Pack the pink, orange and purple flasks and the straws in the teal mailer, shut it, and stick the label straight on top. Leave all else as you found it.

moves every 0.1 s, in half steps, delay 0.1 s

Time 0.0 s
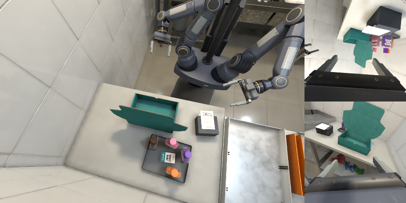C568 R507687409488542410407463495110e579625443 L597682332406533487515502401110e673626405

hold
R500496500 L500496500
R500486500e500486500 L500486500e500486500
R500474502e498470500 L500472502e500472500
R500460502e498458500 L500458502e500458500
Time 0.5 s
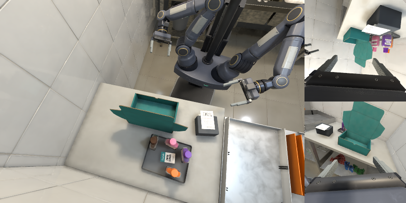C568 R507685409488542410407463495110e580625443 L597680332406533487515502401110e673625405

R500450500e502456500 L498450502e501456504
R500442500e506458499 L500444500e501456506
R500448500e504456499 L500446500e501456504
R500454502e500456500 L500454500e500456500
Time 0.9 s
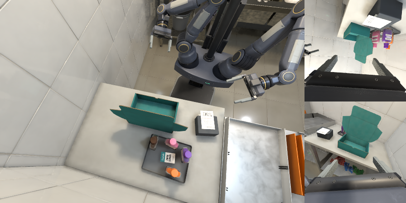C568 R507675409489542410407464495110e580616443 L597670332406533487515502401110e673616406

R498456502e498456500 L498456502e500456498
R498456502e498456500 L498458502e500456500
R500456500e498456500 L498456502e500456500
R500454500e500456500 L500454500e500456500
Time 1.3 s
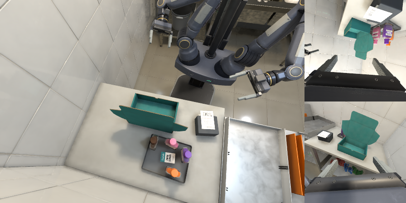C568 R507666409488542410407463495110e581607443 L597661332406533487515502401110e673608406

R500456500e500456500 L500456500e500456500
R500458500e500456502 L500456500e500456498
R500458500e498456502 L500458500e500456498
R498454502e498454500 L500454500e500454500
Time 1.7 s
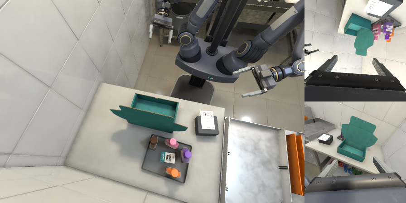C568 R507657409488542410407463495110e581598443 L597652332406533487515502401110e673598406

R498460502e496454501 L498460502e500454498
R500470502e490454502 L498470502e499456494
R500486500e492472502 L500484502e499472494
R500496500 L500494500
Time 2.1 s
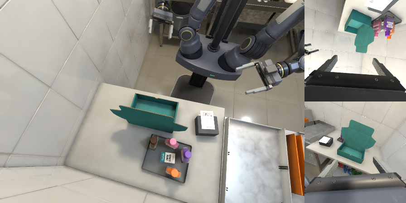C568 R507650409489542410407463495110e580589443 L597645332406533487515502401110e673589405

hold
hold
hold
hold
B502496497
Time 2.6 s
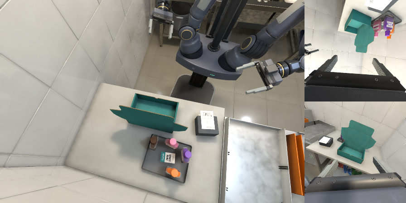C568 R507650409488542410407463495110e579587443 L597645332406533487515502401110e673588405

B508488490
B515477480
B522466470
B526457462
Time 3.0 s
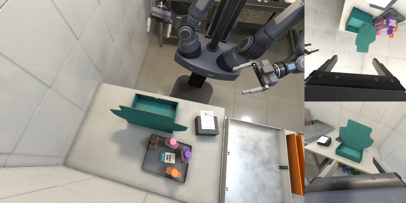C568 R502649411486542410407463497110e574587443 L590645332406532489512502401110e667588402

B530450456
B533445452
B535442449
B535442450
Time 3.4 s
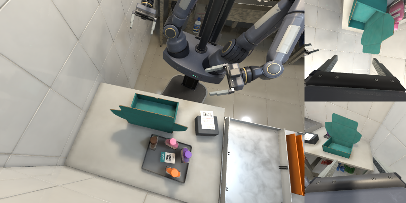C568 R477650421475542413407463508110e553587444 L555645331405532501500502400110e640588392

B532446453
B530449456
B526457462
B521467471
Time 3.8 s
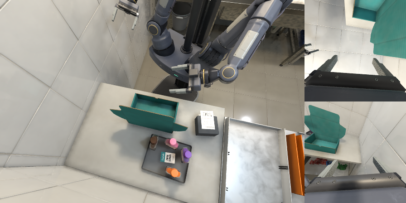C568 R449650435464542417409464521110e529587448 L514645336406533514486502401110e608588385

B514479481
B507490491
hold
hold
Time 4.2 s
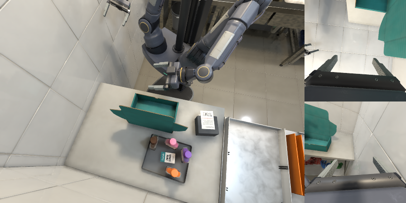C568 R437650444459542419411464526110e518587451 L496645340408533519480502402110e593588384

hold
hold
L506496491491504496460
L520492476482510491460
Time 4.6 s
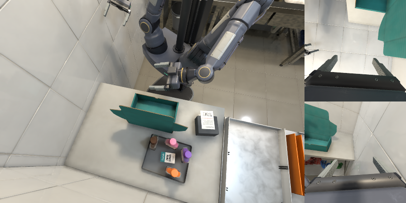C568 R438650443459542419411463526110e518587451 L497645340407533519480502402110e593588383

L536484454468518484460
L545478438459526477500
L552474429454532474500
L551478427454534474460
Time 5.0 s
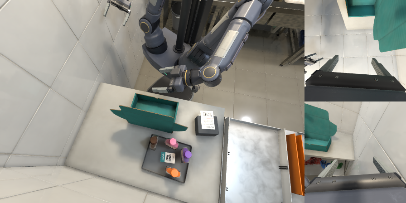C568 R438650443459542419411463526110e518587451 L503642332414546522468485406096e592588382

L550484419454538474500
L545494416459540475500
L538504411461544475500
L532512410463544475500
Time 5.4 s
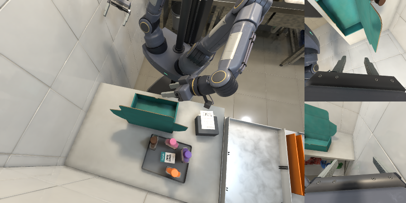C568 R438650443459542419411463526110e518587451 L514638316431568525441467426056e586587372

L527520409465548474500
L523528410467550476500
L516538413471552477500
L510546415475554474500
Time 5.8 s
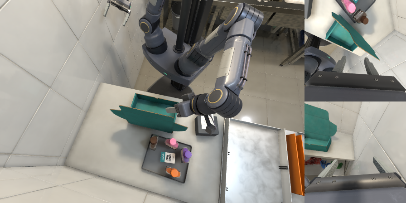C568 R438650443459542419411463526110e518587451 L520642297453585525415465460056e575591355

L503554422479554476500
L500564427481556475500
L498568437483556475500
L495572444487556474500
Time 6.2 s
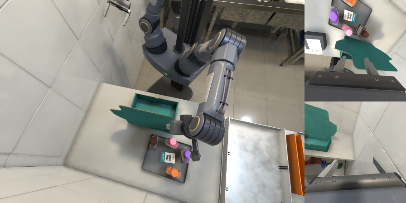C568 R438650443459542419411463526110e518587451 L522654280479595525402478501056e562600338

L494578456491554475500
L496582466494550479500
L499568484495536485500
L503544495496520491500
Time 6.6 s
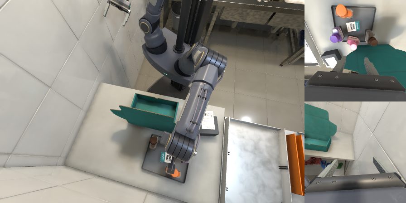C568 R438650443459542419411463526110e518587451 L521670270505597522408496539056e550611328

L505522503
hold
hold
L500498502500500500500
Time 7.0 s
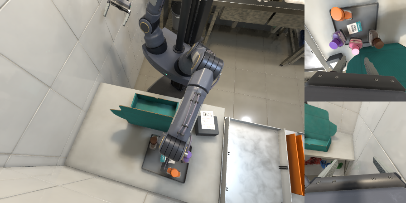C568 R438650443459542419411463526110e518587451 L521676269511597520412500547056e549612328

L500500502
L501510504
L501524506
L504546509
L504562509
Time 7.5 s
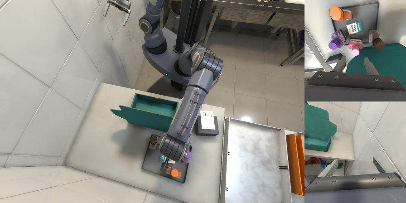C568 R438650443459542419411463526110e518587451 L521679269511597520412500547056e549612327

L506566511
L506560511
L504550511
L504540509500500502460
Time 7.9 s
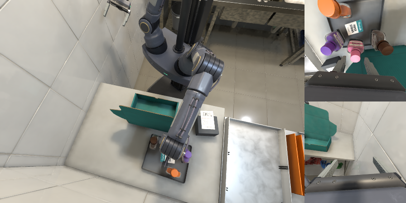C568 R438650443459542419411463526110e518587451 L522691271511597520412500547056e550613327

L503528506500500502460
L503516506500500500460
L501506504
L500500502500500500460
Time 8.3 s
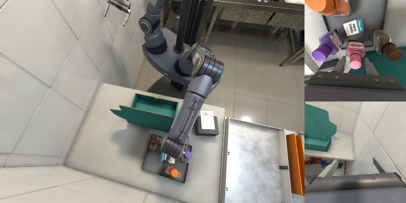C568 R438650443459542419411463526110e518587451 L523698272510597520412500547049e550614326

L500498502500500500466
hold
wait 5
L503496504
hold
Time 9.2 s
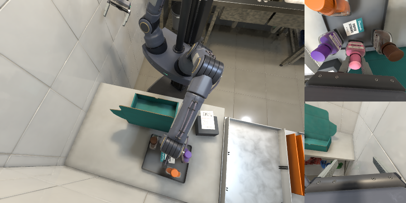C568 R438650443459542419411463526110e518587451 L523699272511597520412500547033e550614326

hold
hold
L500484502
L500470502
L498442502498500500500
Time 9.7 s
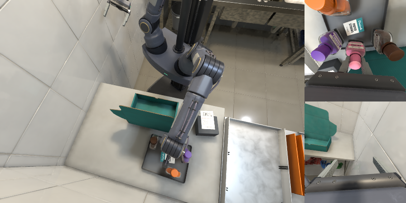C568 R438650443459542419411463526110e518587451 L523698272511597520412500547033e550613326

L496416501496500501500
L492394500496498501500
L487386498496496501500
L489386498494494501500
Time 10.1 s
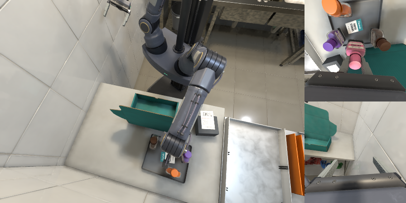C568 R438650443459542419411463526110e518587451 L522683272510598519411500547033e551609329

L493386497494494503500
L517396503494494503500
L541406511494496503500
L575430518494494501500
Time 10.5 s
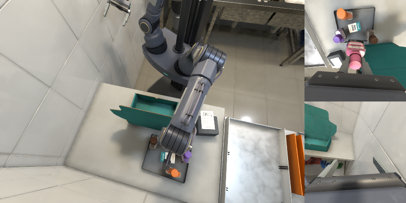C568 R438650443459542419411463526110e518587451 L521661271508598516410500543033e551606332

L594456523496494501500
L607484524496494501500
L609500526494496501500
L612512529494496501500
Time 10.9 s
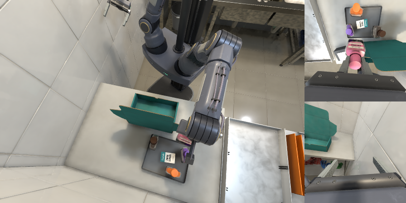C568 R438650443459542419411463526110e518587451 L539652275506599513408501539033e562598341

L604516533496496501500
L593524541496494501500
L577532552496494501500
L535536567496494501500
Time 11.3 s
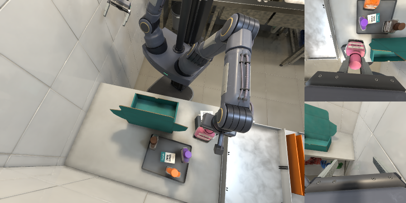C568 R438650443459542419411463526110e518587451 L560656281505599510407501536033e574592352

L489536571496496503500
L444530570494496503500
L418526563494494503500
L400518552496494503500
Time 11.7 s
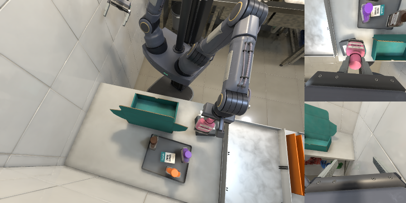C568 R438650443459542419411463526110e518587451 L561664295504600506405501533033e581588364

L397514544496496503500
L392512543496496503500
L392512541494494503500
L391510539494494503500
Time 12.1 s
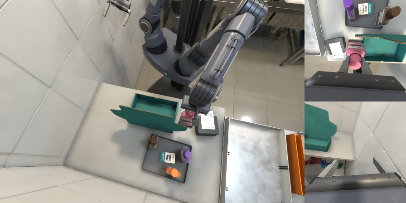C568 R438650443459542419411463526110e518587451 L540668304502600503404501529033e581588365

L393510537496496503500
L391508537496496503500
L393508537496496503500
L393508539496496503500
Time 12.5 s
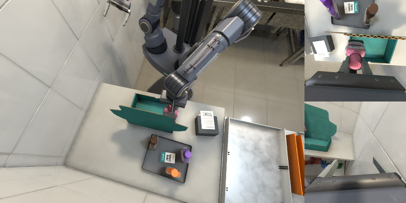C568 R438650443459542419411463526110e518587451 L518671312501600500403501526033e574589360

L400506540
L422504531
L447500522498500502500
L478498512
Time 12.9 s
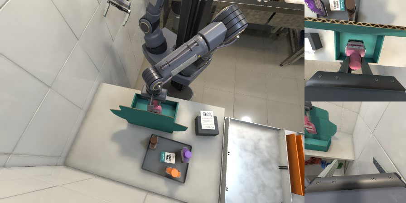C568 R438650443459542419411463526110e518587451 L498673319500600499403500524033e563590355

L495496505498500500500
hold
hold
hold
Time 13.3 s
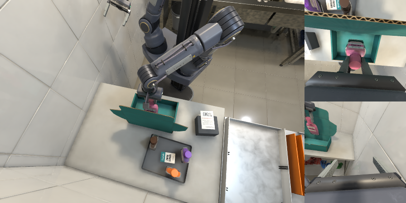C568 R438650443459542419411463526110e518587451 L495674320500600499403500524033e561590354

hold
L502508502496500501500
L503524504490500502500
L503548504485500505500
L503564506481500506500
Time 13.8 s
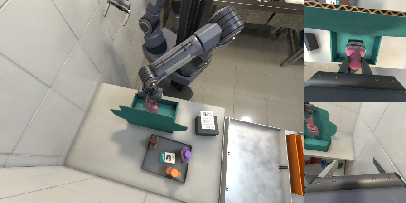C568 R438650443459542419411463526110e518587451 L495678320499600494403500524033e561590354

L503574506481500506500
L503570504482500503500
L502564502484500503500
L500554500488500502508
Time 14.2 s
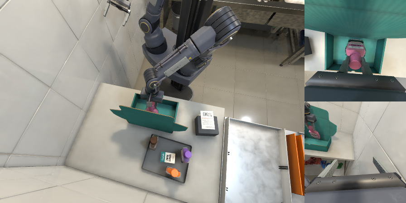C568 R438650443459542419411463526110e518587451 L495693320495598481403500524033e559590354

L500536498492500502500
L502522500
L504512509500500500500
L509510525504500499500
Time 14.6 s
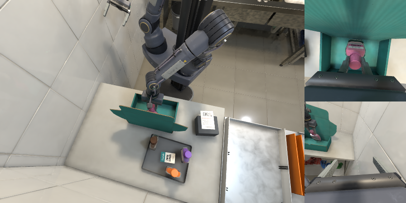C568 R438650443459542419411463526110e518587451 L495701320494597477403500524033e554592353

L513520544508500498500
L515534556512500498500
L515544558516500497500
L514552552520500496500
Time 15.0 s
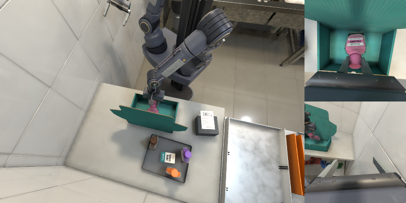C568 R438650443459542419411463526110e518587451 L497705329496598482403501524034e553592353

L509558537520500498500
L507562525518500497500e470530459
L505560513512500498500e464530462
L502560508e458528471
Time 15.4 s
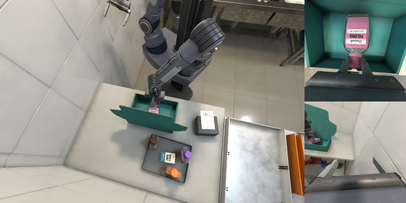C568 R438650443459542419411464526110e518587451 L499718336499600494403501524033e547596348

L501558504
L503554504498500502513
L501542504
L500528502
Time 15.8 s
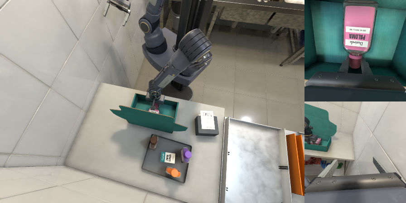C568 R438650443459542419411464526110e518587451 L499730336499600495403500524033e537601343

L502514502500500500500
hold
hold
L500498502
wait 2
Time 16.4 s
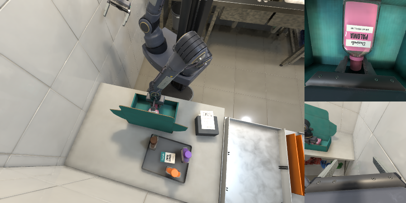C568 R438650443459542419411464526110e518587451 L499732337499600495403500524046e534603343

L502480502
L502458502
L502426502
L504402501500500500510
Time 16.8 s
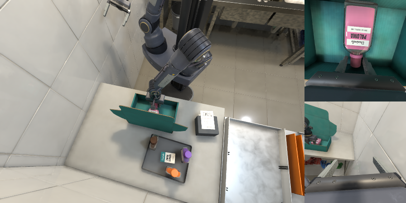C568 R438650443459542419411464526110e518587451 L499727337499600495403500524046e537601344

L511388496
L520392488
L533396471
L547404458
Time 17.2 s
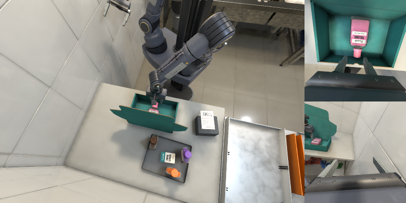C568 R438650443459542419411464526110e518587451 L502705335498600495403500524056e555593351

L557414448
L562420441
L565426437
L567430434
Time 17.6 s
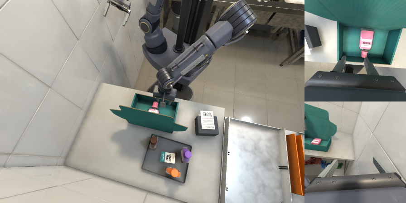C568 R438650443459542419411464526110e518587451 L513688324498600495403499524056e571589358

L564436433
L566438428
L565442422496500501500
L563446417490502502500
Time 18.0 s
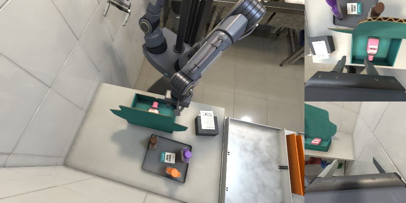C568 R438650443459542419411463526110e518587451 L527674309498600495403499524056e579588364

L554454410483504505500
L546462400475506509500
L530474390471506510500
L513486386469508510500
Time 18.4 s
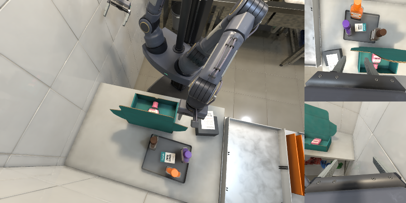C568 R438650443459542419411463526110e518587451 L538665290493598482404498527056e581588365

L492502383467508510500
L477512382467506510500
L462524389467506510500
L455530395467506510500
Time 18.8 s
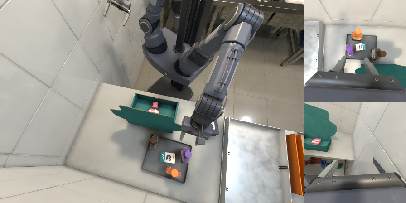C568 R438650443459542419411463526110e518587451 L536666266485592463405498532056e577590358

L454540399467506508500
L456544409471506508500
L466542431479504506500
L476532458489502504500
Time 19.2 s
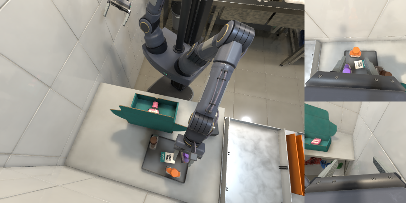C568 R438650443459542419411463526110e518587451 L528674245479581446407500537056e570595345

L486518482494502503500
hold
hold
hold
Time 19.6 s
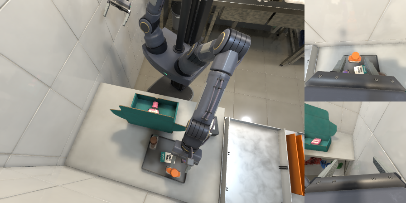C568 R438650443459542419411463526110e518587451 L526678241477579443407500538056e567599340

hold
hold
L499498504
hold
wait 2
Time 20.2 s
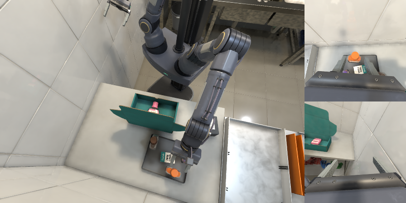C568 R438650443459542419411463526110e518587451 L525678242477579443407500538056e567598340

L498510498
L497524493
L493544485
L492554479
L489560476500498500500
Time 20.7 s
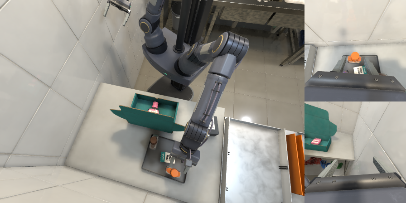C568 R438650443459542419411463526110e518587451 L524683240477579443407500538056e566601337

L489554476
L490544480
L493534483500500500460
L496522489498500500460
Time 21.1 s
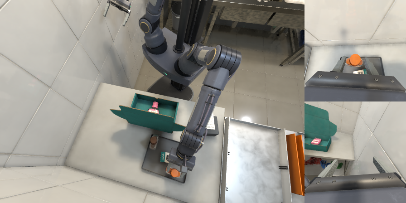C568 R438650443459542419411463526110e518587451 L522694235477579443407500537056e562607330

L497512494498500500460
L500504498500500500460
L500500500500500500463
hold
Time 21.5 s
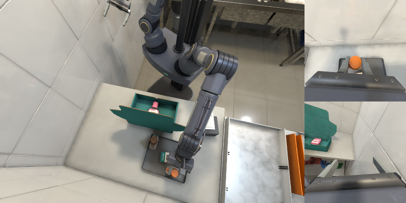C568 R438650443459542419411463526110e518587451 L521698232477579443407500537033e560610327

hold
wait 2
L500488502
L501474504
L497442505
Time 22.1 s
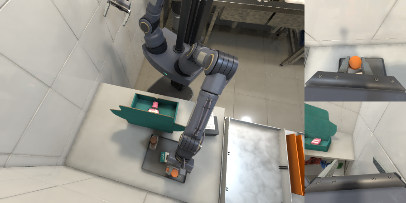C568 R438650443459542419411463526110e518587451 L522697233477579443407500537033e561610328

L494414509
L489392518
L483384528
L476384533
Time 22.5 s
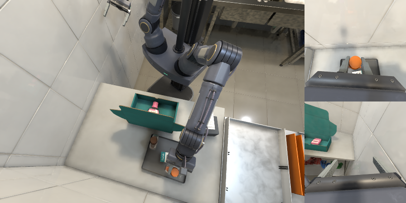C568 R438650443459542419411463526110e518587451 L520680235477579443407500537033e562604333

L474390535
L473392540
L471390542
L472394546
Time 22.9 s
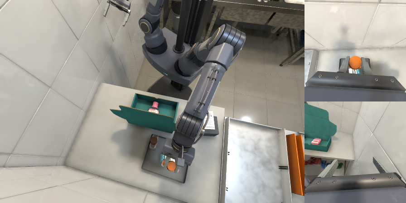C568 R438650443459542419411463526110e518587451 L515659242477579443407500537033e563597343

L471392550
L474398556
L473398560
L476404566
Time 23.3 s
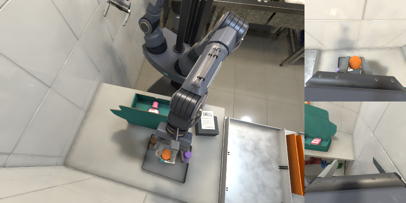C568 R438650443459542419411463526110e518587451 L509638252477579443407500537033e564592351

L475406572
L479414579
L482420585
L486428594
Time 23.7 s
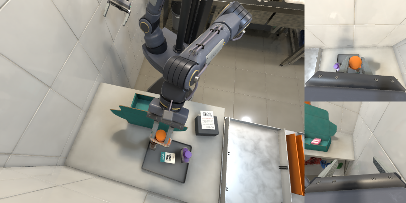C568 R438650443459542419411463526110e518587451 L504620266478579443407500537033e567589358

L487436600
L487450604
L487462611
L483486611
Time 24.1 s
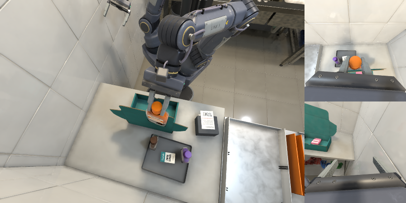C568 R438650443459542419411463526110e518587451 L501609287477579443407500537033e573587364

L476510607
L467538596
L465558582
L462578566500500500500
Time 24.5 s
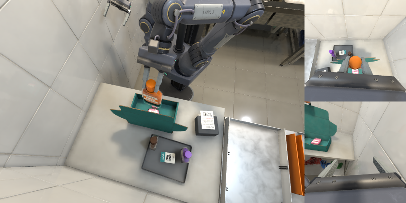C568 R438650443459542419411463526110e518587451 L496613307477578442407500537033e579587368

L461588552498500500500
L460598538494496501500
L463598530490494502500
L462602524486492503500
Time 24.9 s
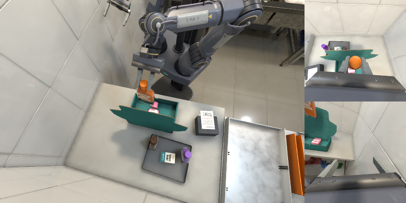C568 R438650443459542419411463526110e518587451 L488632316478576439406500535033e578587368

L463600517487492505500
L464602513487492505500
L466598513487492505500
L464598515487490505500e409508483
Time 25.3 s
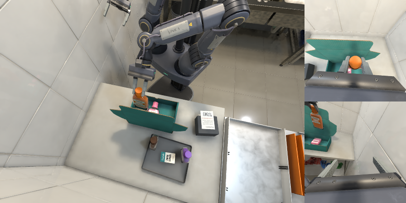C568 R438650443459542419411463526110e518587451 L480653319479569431405501530033e567586366

L464594515489490504500
L472572512491492504500
L482546512492496502500
L494520509496498501500
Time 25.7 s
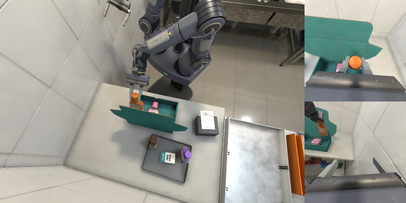C568 R438650443459542419411464526110e518587451 L473671322481562424403500524033e549588364

L501504504
hold
hold
hold
hold
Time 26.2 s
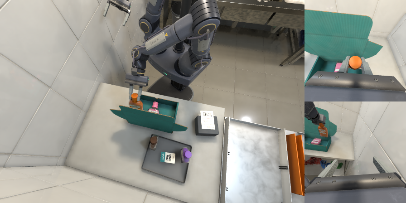C568 R438650443459542419411464526110e518587451 L472673322481562424403500524033e545589364

L504496499
hold
L504496499498500500500
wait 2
L503508504496500501500
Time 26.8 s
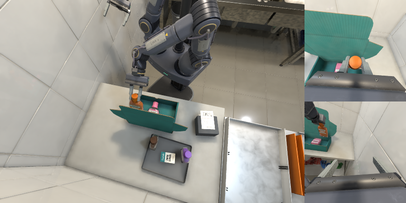C568 R438650443459542419411464526110e518587451 L472673322481562423403500524033e545589363

L503524504491500504500
L503548504484500503500
L503566506480500504500
L503572506480500504500
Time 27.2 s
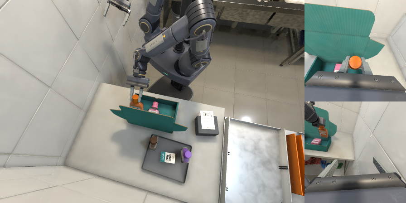C568 R438650443459542419411463526110e518587451 L473678322480557420403500524033e540590364

L503572504481500506500
L502562502485498505500
L502552500490498502508
L502536500494500501500
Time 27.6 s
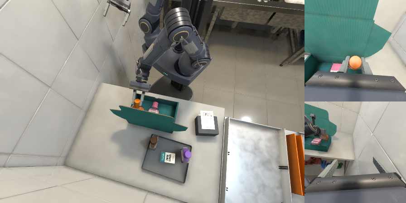C568 R438650443459542419411464526110e518587451 L473693322479545413403500524033e522598365

L504524499
L506514509506500499500
L510516519517500495500
L513526534533500492500
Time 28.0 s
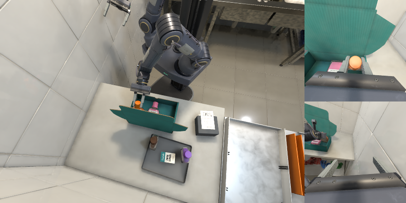C568 R438650443459542419411464526110e518587451 L473698323479543412403500524034e516602364

L517536546547500489500
L518544550552500484500
L515548548554500484500
L512546542554500486500
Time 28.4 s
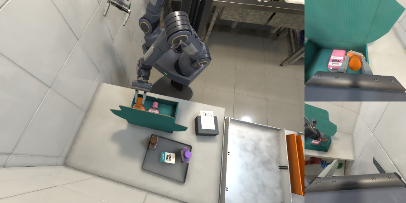C568 R438650443459542419411464526110e518587451 L475704331482566427403499524034e523598361

L511548539556500485500
L507548527554500486500
L506552519554500486500
L502556512549500489500
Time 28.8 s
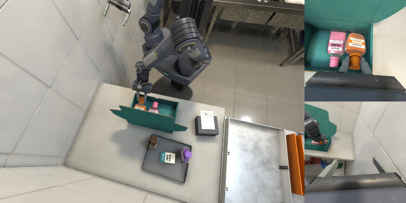C568 R438650443459542419411464526110e518587451 L477714339489589456403500524033e529599353

L502558510541500490500
L502558510533500492500
L503556507527500495515
L503544506520500496500
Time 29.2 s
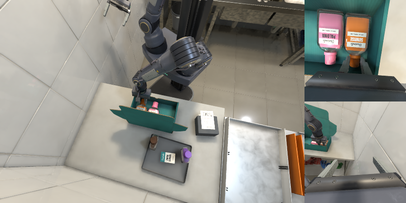C568 R438650443459542419411464526110e518587451 L477726341497599484403501523031e529608340

L503536504516500497500
L498520502
hold
hold
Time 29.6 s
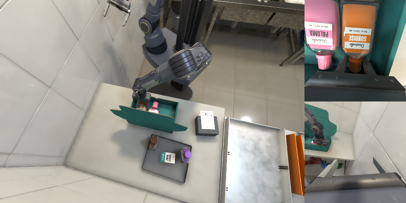C568 R438650443459542419411464526110e518587451 L477733341499600495403500523046e528615334

hold
hold
hold
L502480502
L502458502
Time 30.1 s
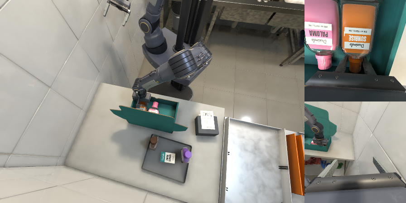C568 R438650443459542419411463526110e518587451 L477733341499600495403500524046e528615334

L505426503e542466508
L507402503500500500510e558458513
L515390495
L528392488500498500500
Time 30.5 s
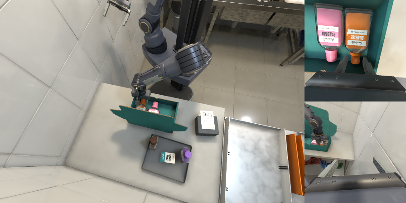C568 R438650443459542419411464526110e518587451 L478719341498600495403500524046e536608336

L546404477500494500500
L563410468500486502500
L576422459503474507500
L581430454504462511500
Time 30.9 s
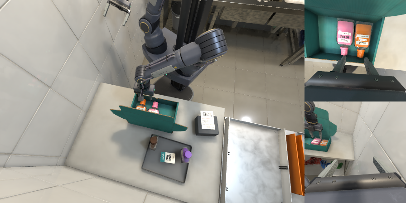C568 R438650443459542419411464526110e518587451 L486699337498600495402499519056e553598342

L582436450505454513500
L581440446505450513500
L581442444507450513500
L582444439507450513500
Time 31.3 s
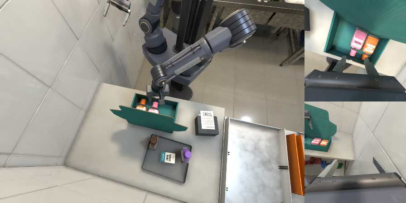C568 R438650443459542419411463526110e518587451 L502686327490599496401489489056e573591354

L581446436509452513500
L581448434509450513500
L579452432510452512500
L576456430510452512500
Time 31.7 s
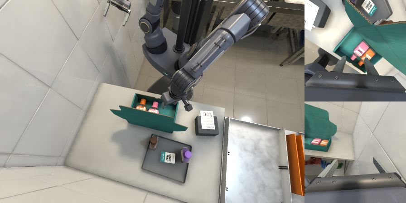C568 R438650443459542419411463526110e518587451 L519674314481598497413482455056e583588366

L575458426512452512500
L575460423515452513500
L571468415515452513500
L564476410514452511500
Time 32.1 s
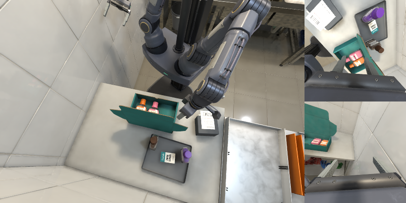C568 R438650443459542419411463526110e518587451 L535666299473596498435480427056e584588368

L557488404516452511500
L545500398517454513500
L531516394519454513500e492542408
L515528395519454513500
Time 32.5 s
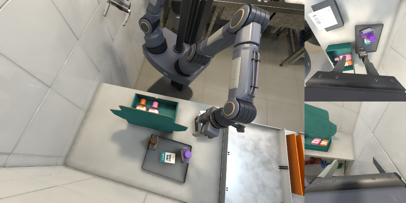C568 R438650443459542419411463526110e518587451 L547663279465594499465486407056e581592355

L500544406518456511500
L489554423516462509500
L482552448510474508500
L483538475505486505500
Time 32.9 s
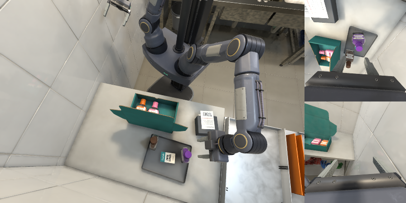C568 R438650443459542419411463526110e518587451 L548671259458591500496498400056e579603336

L489518494
L494504501500498500500
hold
hold
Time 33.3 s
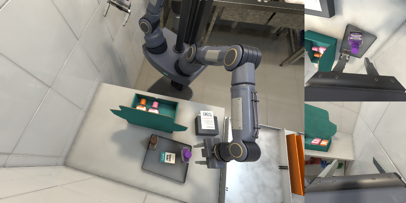C568 R438650443459542419411463526110e518587451 L546677256456590499502500400056e578607332

hold
hold
L499498504
hold
L499498504
L499496504
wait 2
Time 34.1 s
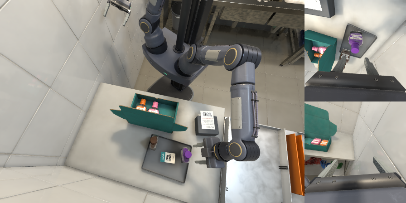C568 R438650443459542419411463526110e518587451 L546677256456590499502500400056e578607332

L496510503
L492526502
L488546502
L484560503
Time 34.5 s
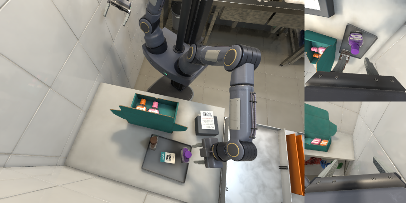C568 R438650443459542419411463526110e518587451 L545680256456590499502500400056e578607332

L480562504
L480558502
L482548501498502500500
L486538503498502500460
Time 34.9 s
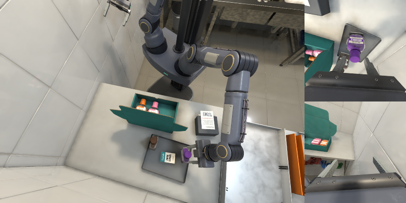C568 R438650443459542419411463526110e518587451 L541693256456590500502500400056e577610329

L488524502500500500460
L493514503500500500460
L496506503
L501502504500500500460
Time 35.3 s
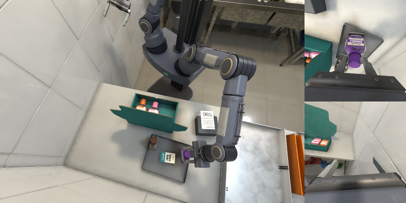C568 R438650443459542419411463526110e518587451 L539698256456590500501500400041e576612326

L500498502500500498465
hold
hold
hold
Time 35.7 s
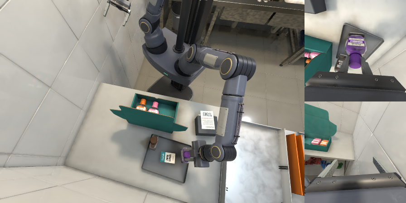C568 R438650443459542419411463526110e518587451 L538698256456590500501500400033e576612326

hold
hold
L502498502
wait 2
L502498502
hold
L502496502
L500488502
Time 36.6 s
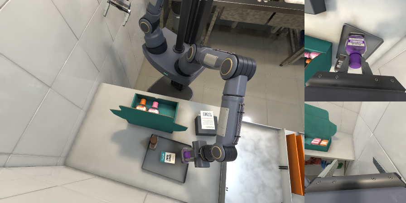C568 R438650443459542419411463526110e518587451 L539698256456590500501500400033e576613326

L501472504
L504444509
L514424520498504502500
L532416541496518503500
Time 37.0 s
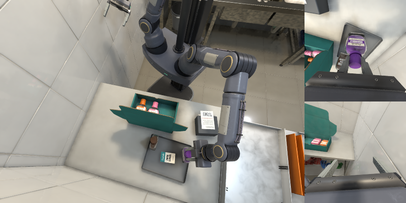C568 R438650443459542419411463526110e518587451 L540692256457590500501500400033e576611328

L547424562494534501500
L558440578492548500500
L560450590492560500500
L556456599492564500500
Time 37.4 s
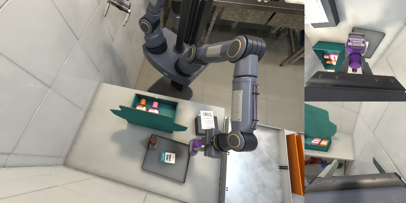C568 R438650443459542419411463526110e518587451 L549678269457590507476496403033e581602338

L545456605491566498500
L521454610491566498500
L498456608491564496500
L471460603491566496500
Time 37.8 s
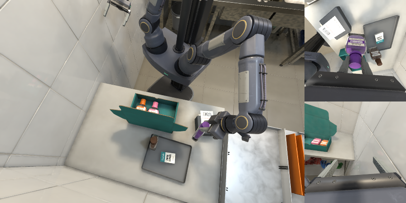C568 R438650443459542419411463526110e518587451 L556670290465592519435491424033e584595351

L451466593491564496500
L430480581491564494500
L417494567488564492500
L406510551488564492500
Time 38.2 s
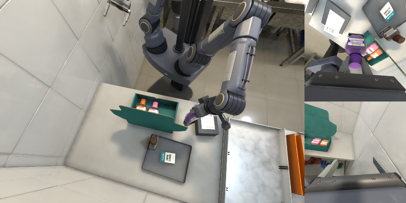C568 R438650443459542419411463526110e518587451 L546665308480595526408491461033e584589363

L403522535490562492500
L401532523490562492500
L407532516490556492500e465524433
L425526512493546493500
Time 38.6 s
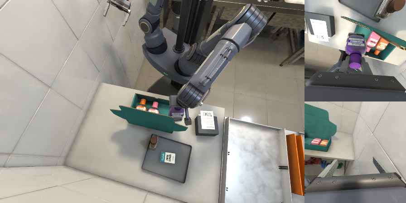C568 R438650443459542419411463526110e518587451 L526671314498597524400496505033e580591357

L451516509495530497500
L477504506496514499500
hold
hold
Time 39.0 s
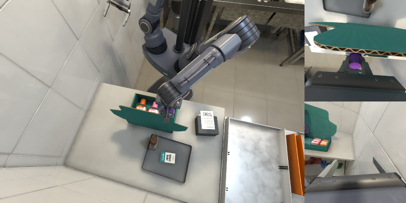C568 R438650443459542419411463526110e518587451 L517674315505598520403500523033e574594348

L502496502500500500500
L502500502
L502510502496500501500
L500524502492500502500
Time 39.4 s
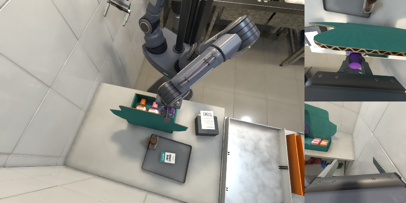C568 R438650443459542419411463526110e518587451 L517675315505598520403500523033e574594348

L501546504484500503500
L501566504481500506500
L503574504479500506500
L500570502481500506500
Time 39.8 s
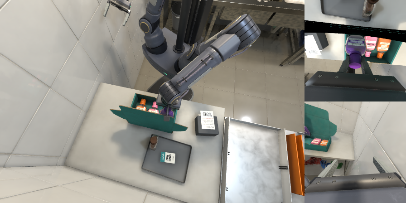C568 R438650443459542419411463526110e518587451 L517686315502600509403500524033e575594349

L500562500484500503500
L500552498490500502508
L500536498494500501500
L500522502494500501500
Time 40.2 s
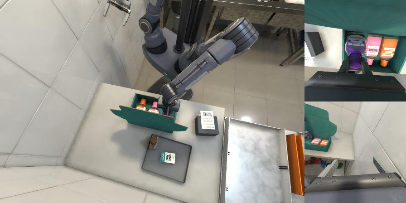C568 R438650443459542419411463526110e518587451 L517699315500600500403500523033e573595347

L502512512496500501500
L507514525
L511522539502500500500
L514534552
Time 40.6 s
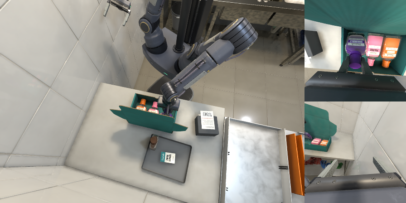C568 R438650443459542419411463526110e518587451 L517702318500600497403501524033e572595346

L514548554506500501500
L513552548
L509554537506500501500
L507558527
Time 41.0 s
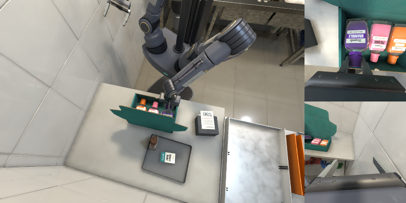C568 R438650443459542419411463526110e518587451 L520711328501600500403501523033e571595346

L503562514e471528457
L502562508496500501500e465530458
L500562502492500502500e459526467
L500558502491500504513
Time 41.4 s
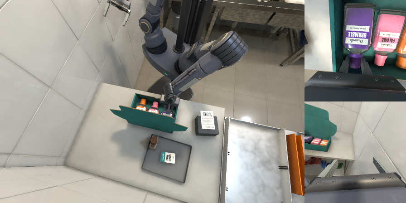C568 R438650443459542419411463526110e518587451 L521724330500600499403501523033e565600338

L500544502493500503500
L501526504
L501512504
hold
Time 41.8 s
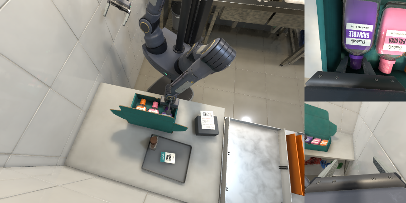C568 R438650443459542419411463526110e518588451 L521733331499600495403500523046e557604334

hold
hold
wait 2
L500480502
L500458502
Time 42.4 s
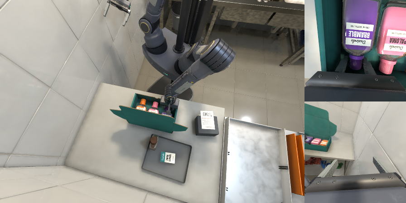C568 R438650443459542419411463526110e518588451 L521733331499600495403500523046e556604334

L502424502498498500500
L505400503500494502526
L510384498502484508500
L517386491504474511500
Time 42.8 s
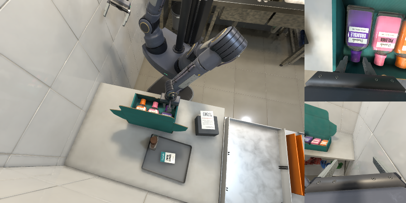C568 R438650443459542419411463526110e518588451 L521719331498600495402500521046e567597343

L528392476505464517500
L540398464508458519500
L551406449510456520500
L556414442512456518500
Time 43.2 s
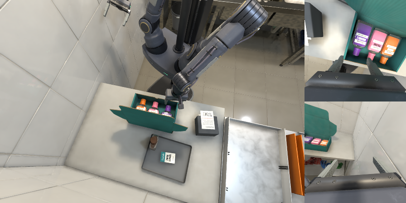C568 R438650443459542419411463526110e518588451 L526697326488599496401488498072e582589364

L556424432514456518500
L557428424514454520500
L553440416516456517500
L552446409516456517500
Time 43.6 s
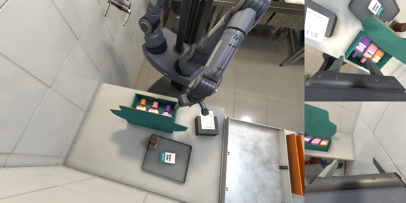C568 R438650443459542419411463526110e518588451 L537681313475597500409477467072e585587374

L540464403518458517500
L529480397519458517500
L510504394521460516500
L492522394521460516500
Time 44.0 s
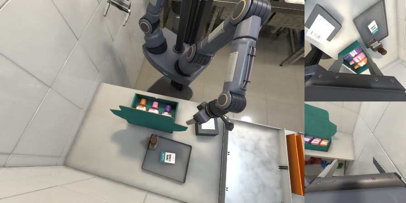C568 R438650443459542419411463526110e518588451 L546672293463593502427472438072e583590363

L472540397521460516500
L461552406523460516500
L453562413523460516500e487568403
L448570418525460515500
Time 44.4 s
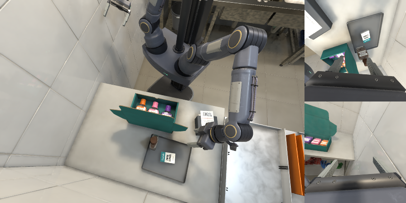C568 R438650443459542419411463526110e518588451 L543679272451587505451478416072e580600341

L446576429527462515500
L446582439527464515500
L448590453523470512500
L456590472518478509500
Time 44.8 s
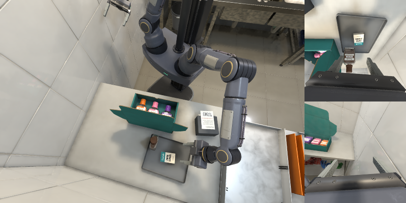C568 R438650443459542419411463526110e518587451 L532695256441580508477492403072e576617323

L465576488511486506500
L477554498
L490524502
hold
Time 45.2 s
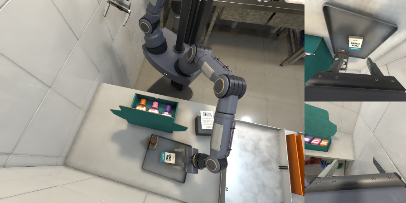C568 R438650443459542419411463526110e518587451 L525711252436577508488501401072e574628315

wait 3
L499498504
hold
L499496504
L498496502
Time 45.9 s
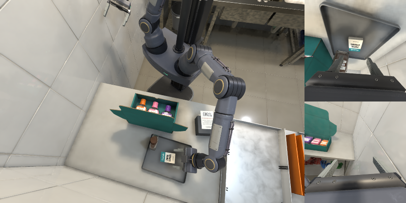C568 R438650443459542419411463526110e518587451 L525712252436577508488500401072e573629315

hold
hold
L497508505
L491522506
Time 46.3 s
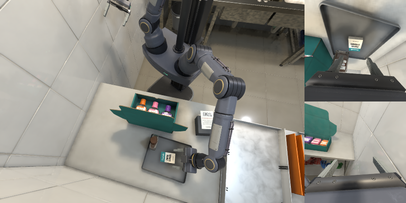C568 R438650443459542419411463526110e518587451 L524712252436577508488500401072e573629315

L483540505
L477552506
L477556506
L481554506
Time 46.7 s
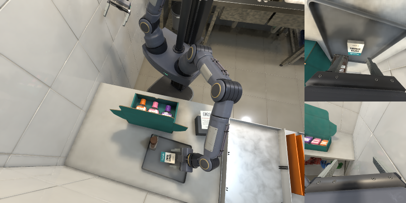C568 R438650443459542419411463526110e518587451 L521721253436577508488500401072e572633313

L487544505
L489536504
L493524503
L494514503
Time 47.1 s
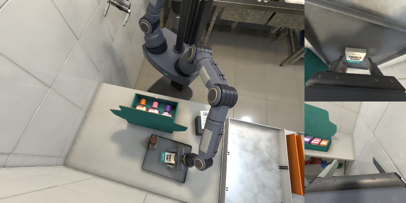C568 R438650443459542419411463526110e518587451 L518730253436577508488500401072e570639310

hold
L500500502
hold
L500498502500502500497
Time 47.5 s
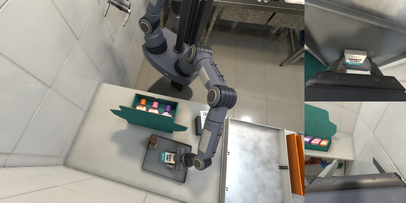C568 R438650443459542419411463526110e518587451 L517732253436577508488500401072e570640310

hold
hold
hold
L500496502498500500497
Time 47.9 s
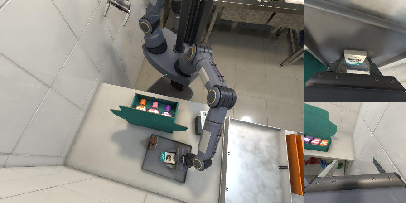C568 R438650443459542419411463526110e518587451 L517732253436577509487500401069e569641310

hold
L500498502500500500497
hold
L500498502500500500497
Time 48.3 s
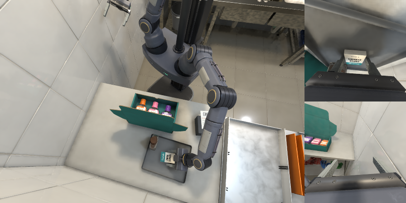C568 R438650443459542419411463526110e518587451 L517732253436577508487500401063e570640310

hold
L501496504500500500497
hold
L500498502500500500497
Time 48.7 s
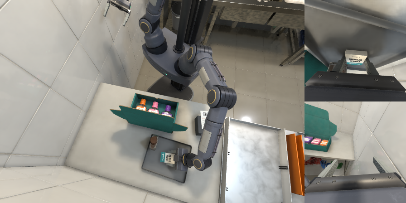C568 R438650443459542419411463526110e518587451 L517732253436577509487500401057e570640310

hold
L500498502500500500497
hold
L500498502500500500497
L500498502498500500497
L501498504498500500497
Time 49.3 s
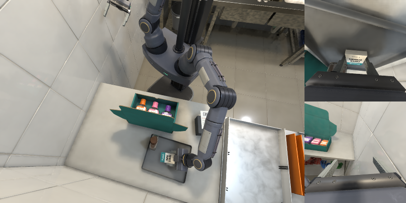C568 R438650443459542419411463526110e518587451 L517732253436576509487500401055e570641310

hold
L498498502500500500497
L500494502
L502484502
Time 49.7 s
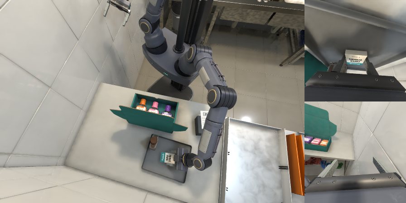C568 R438650443459542419411463526110e518587451 L517732253436577508487500401055e570640310

L511464504
L522440510500502500500
L543430522500504500500
L562434539500508500500
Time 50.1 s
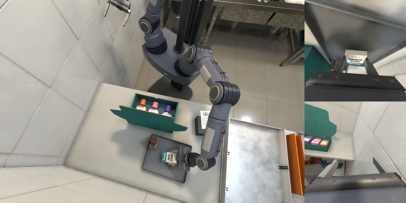C568 R438650443459542419411463526110e518587451 L520723254436577509486500401055e571636312

L580448554500510500500
L590460566500510500500
L592470574500510500500
L588474579502510500500
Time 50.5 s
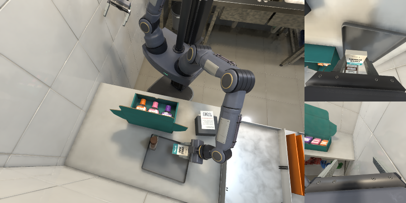C568 R438650443459542419411463526110e518587451 L537714265437577512480499402055e580623319

L577476585
L563476594500504500500
L534474601
L498472604
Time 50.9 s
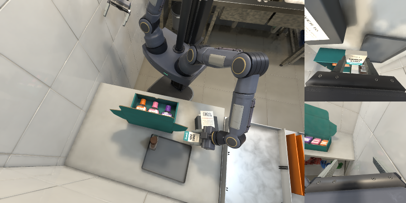C568 R438650443459542419411463526110e518587451 L551709283437577515476499403055e587612330

L460474597
L430478583
L410484572
L400488564e487478527
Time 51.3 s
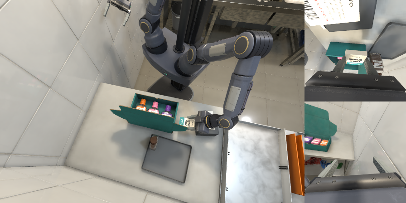C568 R438650443459542419411463526110e518587451 L542704301437577515476499403055e587601342

L397492556
L392496553
L389504546
L391512537
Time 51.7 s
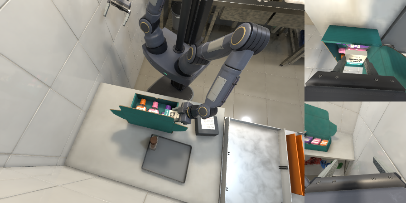C568 R438650443459542419411463526110e518588451 L521704312438577515476499403055e583598346

L394522531
L401534525
L422546517
L451554509500500500500
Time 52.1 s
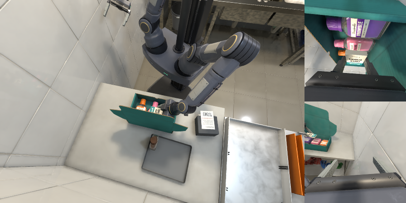C568 R438650443459542419411463526110e518588451 L499709318438577515476500403055e576601338

L474556505
L493548503
L500536502500500500516
L500524502
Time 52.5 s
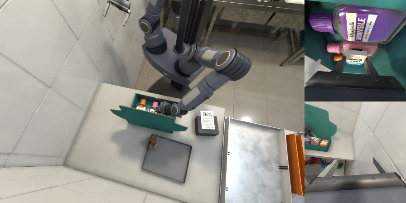C568 R438650443459542419411463526110e518588451 L494720319438577516476500403055e571610328

L500512502
L500504502
hold
hold
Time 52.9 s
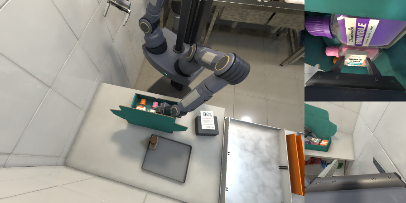C568 R438650443459542419411463526110e518588451 L494723319438577516476500403071e571612326

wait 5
L502500500
hold
hold
hold
L504482501
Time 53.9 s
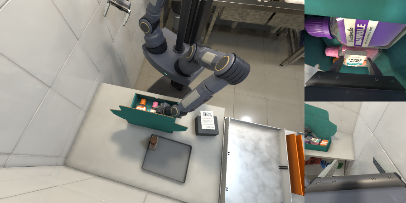C568 R438650443459542419411463526110e518588451 L495723318438577516476500403071e571613326

L508462500
L515434501
L521414502
L524402510
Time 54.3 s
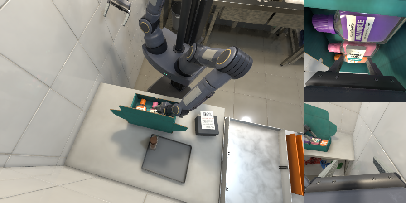C568 R438650443459542419411463526110e518588451 L496716318438577516476500403071e572607331

L525400522
L525404534
L524412538
L519432533
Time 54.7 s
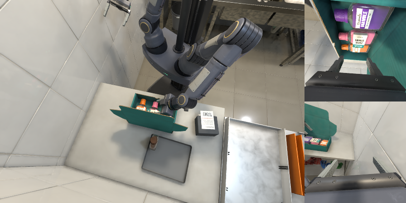C568 R438650443459542419411463526110e518588451 L501696322438577515476500403071e577594349

L513454524
L506478511
hold
hold
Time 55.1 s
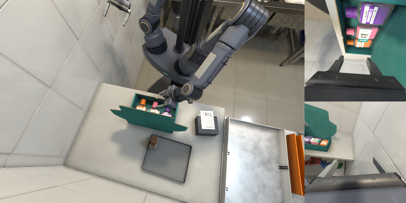C568 R438650443459542419411463526110e518588451 L504686327438577515476500403071e581590361

hold
hold
R500504502 L500504502
R500518502e500518500 L500516502e504518499
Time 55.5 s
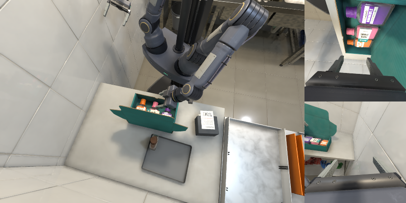C568 R438650443459542419411463526110e518588451 L504686327438577516476500403071e581590361

R500534502e500536500 L500532502e504536501
R500542502e502548498 L500542500e503546504
R500536502e502542498 L500536500e501540504
R500522500e502526500 L500522502e500524502
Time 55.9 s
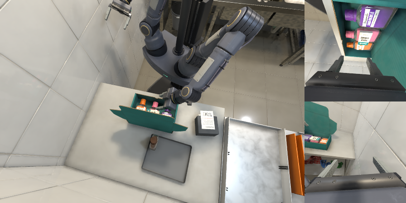C568 R438657443459542419411464526110e517593451 L504693327438577516476500403071e581596360

hold
hold
hold
hold
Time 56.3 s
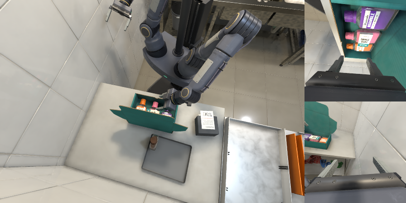C568 R438659443459542419411463526110e518597451 L504695327438577516476500403071e581599361

hold
B500500503
R500500502 B499500511
B497499524
B496498537
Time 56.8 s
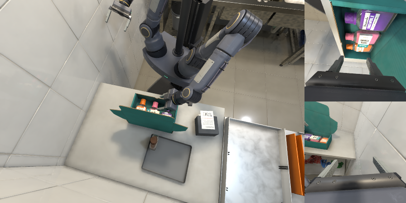C568 R438659441460542418410464525110e518596451 L506695326438577514478500403071e582599361

B495497550
B495497560
R500500502 B494496568
B493496574
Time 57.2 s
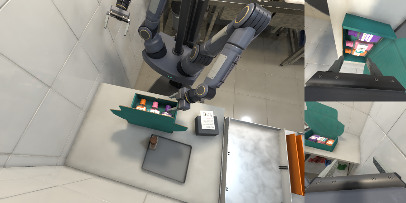C568 R439659429473542413408463511110e516596450 L523695325436577505492500400071e592599370

B492495578
B492495581
B492495581
B493496578
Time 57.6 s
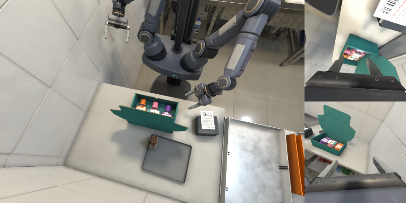C568 R443659411493542410407463490110e514596449 L549695329437577491515500401071e606599387

B493496573
L500500500 B494496568
B495497557
B496498547
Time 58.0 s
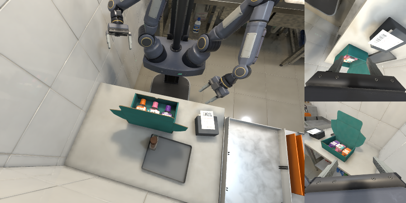C568 R451659395511542410411463472110e513596447 L571695336440577478535500406071e615599406

B497498534
B498499522
hold
hold
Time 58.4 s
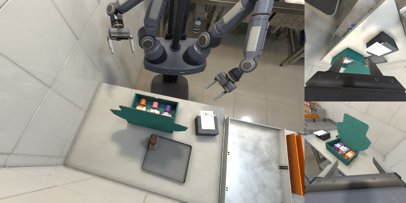C568 R455659389519542411414463464110e512596445 L580695341442577473543500410071e618599416

hold
hold
R498498500500498502460 L498498500498502500461
R495492493500492510460 L491492496493512497500
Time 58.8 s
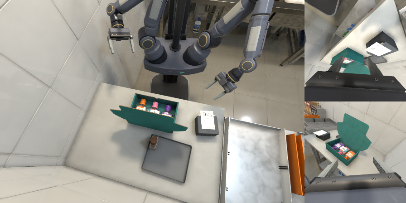C568 R455659389519542411414463464110e512596445 L580695341442577473543500410071e618599416

R488484482499482525460 L484482491484526493500
R479472467498468543500 L472466481473548485500
R471460455497454558460 L463454477462564483500
R469454447496446564460 L462446471456572482500
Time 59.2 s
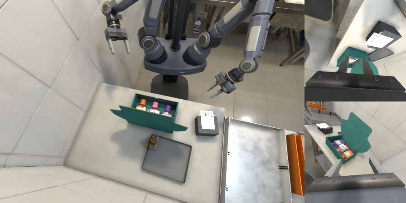C568 R452655384524547415432446451078e509596448 L576690338441577476519485403032e618599415

R471456443494442566461e435488510 L466444470454576482500
R474460438490440565500e427488502 L469440467452578483500
R477466433487438561500e420490495 L471438467453578487500
R481472430485438558500 L473440466455576488500
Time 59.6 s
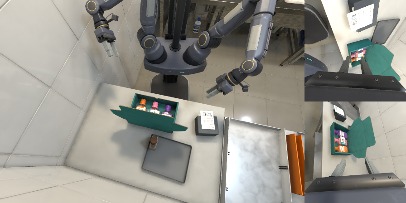C568 R447646371534556425487423437052e495593451 L569678331440578483465455418032e619600411

R486478425485434558500 L475440464453578489500
R490484425482434554500 L474446460453578491500
R491488420480430553500 L471450455452578493500
R493494422479430549500 L466458451452578495500
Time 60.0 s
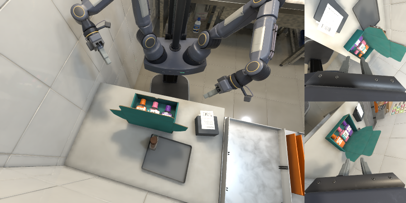C568 R444642356543564437546424455032e477593448 L564667323439579491427440467032e619602403

R495500422476428547500 L464464448451578497500
R497504421474426544500 L463470444451578499500
R495508423473428540500 L463478444451576499500
R494514426473426538500 L461484444451578501500
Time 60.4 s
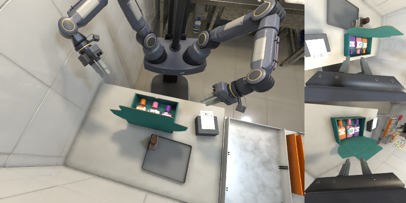C568 R443642339551570450581441501032e456597437 L557660311438578499425441531032e619609388

R492520426470424536500 L458488443450578504500
R492528428469422530500 L458492443450576506500
R493536430469420528500e434572399 L458494443451578507500
R492546436466420525500 L457502443451578507500
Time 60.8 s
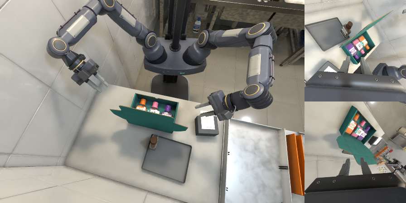C568 R441647323558574466576467555032e440606419 L548658299437578506458460582032e614619371

R493554442465422521500 L457508443451578509500
R502562455468428516500 L459522455453570511500
R510566466472436514500 L463536466460560512500
R513558481479458508500 L474540483471540508500
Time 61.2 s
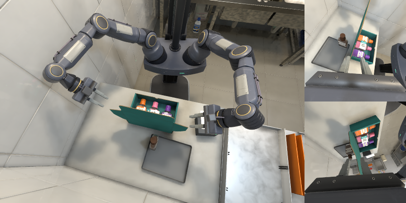C568 R440659312562576481538492592032e432622399 L539661288438577514509490599032e598634355

R513542493489478504500 L483534495485522505500
R509522502 L494520503
R505506503498498500500 L501508504498502500500
R502500502
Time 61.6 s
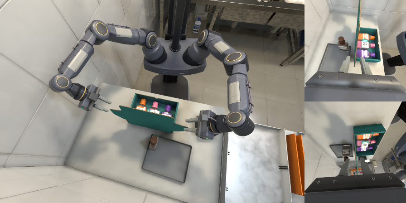C568 R442667310562577485524500597032e430627394 L536667287438576516524500597032e594639351

hold
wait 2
R503496504
R505496503 L505498503
hold
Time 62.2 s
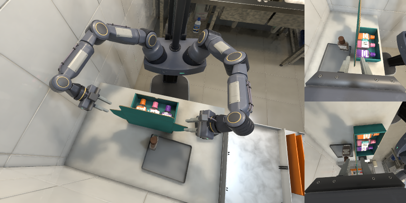C568 R442667310563576484524500597032e430627394 L536667287438577515524500597032e594639352

R503498504
hold
hold
R506506501 L497508505
R512518500 L493520505
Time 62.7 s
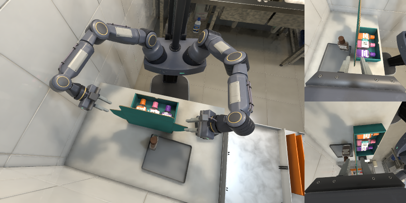C568 R443667310563576484524500597032e430626394 L536667287438577515524500597032e594639352

R520536500 L485536509
R526548499498500502500 L480546512498500502500
R530554498 L476554513
R528552497498500500476 L478552510498500500476
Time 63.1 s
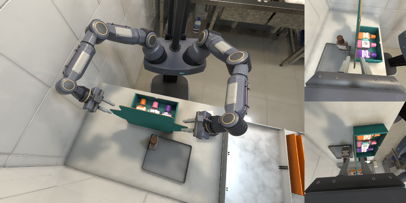C568 R446674309562577484524500597032e430626395 L533674288438577515524500597032e597639352

R522542498 L483542507498500500500
R516530499498500500500 L489530508e509512496
R509514502 L495514507e507510497
R505502503500502500500 L499502504498498500500
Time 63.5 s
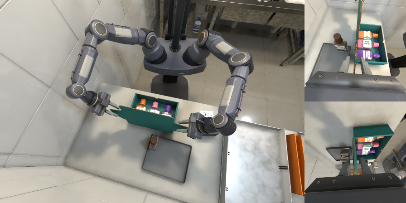C568 R450683309562576484524501597032e429627395 L529683289437576515524501597032e600641352

R503498504500510500500 L503498504500490500500
R503498506500522500500 L503498507500476500500
R506498511500540500500 L502498512500460500500
R509496515500556500500 L503498516500444500500
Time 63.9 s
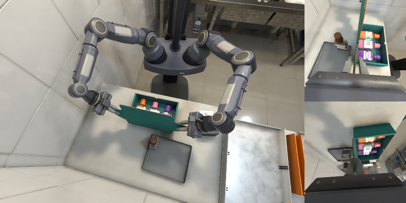C568 R451684309561577479531501595006e429625398 L528684290436576510517501599013e604638353

R511496516498566500497 L501496518500434502497
R511496514498568500500 L499496518498432502500
R513498514500568498500 L499496515498432502504
R514498511500568498500 L496498513500432500500
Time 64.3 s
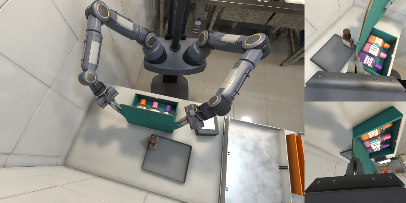C568 R452684311547576455567502574006e434613411 L528684293437576483475501597003e611624365

R514498510500568500500 L494498513502432500500
R511500506500568500505 L492498514502434500500
R511500504500560500500 L492498512500440502500
R511500504500554500500 L490498510500446500500
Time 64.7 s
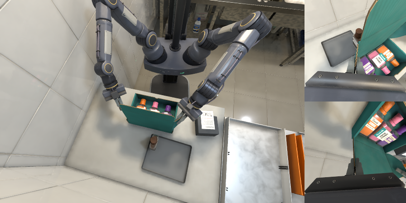C568 R455684313522576439594501535003e445603419 L527684295452576456433501574005e601609377

R509500502500546498500 L489498508500454500500
R508500500500544498500 L489498508500456500500
R512498500500546498500 L489498506500456500500
R515498501500546500497 L489498506500456500500
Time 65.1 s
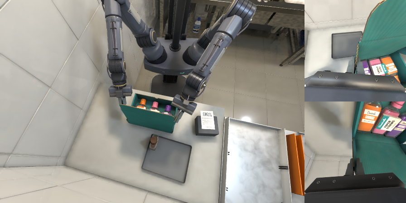C568 R457684314500576434600500500007e455599419 L526684297469575442412500547005e584602387

R514498499500552500500 L487498505500450498500
R514498497500556500536 L485498505500444498537
R511496496500550500500e547498467 L484496503500450498500
R507496497500538500500 L488496502500464500500
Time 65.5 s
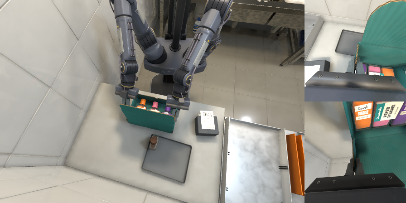C568 R459684313478576438594500466005e467596415 L524684297490576435401499514005e563601395

R504496499500522500500 L493496503500480500500
L497498505500492498500
hold
L500498502
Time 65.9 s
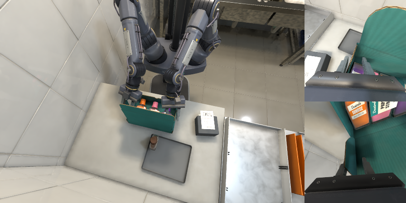C568 R460684313468576443587500450043e471596411 L522684297502576435400499496042e555603397

hold
hold
R508488511 L502488510
R514474522 L500476522
R521454537 L500456541
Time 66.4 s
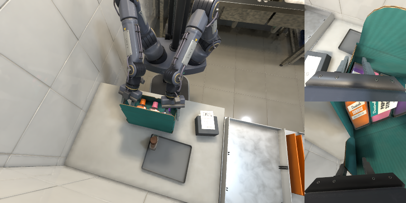C568 R460683313468576443587500451043e470596412 L522683298502576435400500497042e555603398

R527440548500502498500 L500440553500498502520
R530428551500506488500 L505430556504496509500
R528424550500512478500 L508426551508494519500
R518426541501520463500 L521426537516490532500
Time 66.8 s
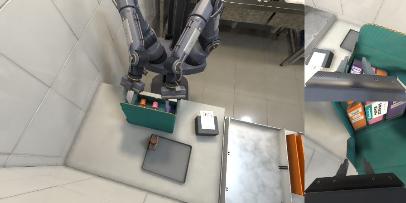C568 R465672321469577443586497449042e465595424 L522673307501576435400497496042e561598406

R508430533505528450500 L534428516524486542500
R500430522507532444500 L547436491532484549500
R495428515510534445500 L552448474534482549500
R489428508512534447500 L555466457536480548500
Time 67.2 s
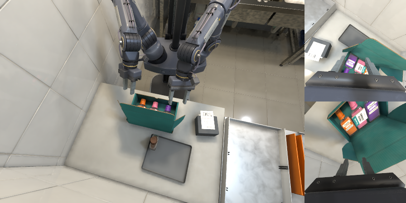C568 R467658328486585449571473435043e459596434 L527658311484583447405472485062e579594406

R488432500515536448500 L551484447537480546500
R487434484516536448500 L547504438541480543500
R486442470519536450500 L541518435542482541500
R486454458524536453500 L529532437546482538500
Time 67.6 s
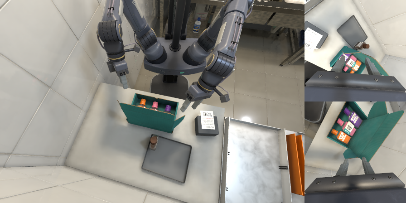C568 R464643328507591460539460417043e460595430 L538654300463586466422451461062e586598394

R486468450526536454500 L519542441547482534500
R493488442528536456500 L504554446549482531500
R499506441531536457500 L491562455548482529500
R512528447533534461500 L474566470548484525500
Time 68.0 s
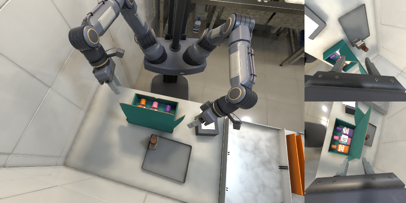C568 R462637317529591472504470405043e465598408 L542663287444582489441451435062e586612372

R520542457532530465500 L460564485541488521500
R523544473524522475500 L459550500529492513500
R518534488514514487500 L469532506516494507500
R514518499505506495500 L481512508
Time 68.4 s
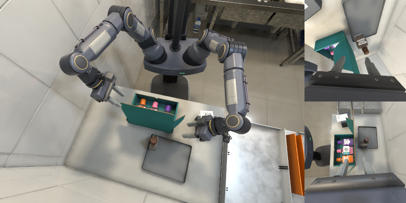C568 R465644308546587484479493403043e465607390 L535676282433574506454466418062e584628357

hold
hold
hold
hold
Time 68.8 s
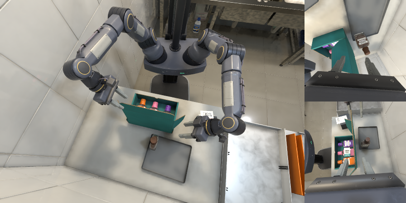C568 R466647307548587485476496403043e465608390 L533678283432573507456467417062e584629357

R500498502
R503502504498500500500
R507508507496500501500
R514518508
R519530504496500501500
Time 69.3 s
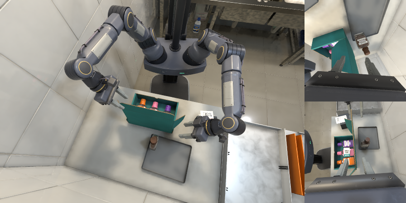C568 R467648308547586483476495403043e465607391 L533678283432573507456467417062e583629357

R522540500
R526542497
R524538495498500500465
R518528497
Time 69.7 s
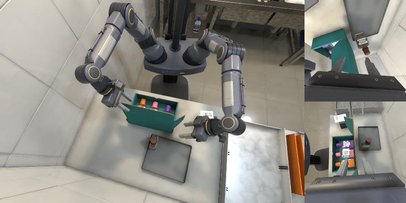C568 R472656307547586482476493403043e466605393 L533678283432573507456467417062e583629357

R510516498
R506506501
R503502504496500501500
R503498507487500505500
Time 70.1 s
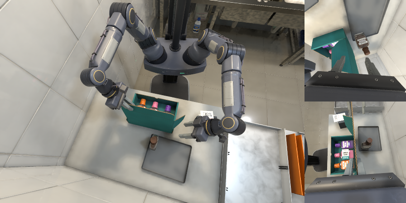C568 R473659306547586482476492403005e467605393 L533678283432573507456467417062e583629357

R502500512469500508500
R505500517452500513500
R504504522442500515500
R504506520436500516500
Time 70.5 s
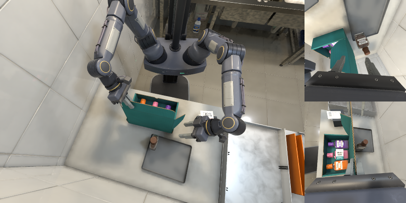C568 R474660309542582461477468408007e465599405 L533678283432573507456467417062e584629357

R505510515436500516500
R505512513439500514500
R506514511445500513500
R504512509455500511500
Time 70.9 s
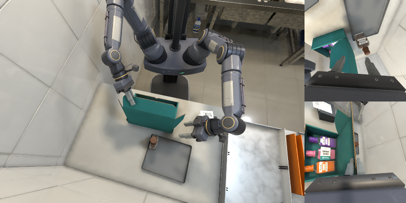C568 R475661312535562430483430430008e460596425 L533678283432573507456467417062e583629357

R503510506467502508500
R503508504473502507500
R503508504475500507500
R503508504474500505500
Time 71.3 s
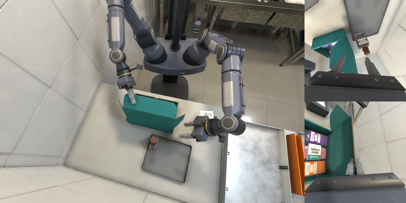C568 R475663313531546417488415448007e457596430 L533678283432573507456467417062e583629357

R502508502471500506500
R502508500469500506500
R500508498467500508500
R500508498463502509500
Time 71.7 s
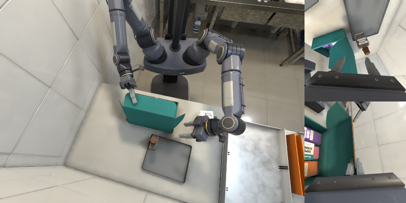C568 R476665314530531410492407465006e457597428 L533678283432573507456467417062e583629357

R500512498451502511500
R498516498441502513500e489530388
R495518497434502517500e481550359
R495520497432502517500
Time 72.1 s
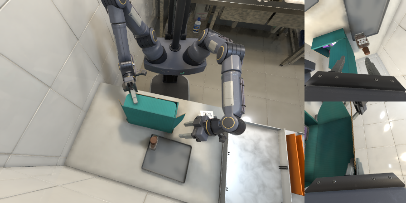C568 R476668315529501404500400499006e456599415 L533678283432573507456467417062e583629357

R495518495434502515500
R495518495436500514540
R495516497449500512500
R496512499465502507500e480568439
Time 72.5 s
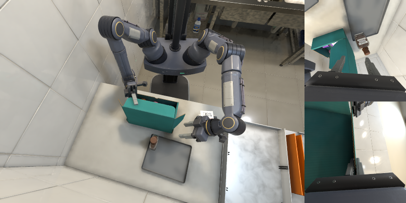C568 R476671313531463412510410541006e452615387 L533678283432573507456467417062e583629357

R496508501480502504500
hold
hold
hold
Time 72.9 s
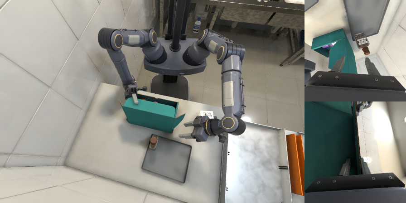C568 R476673313531454417513415552037e450624379 L533678283432573507456467417062e583629357

hold
hold
R498498509509500496500
R495496517521500494500
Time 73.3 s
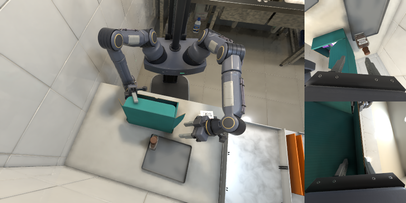C568 R475673313531454417513415551046e450624379 L533678283432573507456467417062e583629357

R492488532539500490500
R490484543553500488500
R488476553558498485500
R485472560560498484516
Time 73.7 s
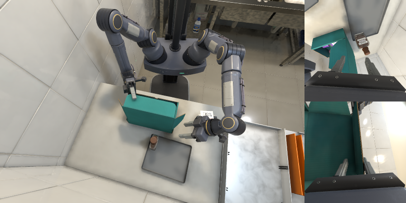C568 R473671320528479406506403524046e451611394 L533678283432573507456467417062e583629357

R473472560556496485500
R456474559551492488500
R440478536545488489500
R432478515542484488500
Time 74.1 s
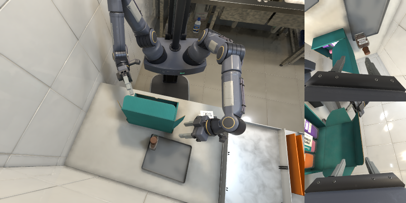C568 R467665331532512406496401487062e455597431 L533678283432573507456467417062e583629357

R433480492544480487500
R437480471548478487500
R444482454552478486500
R449492438559478487500
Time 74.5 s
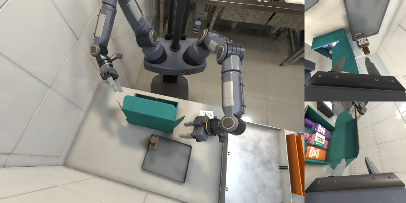C568 R453661328546536419492411455062e456597436 L533678283432573507456467417062e583629357

R452506430561480488500
R453526427563482490500
R457544435560486493500
R476560448554488496500 L503498504
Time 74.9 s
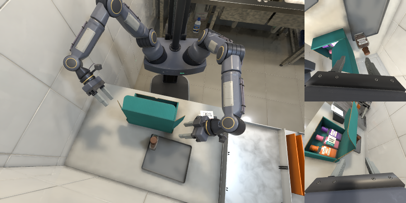C568 R443664313560562449495439421062e451603410 L533678283432573507456467417062e583629357

R496566458549488499500
R515554473533492500500
R524538485518496501500
R520514496
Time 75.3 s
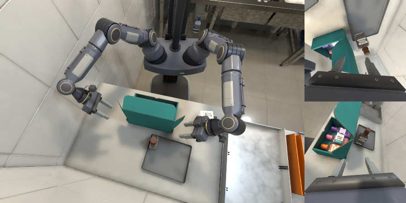C568 R442676305563573474501465406062e448618386 L533678283432573507456467417062e584629357

hold
hold
R500498502
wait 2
R509498506 L496498511
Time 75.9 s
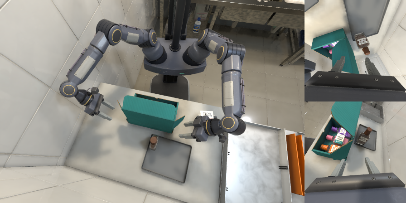C568 R444678305563573475501466406062e449619385 L533678283432573507456467417062e584629357

R518498511 L492498520
R530498521 L484498532498502500500
R540500527 L479502541
R545504532498498500500 L479504549498504500500
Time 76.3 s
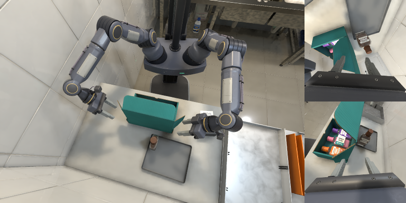C568 R448678307563573474501466406062e450616387 L530678287432573507455466417062e584625360

R541508535496496503500 L483506550496504499500
R540510539496496503500 L486510554496506499500
R538512540496494501500 L490514553496506501500
R536516540496494501500 L489516551494506501500
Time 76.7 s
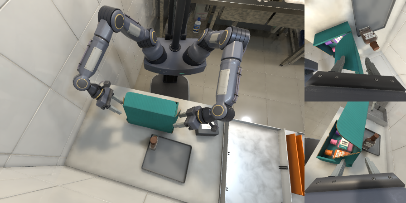C568 R456680314563573474503464407062e453609394 L527680297433574507452464420062e584617366

R535520536494492503500 L487518549494506501500
R534522538493490503500 L489524549492508502500
R530526537491490504500 L495528546490510502500
R526532538489488504500 L500534545488514502500
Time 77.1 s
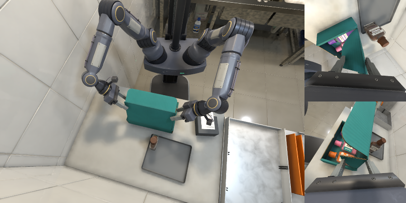C568 R462684322563573475510460409062e454606400 L524685307432573507449460424062e586612372

R519536537487486505500 L504536542488516502500
R515542534487484505500 L505542538486516501500
R512544530487482507500 L504544534484518501500
R510544529485480507500 L505546527484518501500
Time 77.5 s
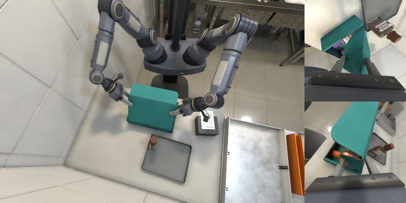C568 R465692329563573474520452414062e453604404 L525692314432573507442452434062e589610374

R507544525483480507500 L509544525484520501500
R504536520487484505500 L508536519486516501500
R502524512491488504500e500504488 L506524511488512502500
R501512506 L503512506494506501500
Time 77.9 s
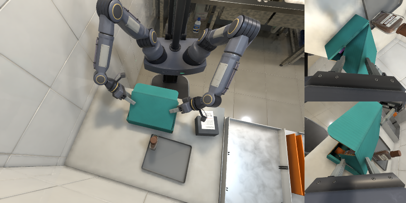C568 R466700333564573475532445423062e451605403 L526700319432573507435445447062e592611373

L502504502
hold
hold
R491484506
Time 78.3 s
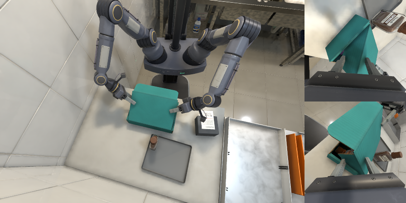C568 R466701333564573475534444424062e452606402 L527701319432573507434444450062e592612372

R480464512500500500534
R467436517500502500500
R463416519504504499500
R479408516516510499500
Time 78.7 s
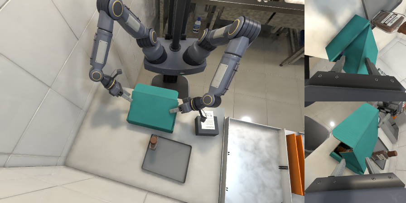C568 R461693335563573475534444424062e452604406 L527701319432573507434444449062e592612372

R507414513530518498500
R550442505542528498500
R582470501548534497500
R601488497553538498500
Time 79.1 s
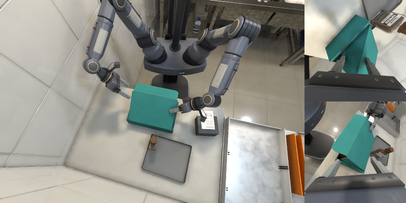C568 R465678337561577482521463409096e455600414 L527701319432573507434444449062e592612372

R607496496555540502500
R607506496554540504500
R597512498550540505500
R579528499544536504500
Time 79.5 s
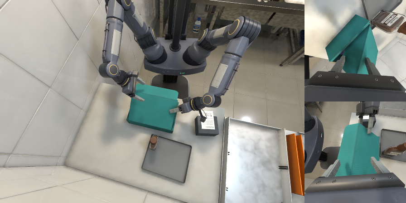C568 R487678336557582496494500400096e461598411 L527701319432573507434444449062e592612372

R551542500533528504497
R527550501517518503500
R513548502501508504491
R506542501489502504500
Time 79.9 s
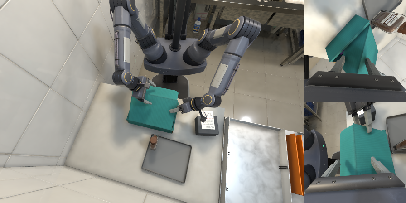C568 R496687336554584503476519405096e467600404 L527701319432573507434444449062e592612372

R504534501481500506484
R502524500473500507500
R502518500467500508475
R499514496465500509500
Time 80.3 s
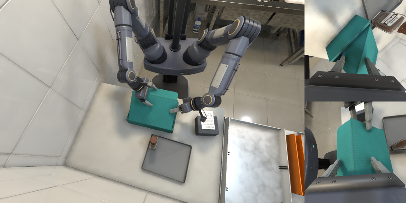C568 R497693335550586490476503403096e466599405 L527701319432573507434444449062e592612372

R499512494463500509465
R498512490463500509500
R498510492467500508490
R498508492473500507500
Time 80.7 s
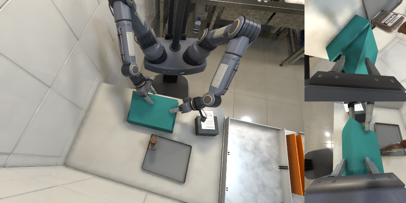C568 R497696334546583469477478405060e464597412 L527701319432573507434444450062e592612372

R497504494481500506500
hold
R497500496
hold
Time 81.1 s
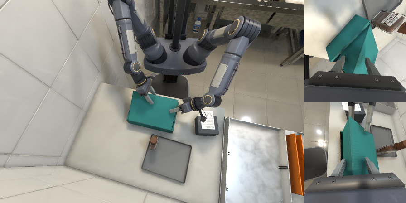C568 R497697334543581460478467408060e462597415 L527701319432573507434444449062e592612372

hold
hold
L509486502
L518474501
L516476499
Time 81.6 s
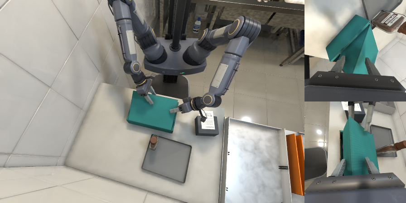C568 R497697333543581461478467408060e462597415 L527701319432573507434444450062e593612373

Re484506499
Re474510501
R498500498e473510499
Re477508498
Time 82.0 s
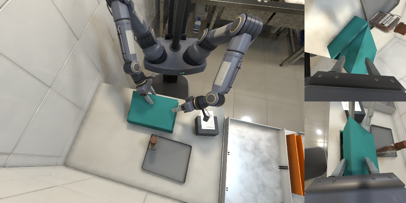C568 R497697333543581461478467408060e460598415 L529698318432573507434444449062e594611374

Re477508498
Re477510498 L500498502500500500470
R498504500494500501500 L520476500
R500510502490500502500 L547446499
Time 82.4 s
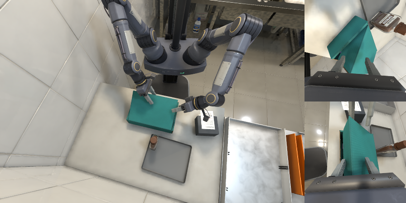C568 R497697333543581461478467408060e455600415 L529698318432573507434444449062e594611374

R501518506485500505500 L572438504
R504528509479502506500 L588452512
R504534509475502507500 L596484520e533486532
R502536510475500507504 L599512530
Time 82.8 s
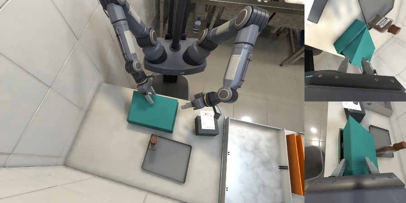C568 R497700335541578453479458412060e453601415 L542688319432573507435444449032e600606381

R500528510488500502500 L593534537500500500500
R500520510504500497510 L587546540500498498500
R502512512521500494500 L574548537495488495500
R502506512533500492512 L561546529486476489500
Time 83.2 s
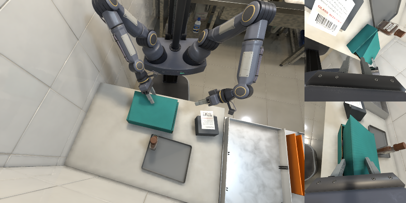C568 R498706337540574446480449416062e445605413 L561693326432573506435444449032e607605386

R504500511539502490500 L543534514476460482500
R503502514541502490500 L531522502469448477500
R500504512531500494500 L518510499474458483500
R498504509 L506502501486478490500e518494531
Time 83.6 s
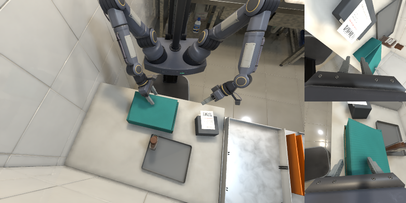C568 R498707339544582465477473407074e455601410 L571701329442579479443442441032e610601398

Le526504509
L502498502500500500500e527508501
L500498502e522510500
Le522510500
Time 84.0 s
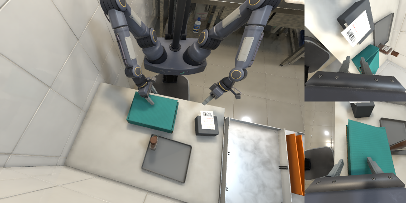C568 R498707339545584470477479405074e455601409 L572701329448580469446441440032e615600403

Le522510500
R501504504504500499500 L500500502496494499500e520506506
R501508506517500495500 L508504498482472491500
R502514508531500492500 L516506497467452486500
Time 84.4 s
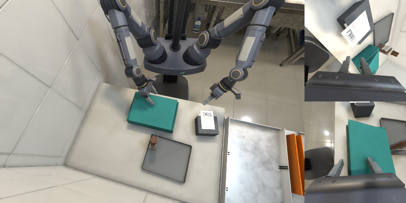C568 R498707339545584471477479405074e456601409 L572701329448579468447441440032e619602403

R502522508533500492500e497520454 L520508498459444486500
R501526506527500493500 L525510501459446489500e527516493
R501522504519502494500 L527508501458448496500e529526460
R500514502 L514500499456456502500e525538428
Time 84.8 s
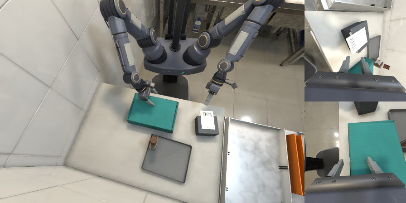C568 R498711340550586488476500403074e455605401 L576704328474571435463430439032e622602407

R500510502506500499500 L516508501457460508500e531564394
R500506502 L515516501455466519500e539602362
L512522500456470527500e535628353
L508524500468480524500e523618386
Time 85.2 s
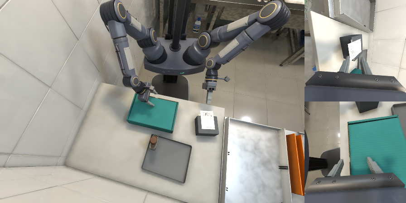C568 R498713340551586492476505403074e455606398 L579706328491547412483412455032e629615388

L502524502481490516500e512590426
L502512502491496506500e506546466
Le502520487
L500498500498500500500
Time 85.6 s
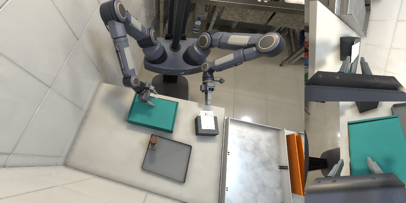C568 R498713340551586491476505403074e455606398 L580710329495531405498405469032e632633371

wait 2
L500500502
hold
R500496502 L500502500
R498482498502500500460 L499504494
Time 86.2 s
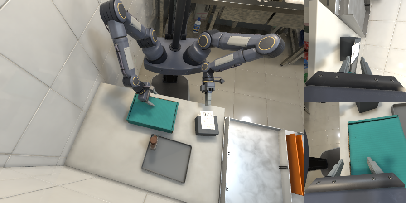C568 R498713340551586491476505403074e455606398 L580710328495531405499405469032e633633371

R487468484499500496460 L500508488
R471460467497500493460 L499512482
R454464450494500491500 L498514478
R442472434492500489500 L499512472
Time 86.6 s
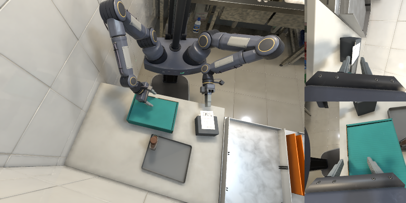C568 R496708337553584491476505403074e455605399 L580712326495531405499405469032e633635370

R437478427491500487460 L499508472
R437482429491500487460 L499504472500500500468
R446484441492502489466 L497500476
R461488457495502493500 L499498482
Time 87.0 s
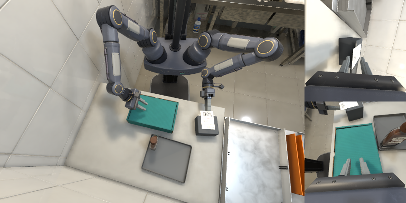C568 R483703322560579487477502403020e450611394 L580714320495531405499405469032e632636369

R479492476 L500498492
R492496491498500498500
hold
hold
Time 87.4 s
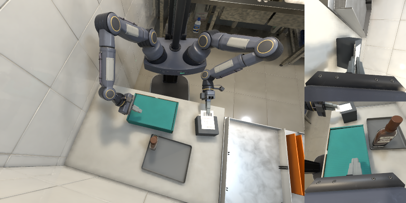C568 R478701316562577485476500403000e448614391 L579714317495531405499405469000e632636369

hold
hold
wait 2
R500500502 L498500502
hold
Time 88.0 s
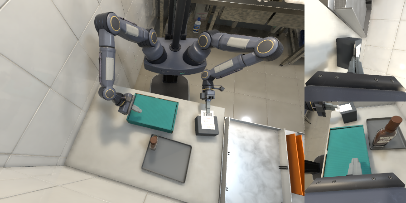C568 R478701316562577484476500403000e448614391 L579714317495531405499405469000e632636369

hold
hold
L498488500502500500500
L498476500506500499500
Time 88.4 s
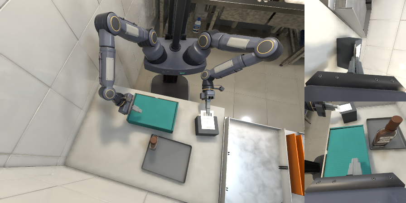C568 R478702316562577484476500403000e448614391 L579714317495531405499405469000e632636368

R498498502 L498458502512500500500
L501446504518500499500
L501438506522500498500
L499432506524502497500
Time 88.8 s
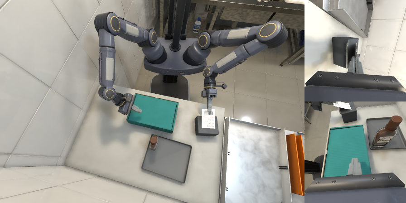C568 R478701316562577484476500403000e447614391 L579706317496540408498408460000e630623378

L489422506520504498500
L474420505516510499500
L447432500516516499500
L420446497518522499500
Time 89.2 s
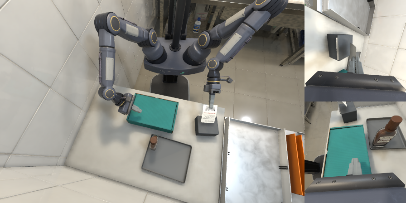C568 R478701316562577484476500403000e447614391 L576690318492552415494415448000e622604401

L400466497516522499500
L390480499512518500500
L389496503508510498500
L393502506504504499500
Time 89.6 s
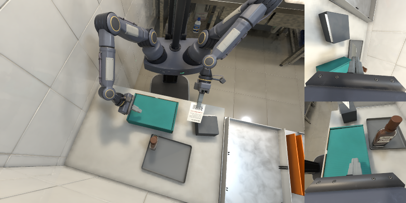C568 R478702316562577484476500403000e447614391 L555684317482561423486420441000e616601402

L392506509
L390508511e446528419
L392510513e438530422
L393512514
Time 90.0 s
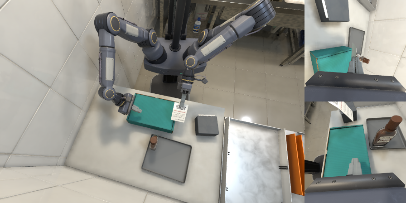C568 R477702316562577484476500403000e448614391 L533686318481562423485421440000e606605386

L393512514
L393514514
L395514514
L401512513
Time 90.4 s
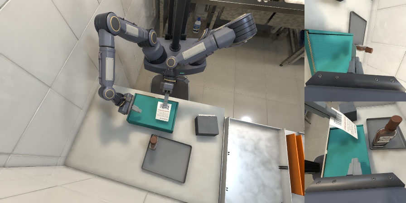C568 R477702316562577484476500403000e448614391 L510689320481562423485421440000e590611374

L425506510
L451502507
L478500504
L494500503
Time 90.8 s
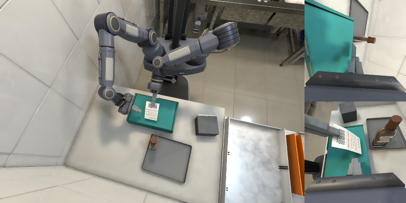C568 R477702316562576484476500403000e448614391 L495690322482561423485421440000e575615369

L500498502
hold
L503500504
L505510505
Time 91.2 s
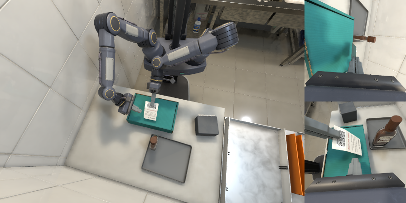C568 R477702316562576484476500403000e448614391 L495690322481561423485421440000e574616369

L506522509500502500500
L509540515
R504498501 L510550522e488520482
R514502499 L511554526
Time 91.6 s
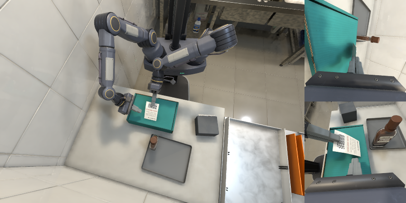C568 R477702316562576484476500403000e448614391 L496696324481561424485421440000e573617368

R529506494 L509550527
R551510490 L509548525
R568514485 L506540521
R570524484 L505530515
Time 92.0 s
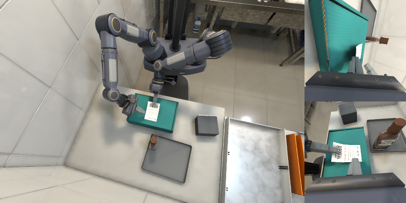C568 R484703314563576484476500403000e449615389 L497707329481561424485421440000e570621365

R561532488 L504520509
R538538495
R518538499 L503502507
R506528501
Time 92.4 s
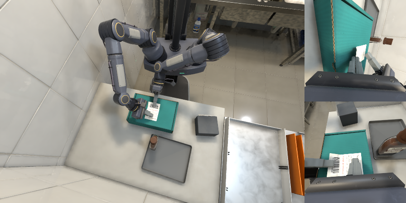C568 R495710312562577485476500403000e452617384 L498711330481561423485421441000e567624363

R502516502
hold
hold
R503502507
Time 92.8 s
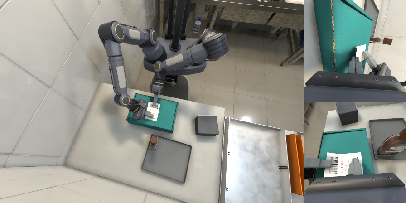C568 R495712312563576484476500403000e452619382 L498711330481561423485421441000e567624363

R505496515
R510492533
R513490544
R512498540
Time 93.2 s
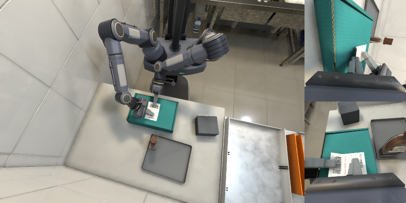C568 R496712315563576484476500403000e452617384 L498711330481561423485421441000e567624364

R507508527 L502496502500500500514
R505512513
R503510506 L502496500
R503510506
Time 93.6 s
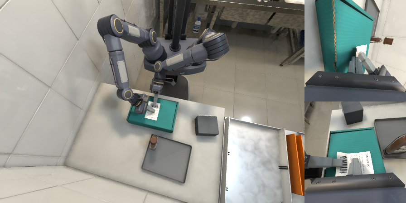C568 R497713320563576484476499403000e451615387 L498711330481562424485421440002e567623364

hold
hold
R503508506502500502500
hold
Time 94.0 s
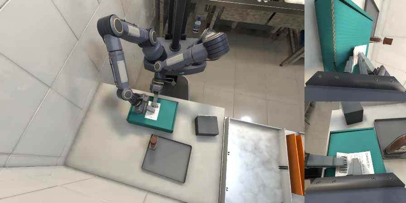C568 R497713320563576483476499403000e451615387 L498710330481561424485421440014e567623364

hold
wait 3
L502496500
hold
L502498502
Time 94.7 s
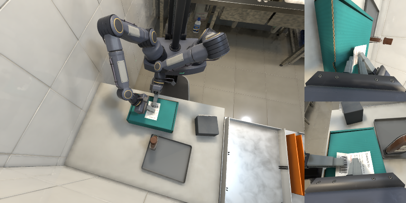C568 R497713320563576483475499403000e451615387 L498710330481561423485421441014e568623364

hold
hold
L504490511
L508480521
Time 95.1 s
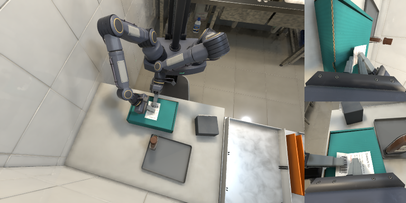C568 R497713320563576483475499403000e451615387 L498710330481561423485421440014e568623364

R504500509 L517464533
R506494519 L528454537500500500540
R511490537 L550442525500500500540
R515490546 L570440505500500500540
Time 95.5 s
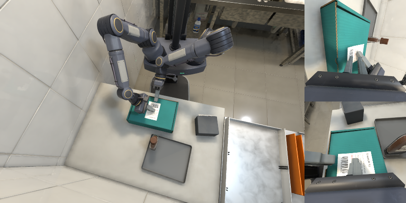C568 R497712321562577484476500403000e451614388 L501704336480561424485421440014e571618368

R514500542 L589438487500500500540
R510510531 L596438480500500500540e613456556
R505514517 L595440478500500500540
R502512508 L589442477500500500535
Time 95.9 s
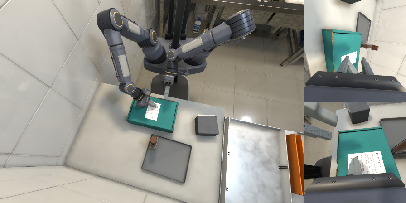C568 R500712329562577484476500403000e451611392 L517691334480561424485421441045e591607378

L570454482
L549468489
L524484495
hold
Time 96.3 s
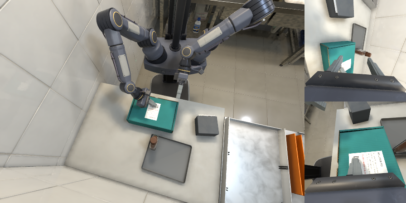C568 R500713330562576484476499403000e450612392 L532682331480561424485421441080e606601392

hold
L500498502
hold
hold
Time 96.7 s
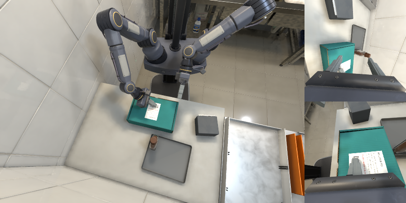C568 R500713330563576484476499403000e450612392 L533681330480561424485421440080e607601394

hold
hold
hold
L498500500
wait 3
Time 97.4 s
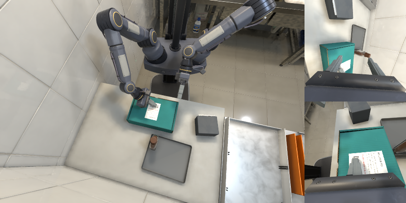C568 R500713330563576484476499403000e450612392 L533681330480561424485421441080e606601393

R497492507
R489472508502500502540
R470444514500500500540
R448428524500500500540
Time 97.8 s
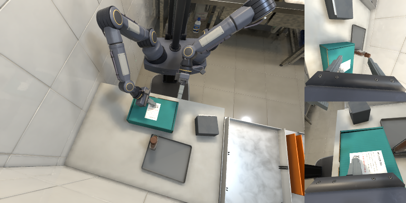C568 R498709331562577484476500403000e451610394 L533681330480562424485421440080e606601393

R427426534500500500540
R418432538500500500540
R410436540500500500540
R418440538500500500534
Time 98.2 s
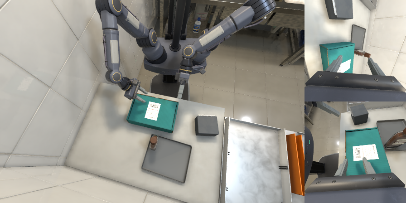C568 R483695337562576484475500403053e450604408 L533681330480561424485421441080e606601393

R435452531
R457468522
R478484512
hold
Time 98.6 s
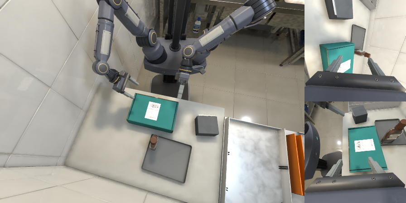C568 R471686342562576484475500403080e450601417 L533681330480561424485421441080e606601393

hold
hold
hold
hold
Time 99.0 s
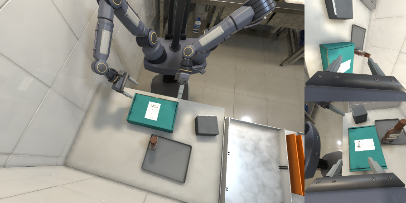C568 R470686343562577484475500403080e450601418 L533681330480561424485421440080e606601393

R502500502
hold
hold
R502498502
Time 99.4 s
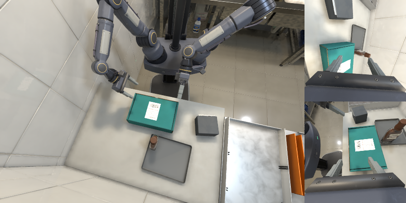C568 R470686343562577484475500403080e450601417 L533681330480561424485421440080e606601393

hold
hold
hold
hold
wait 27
done
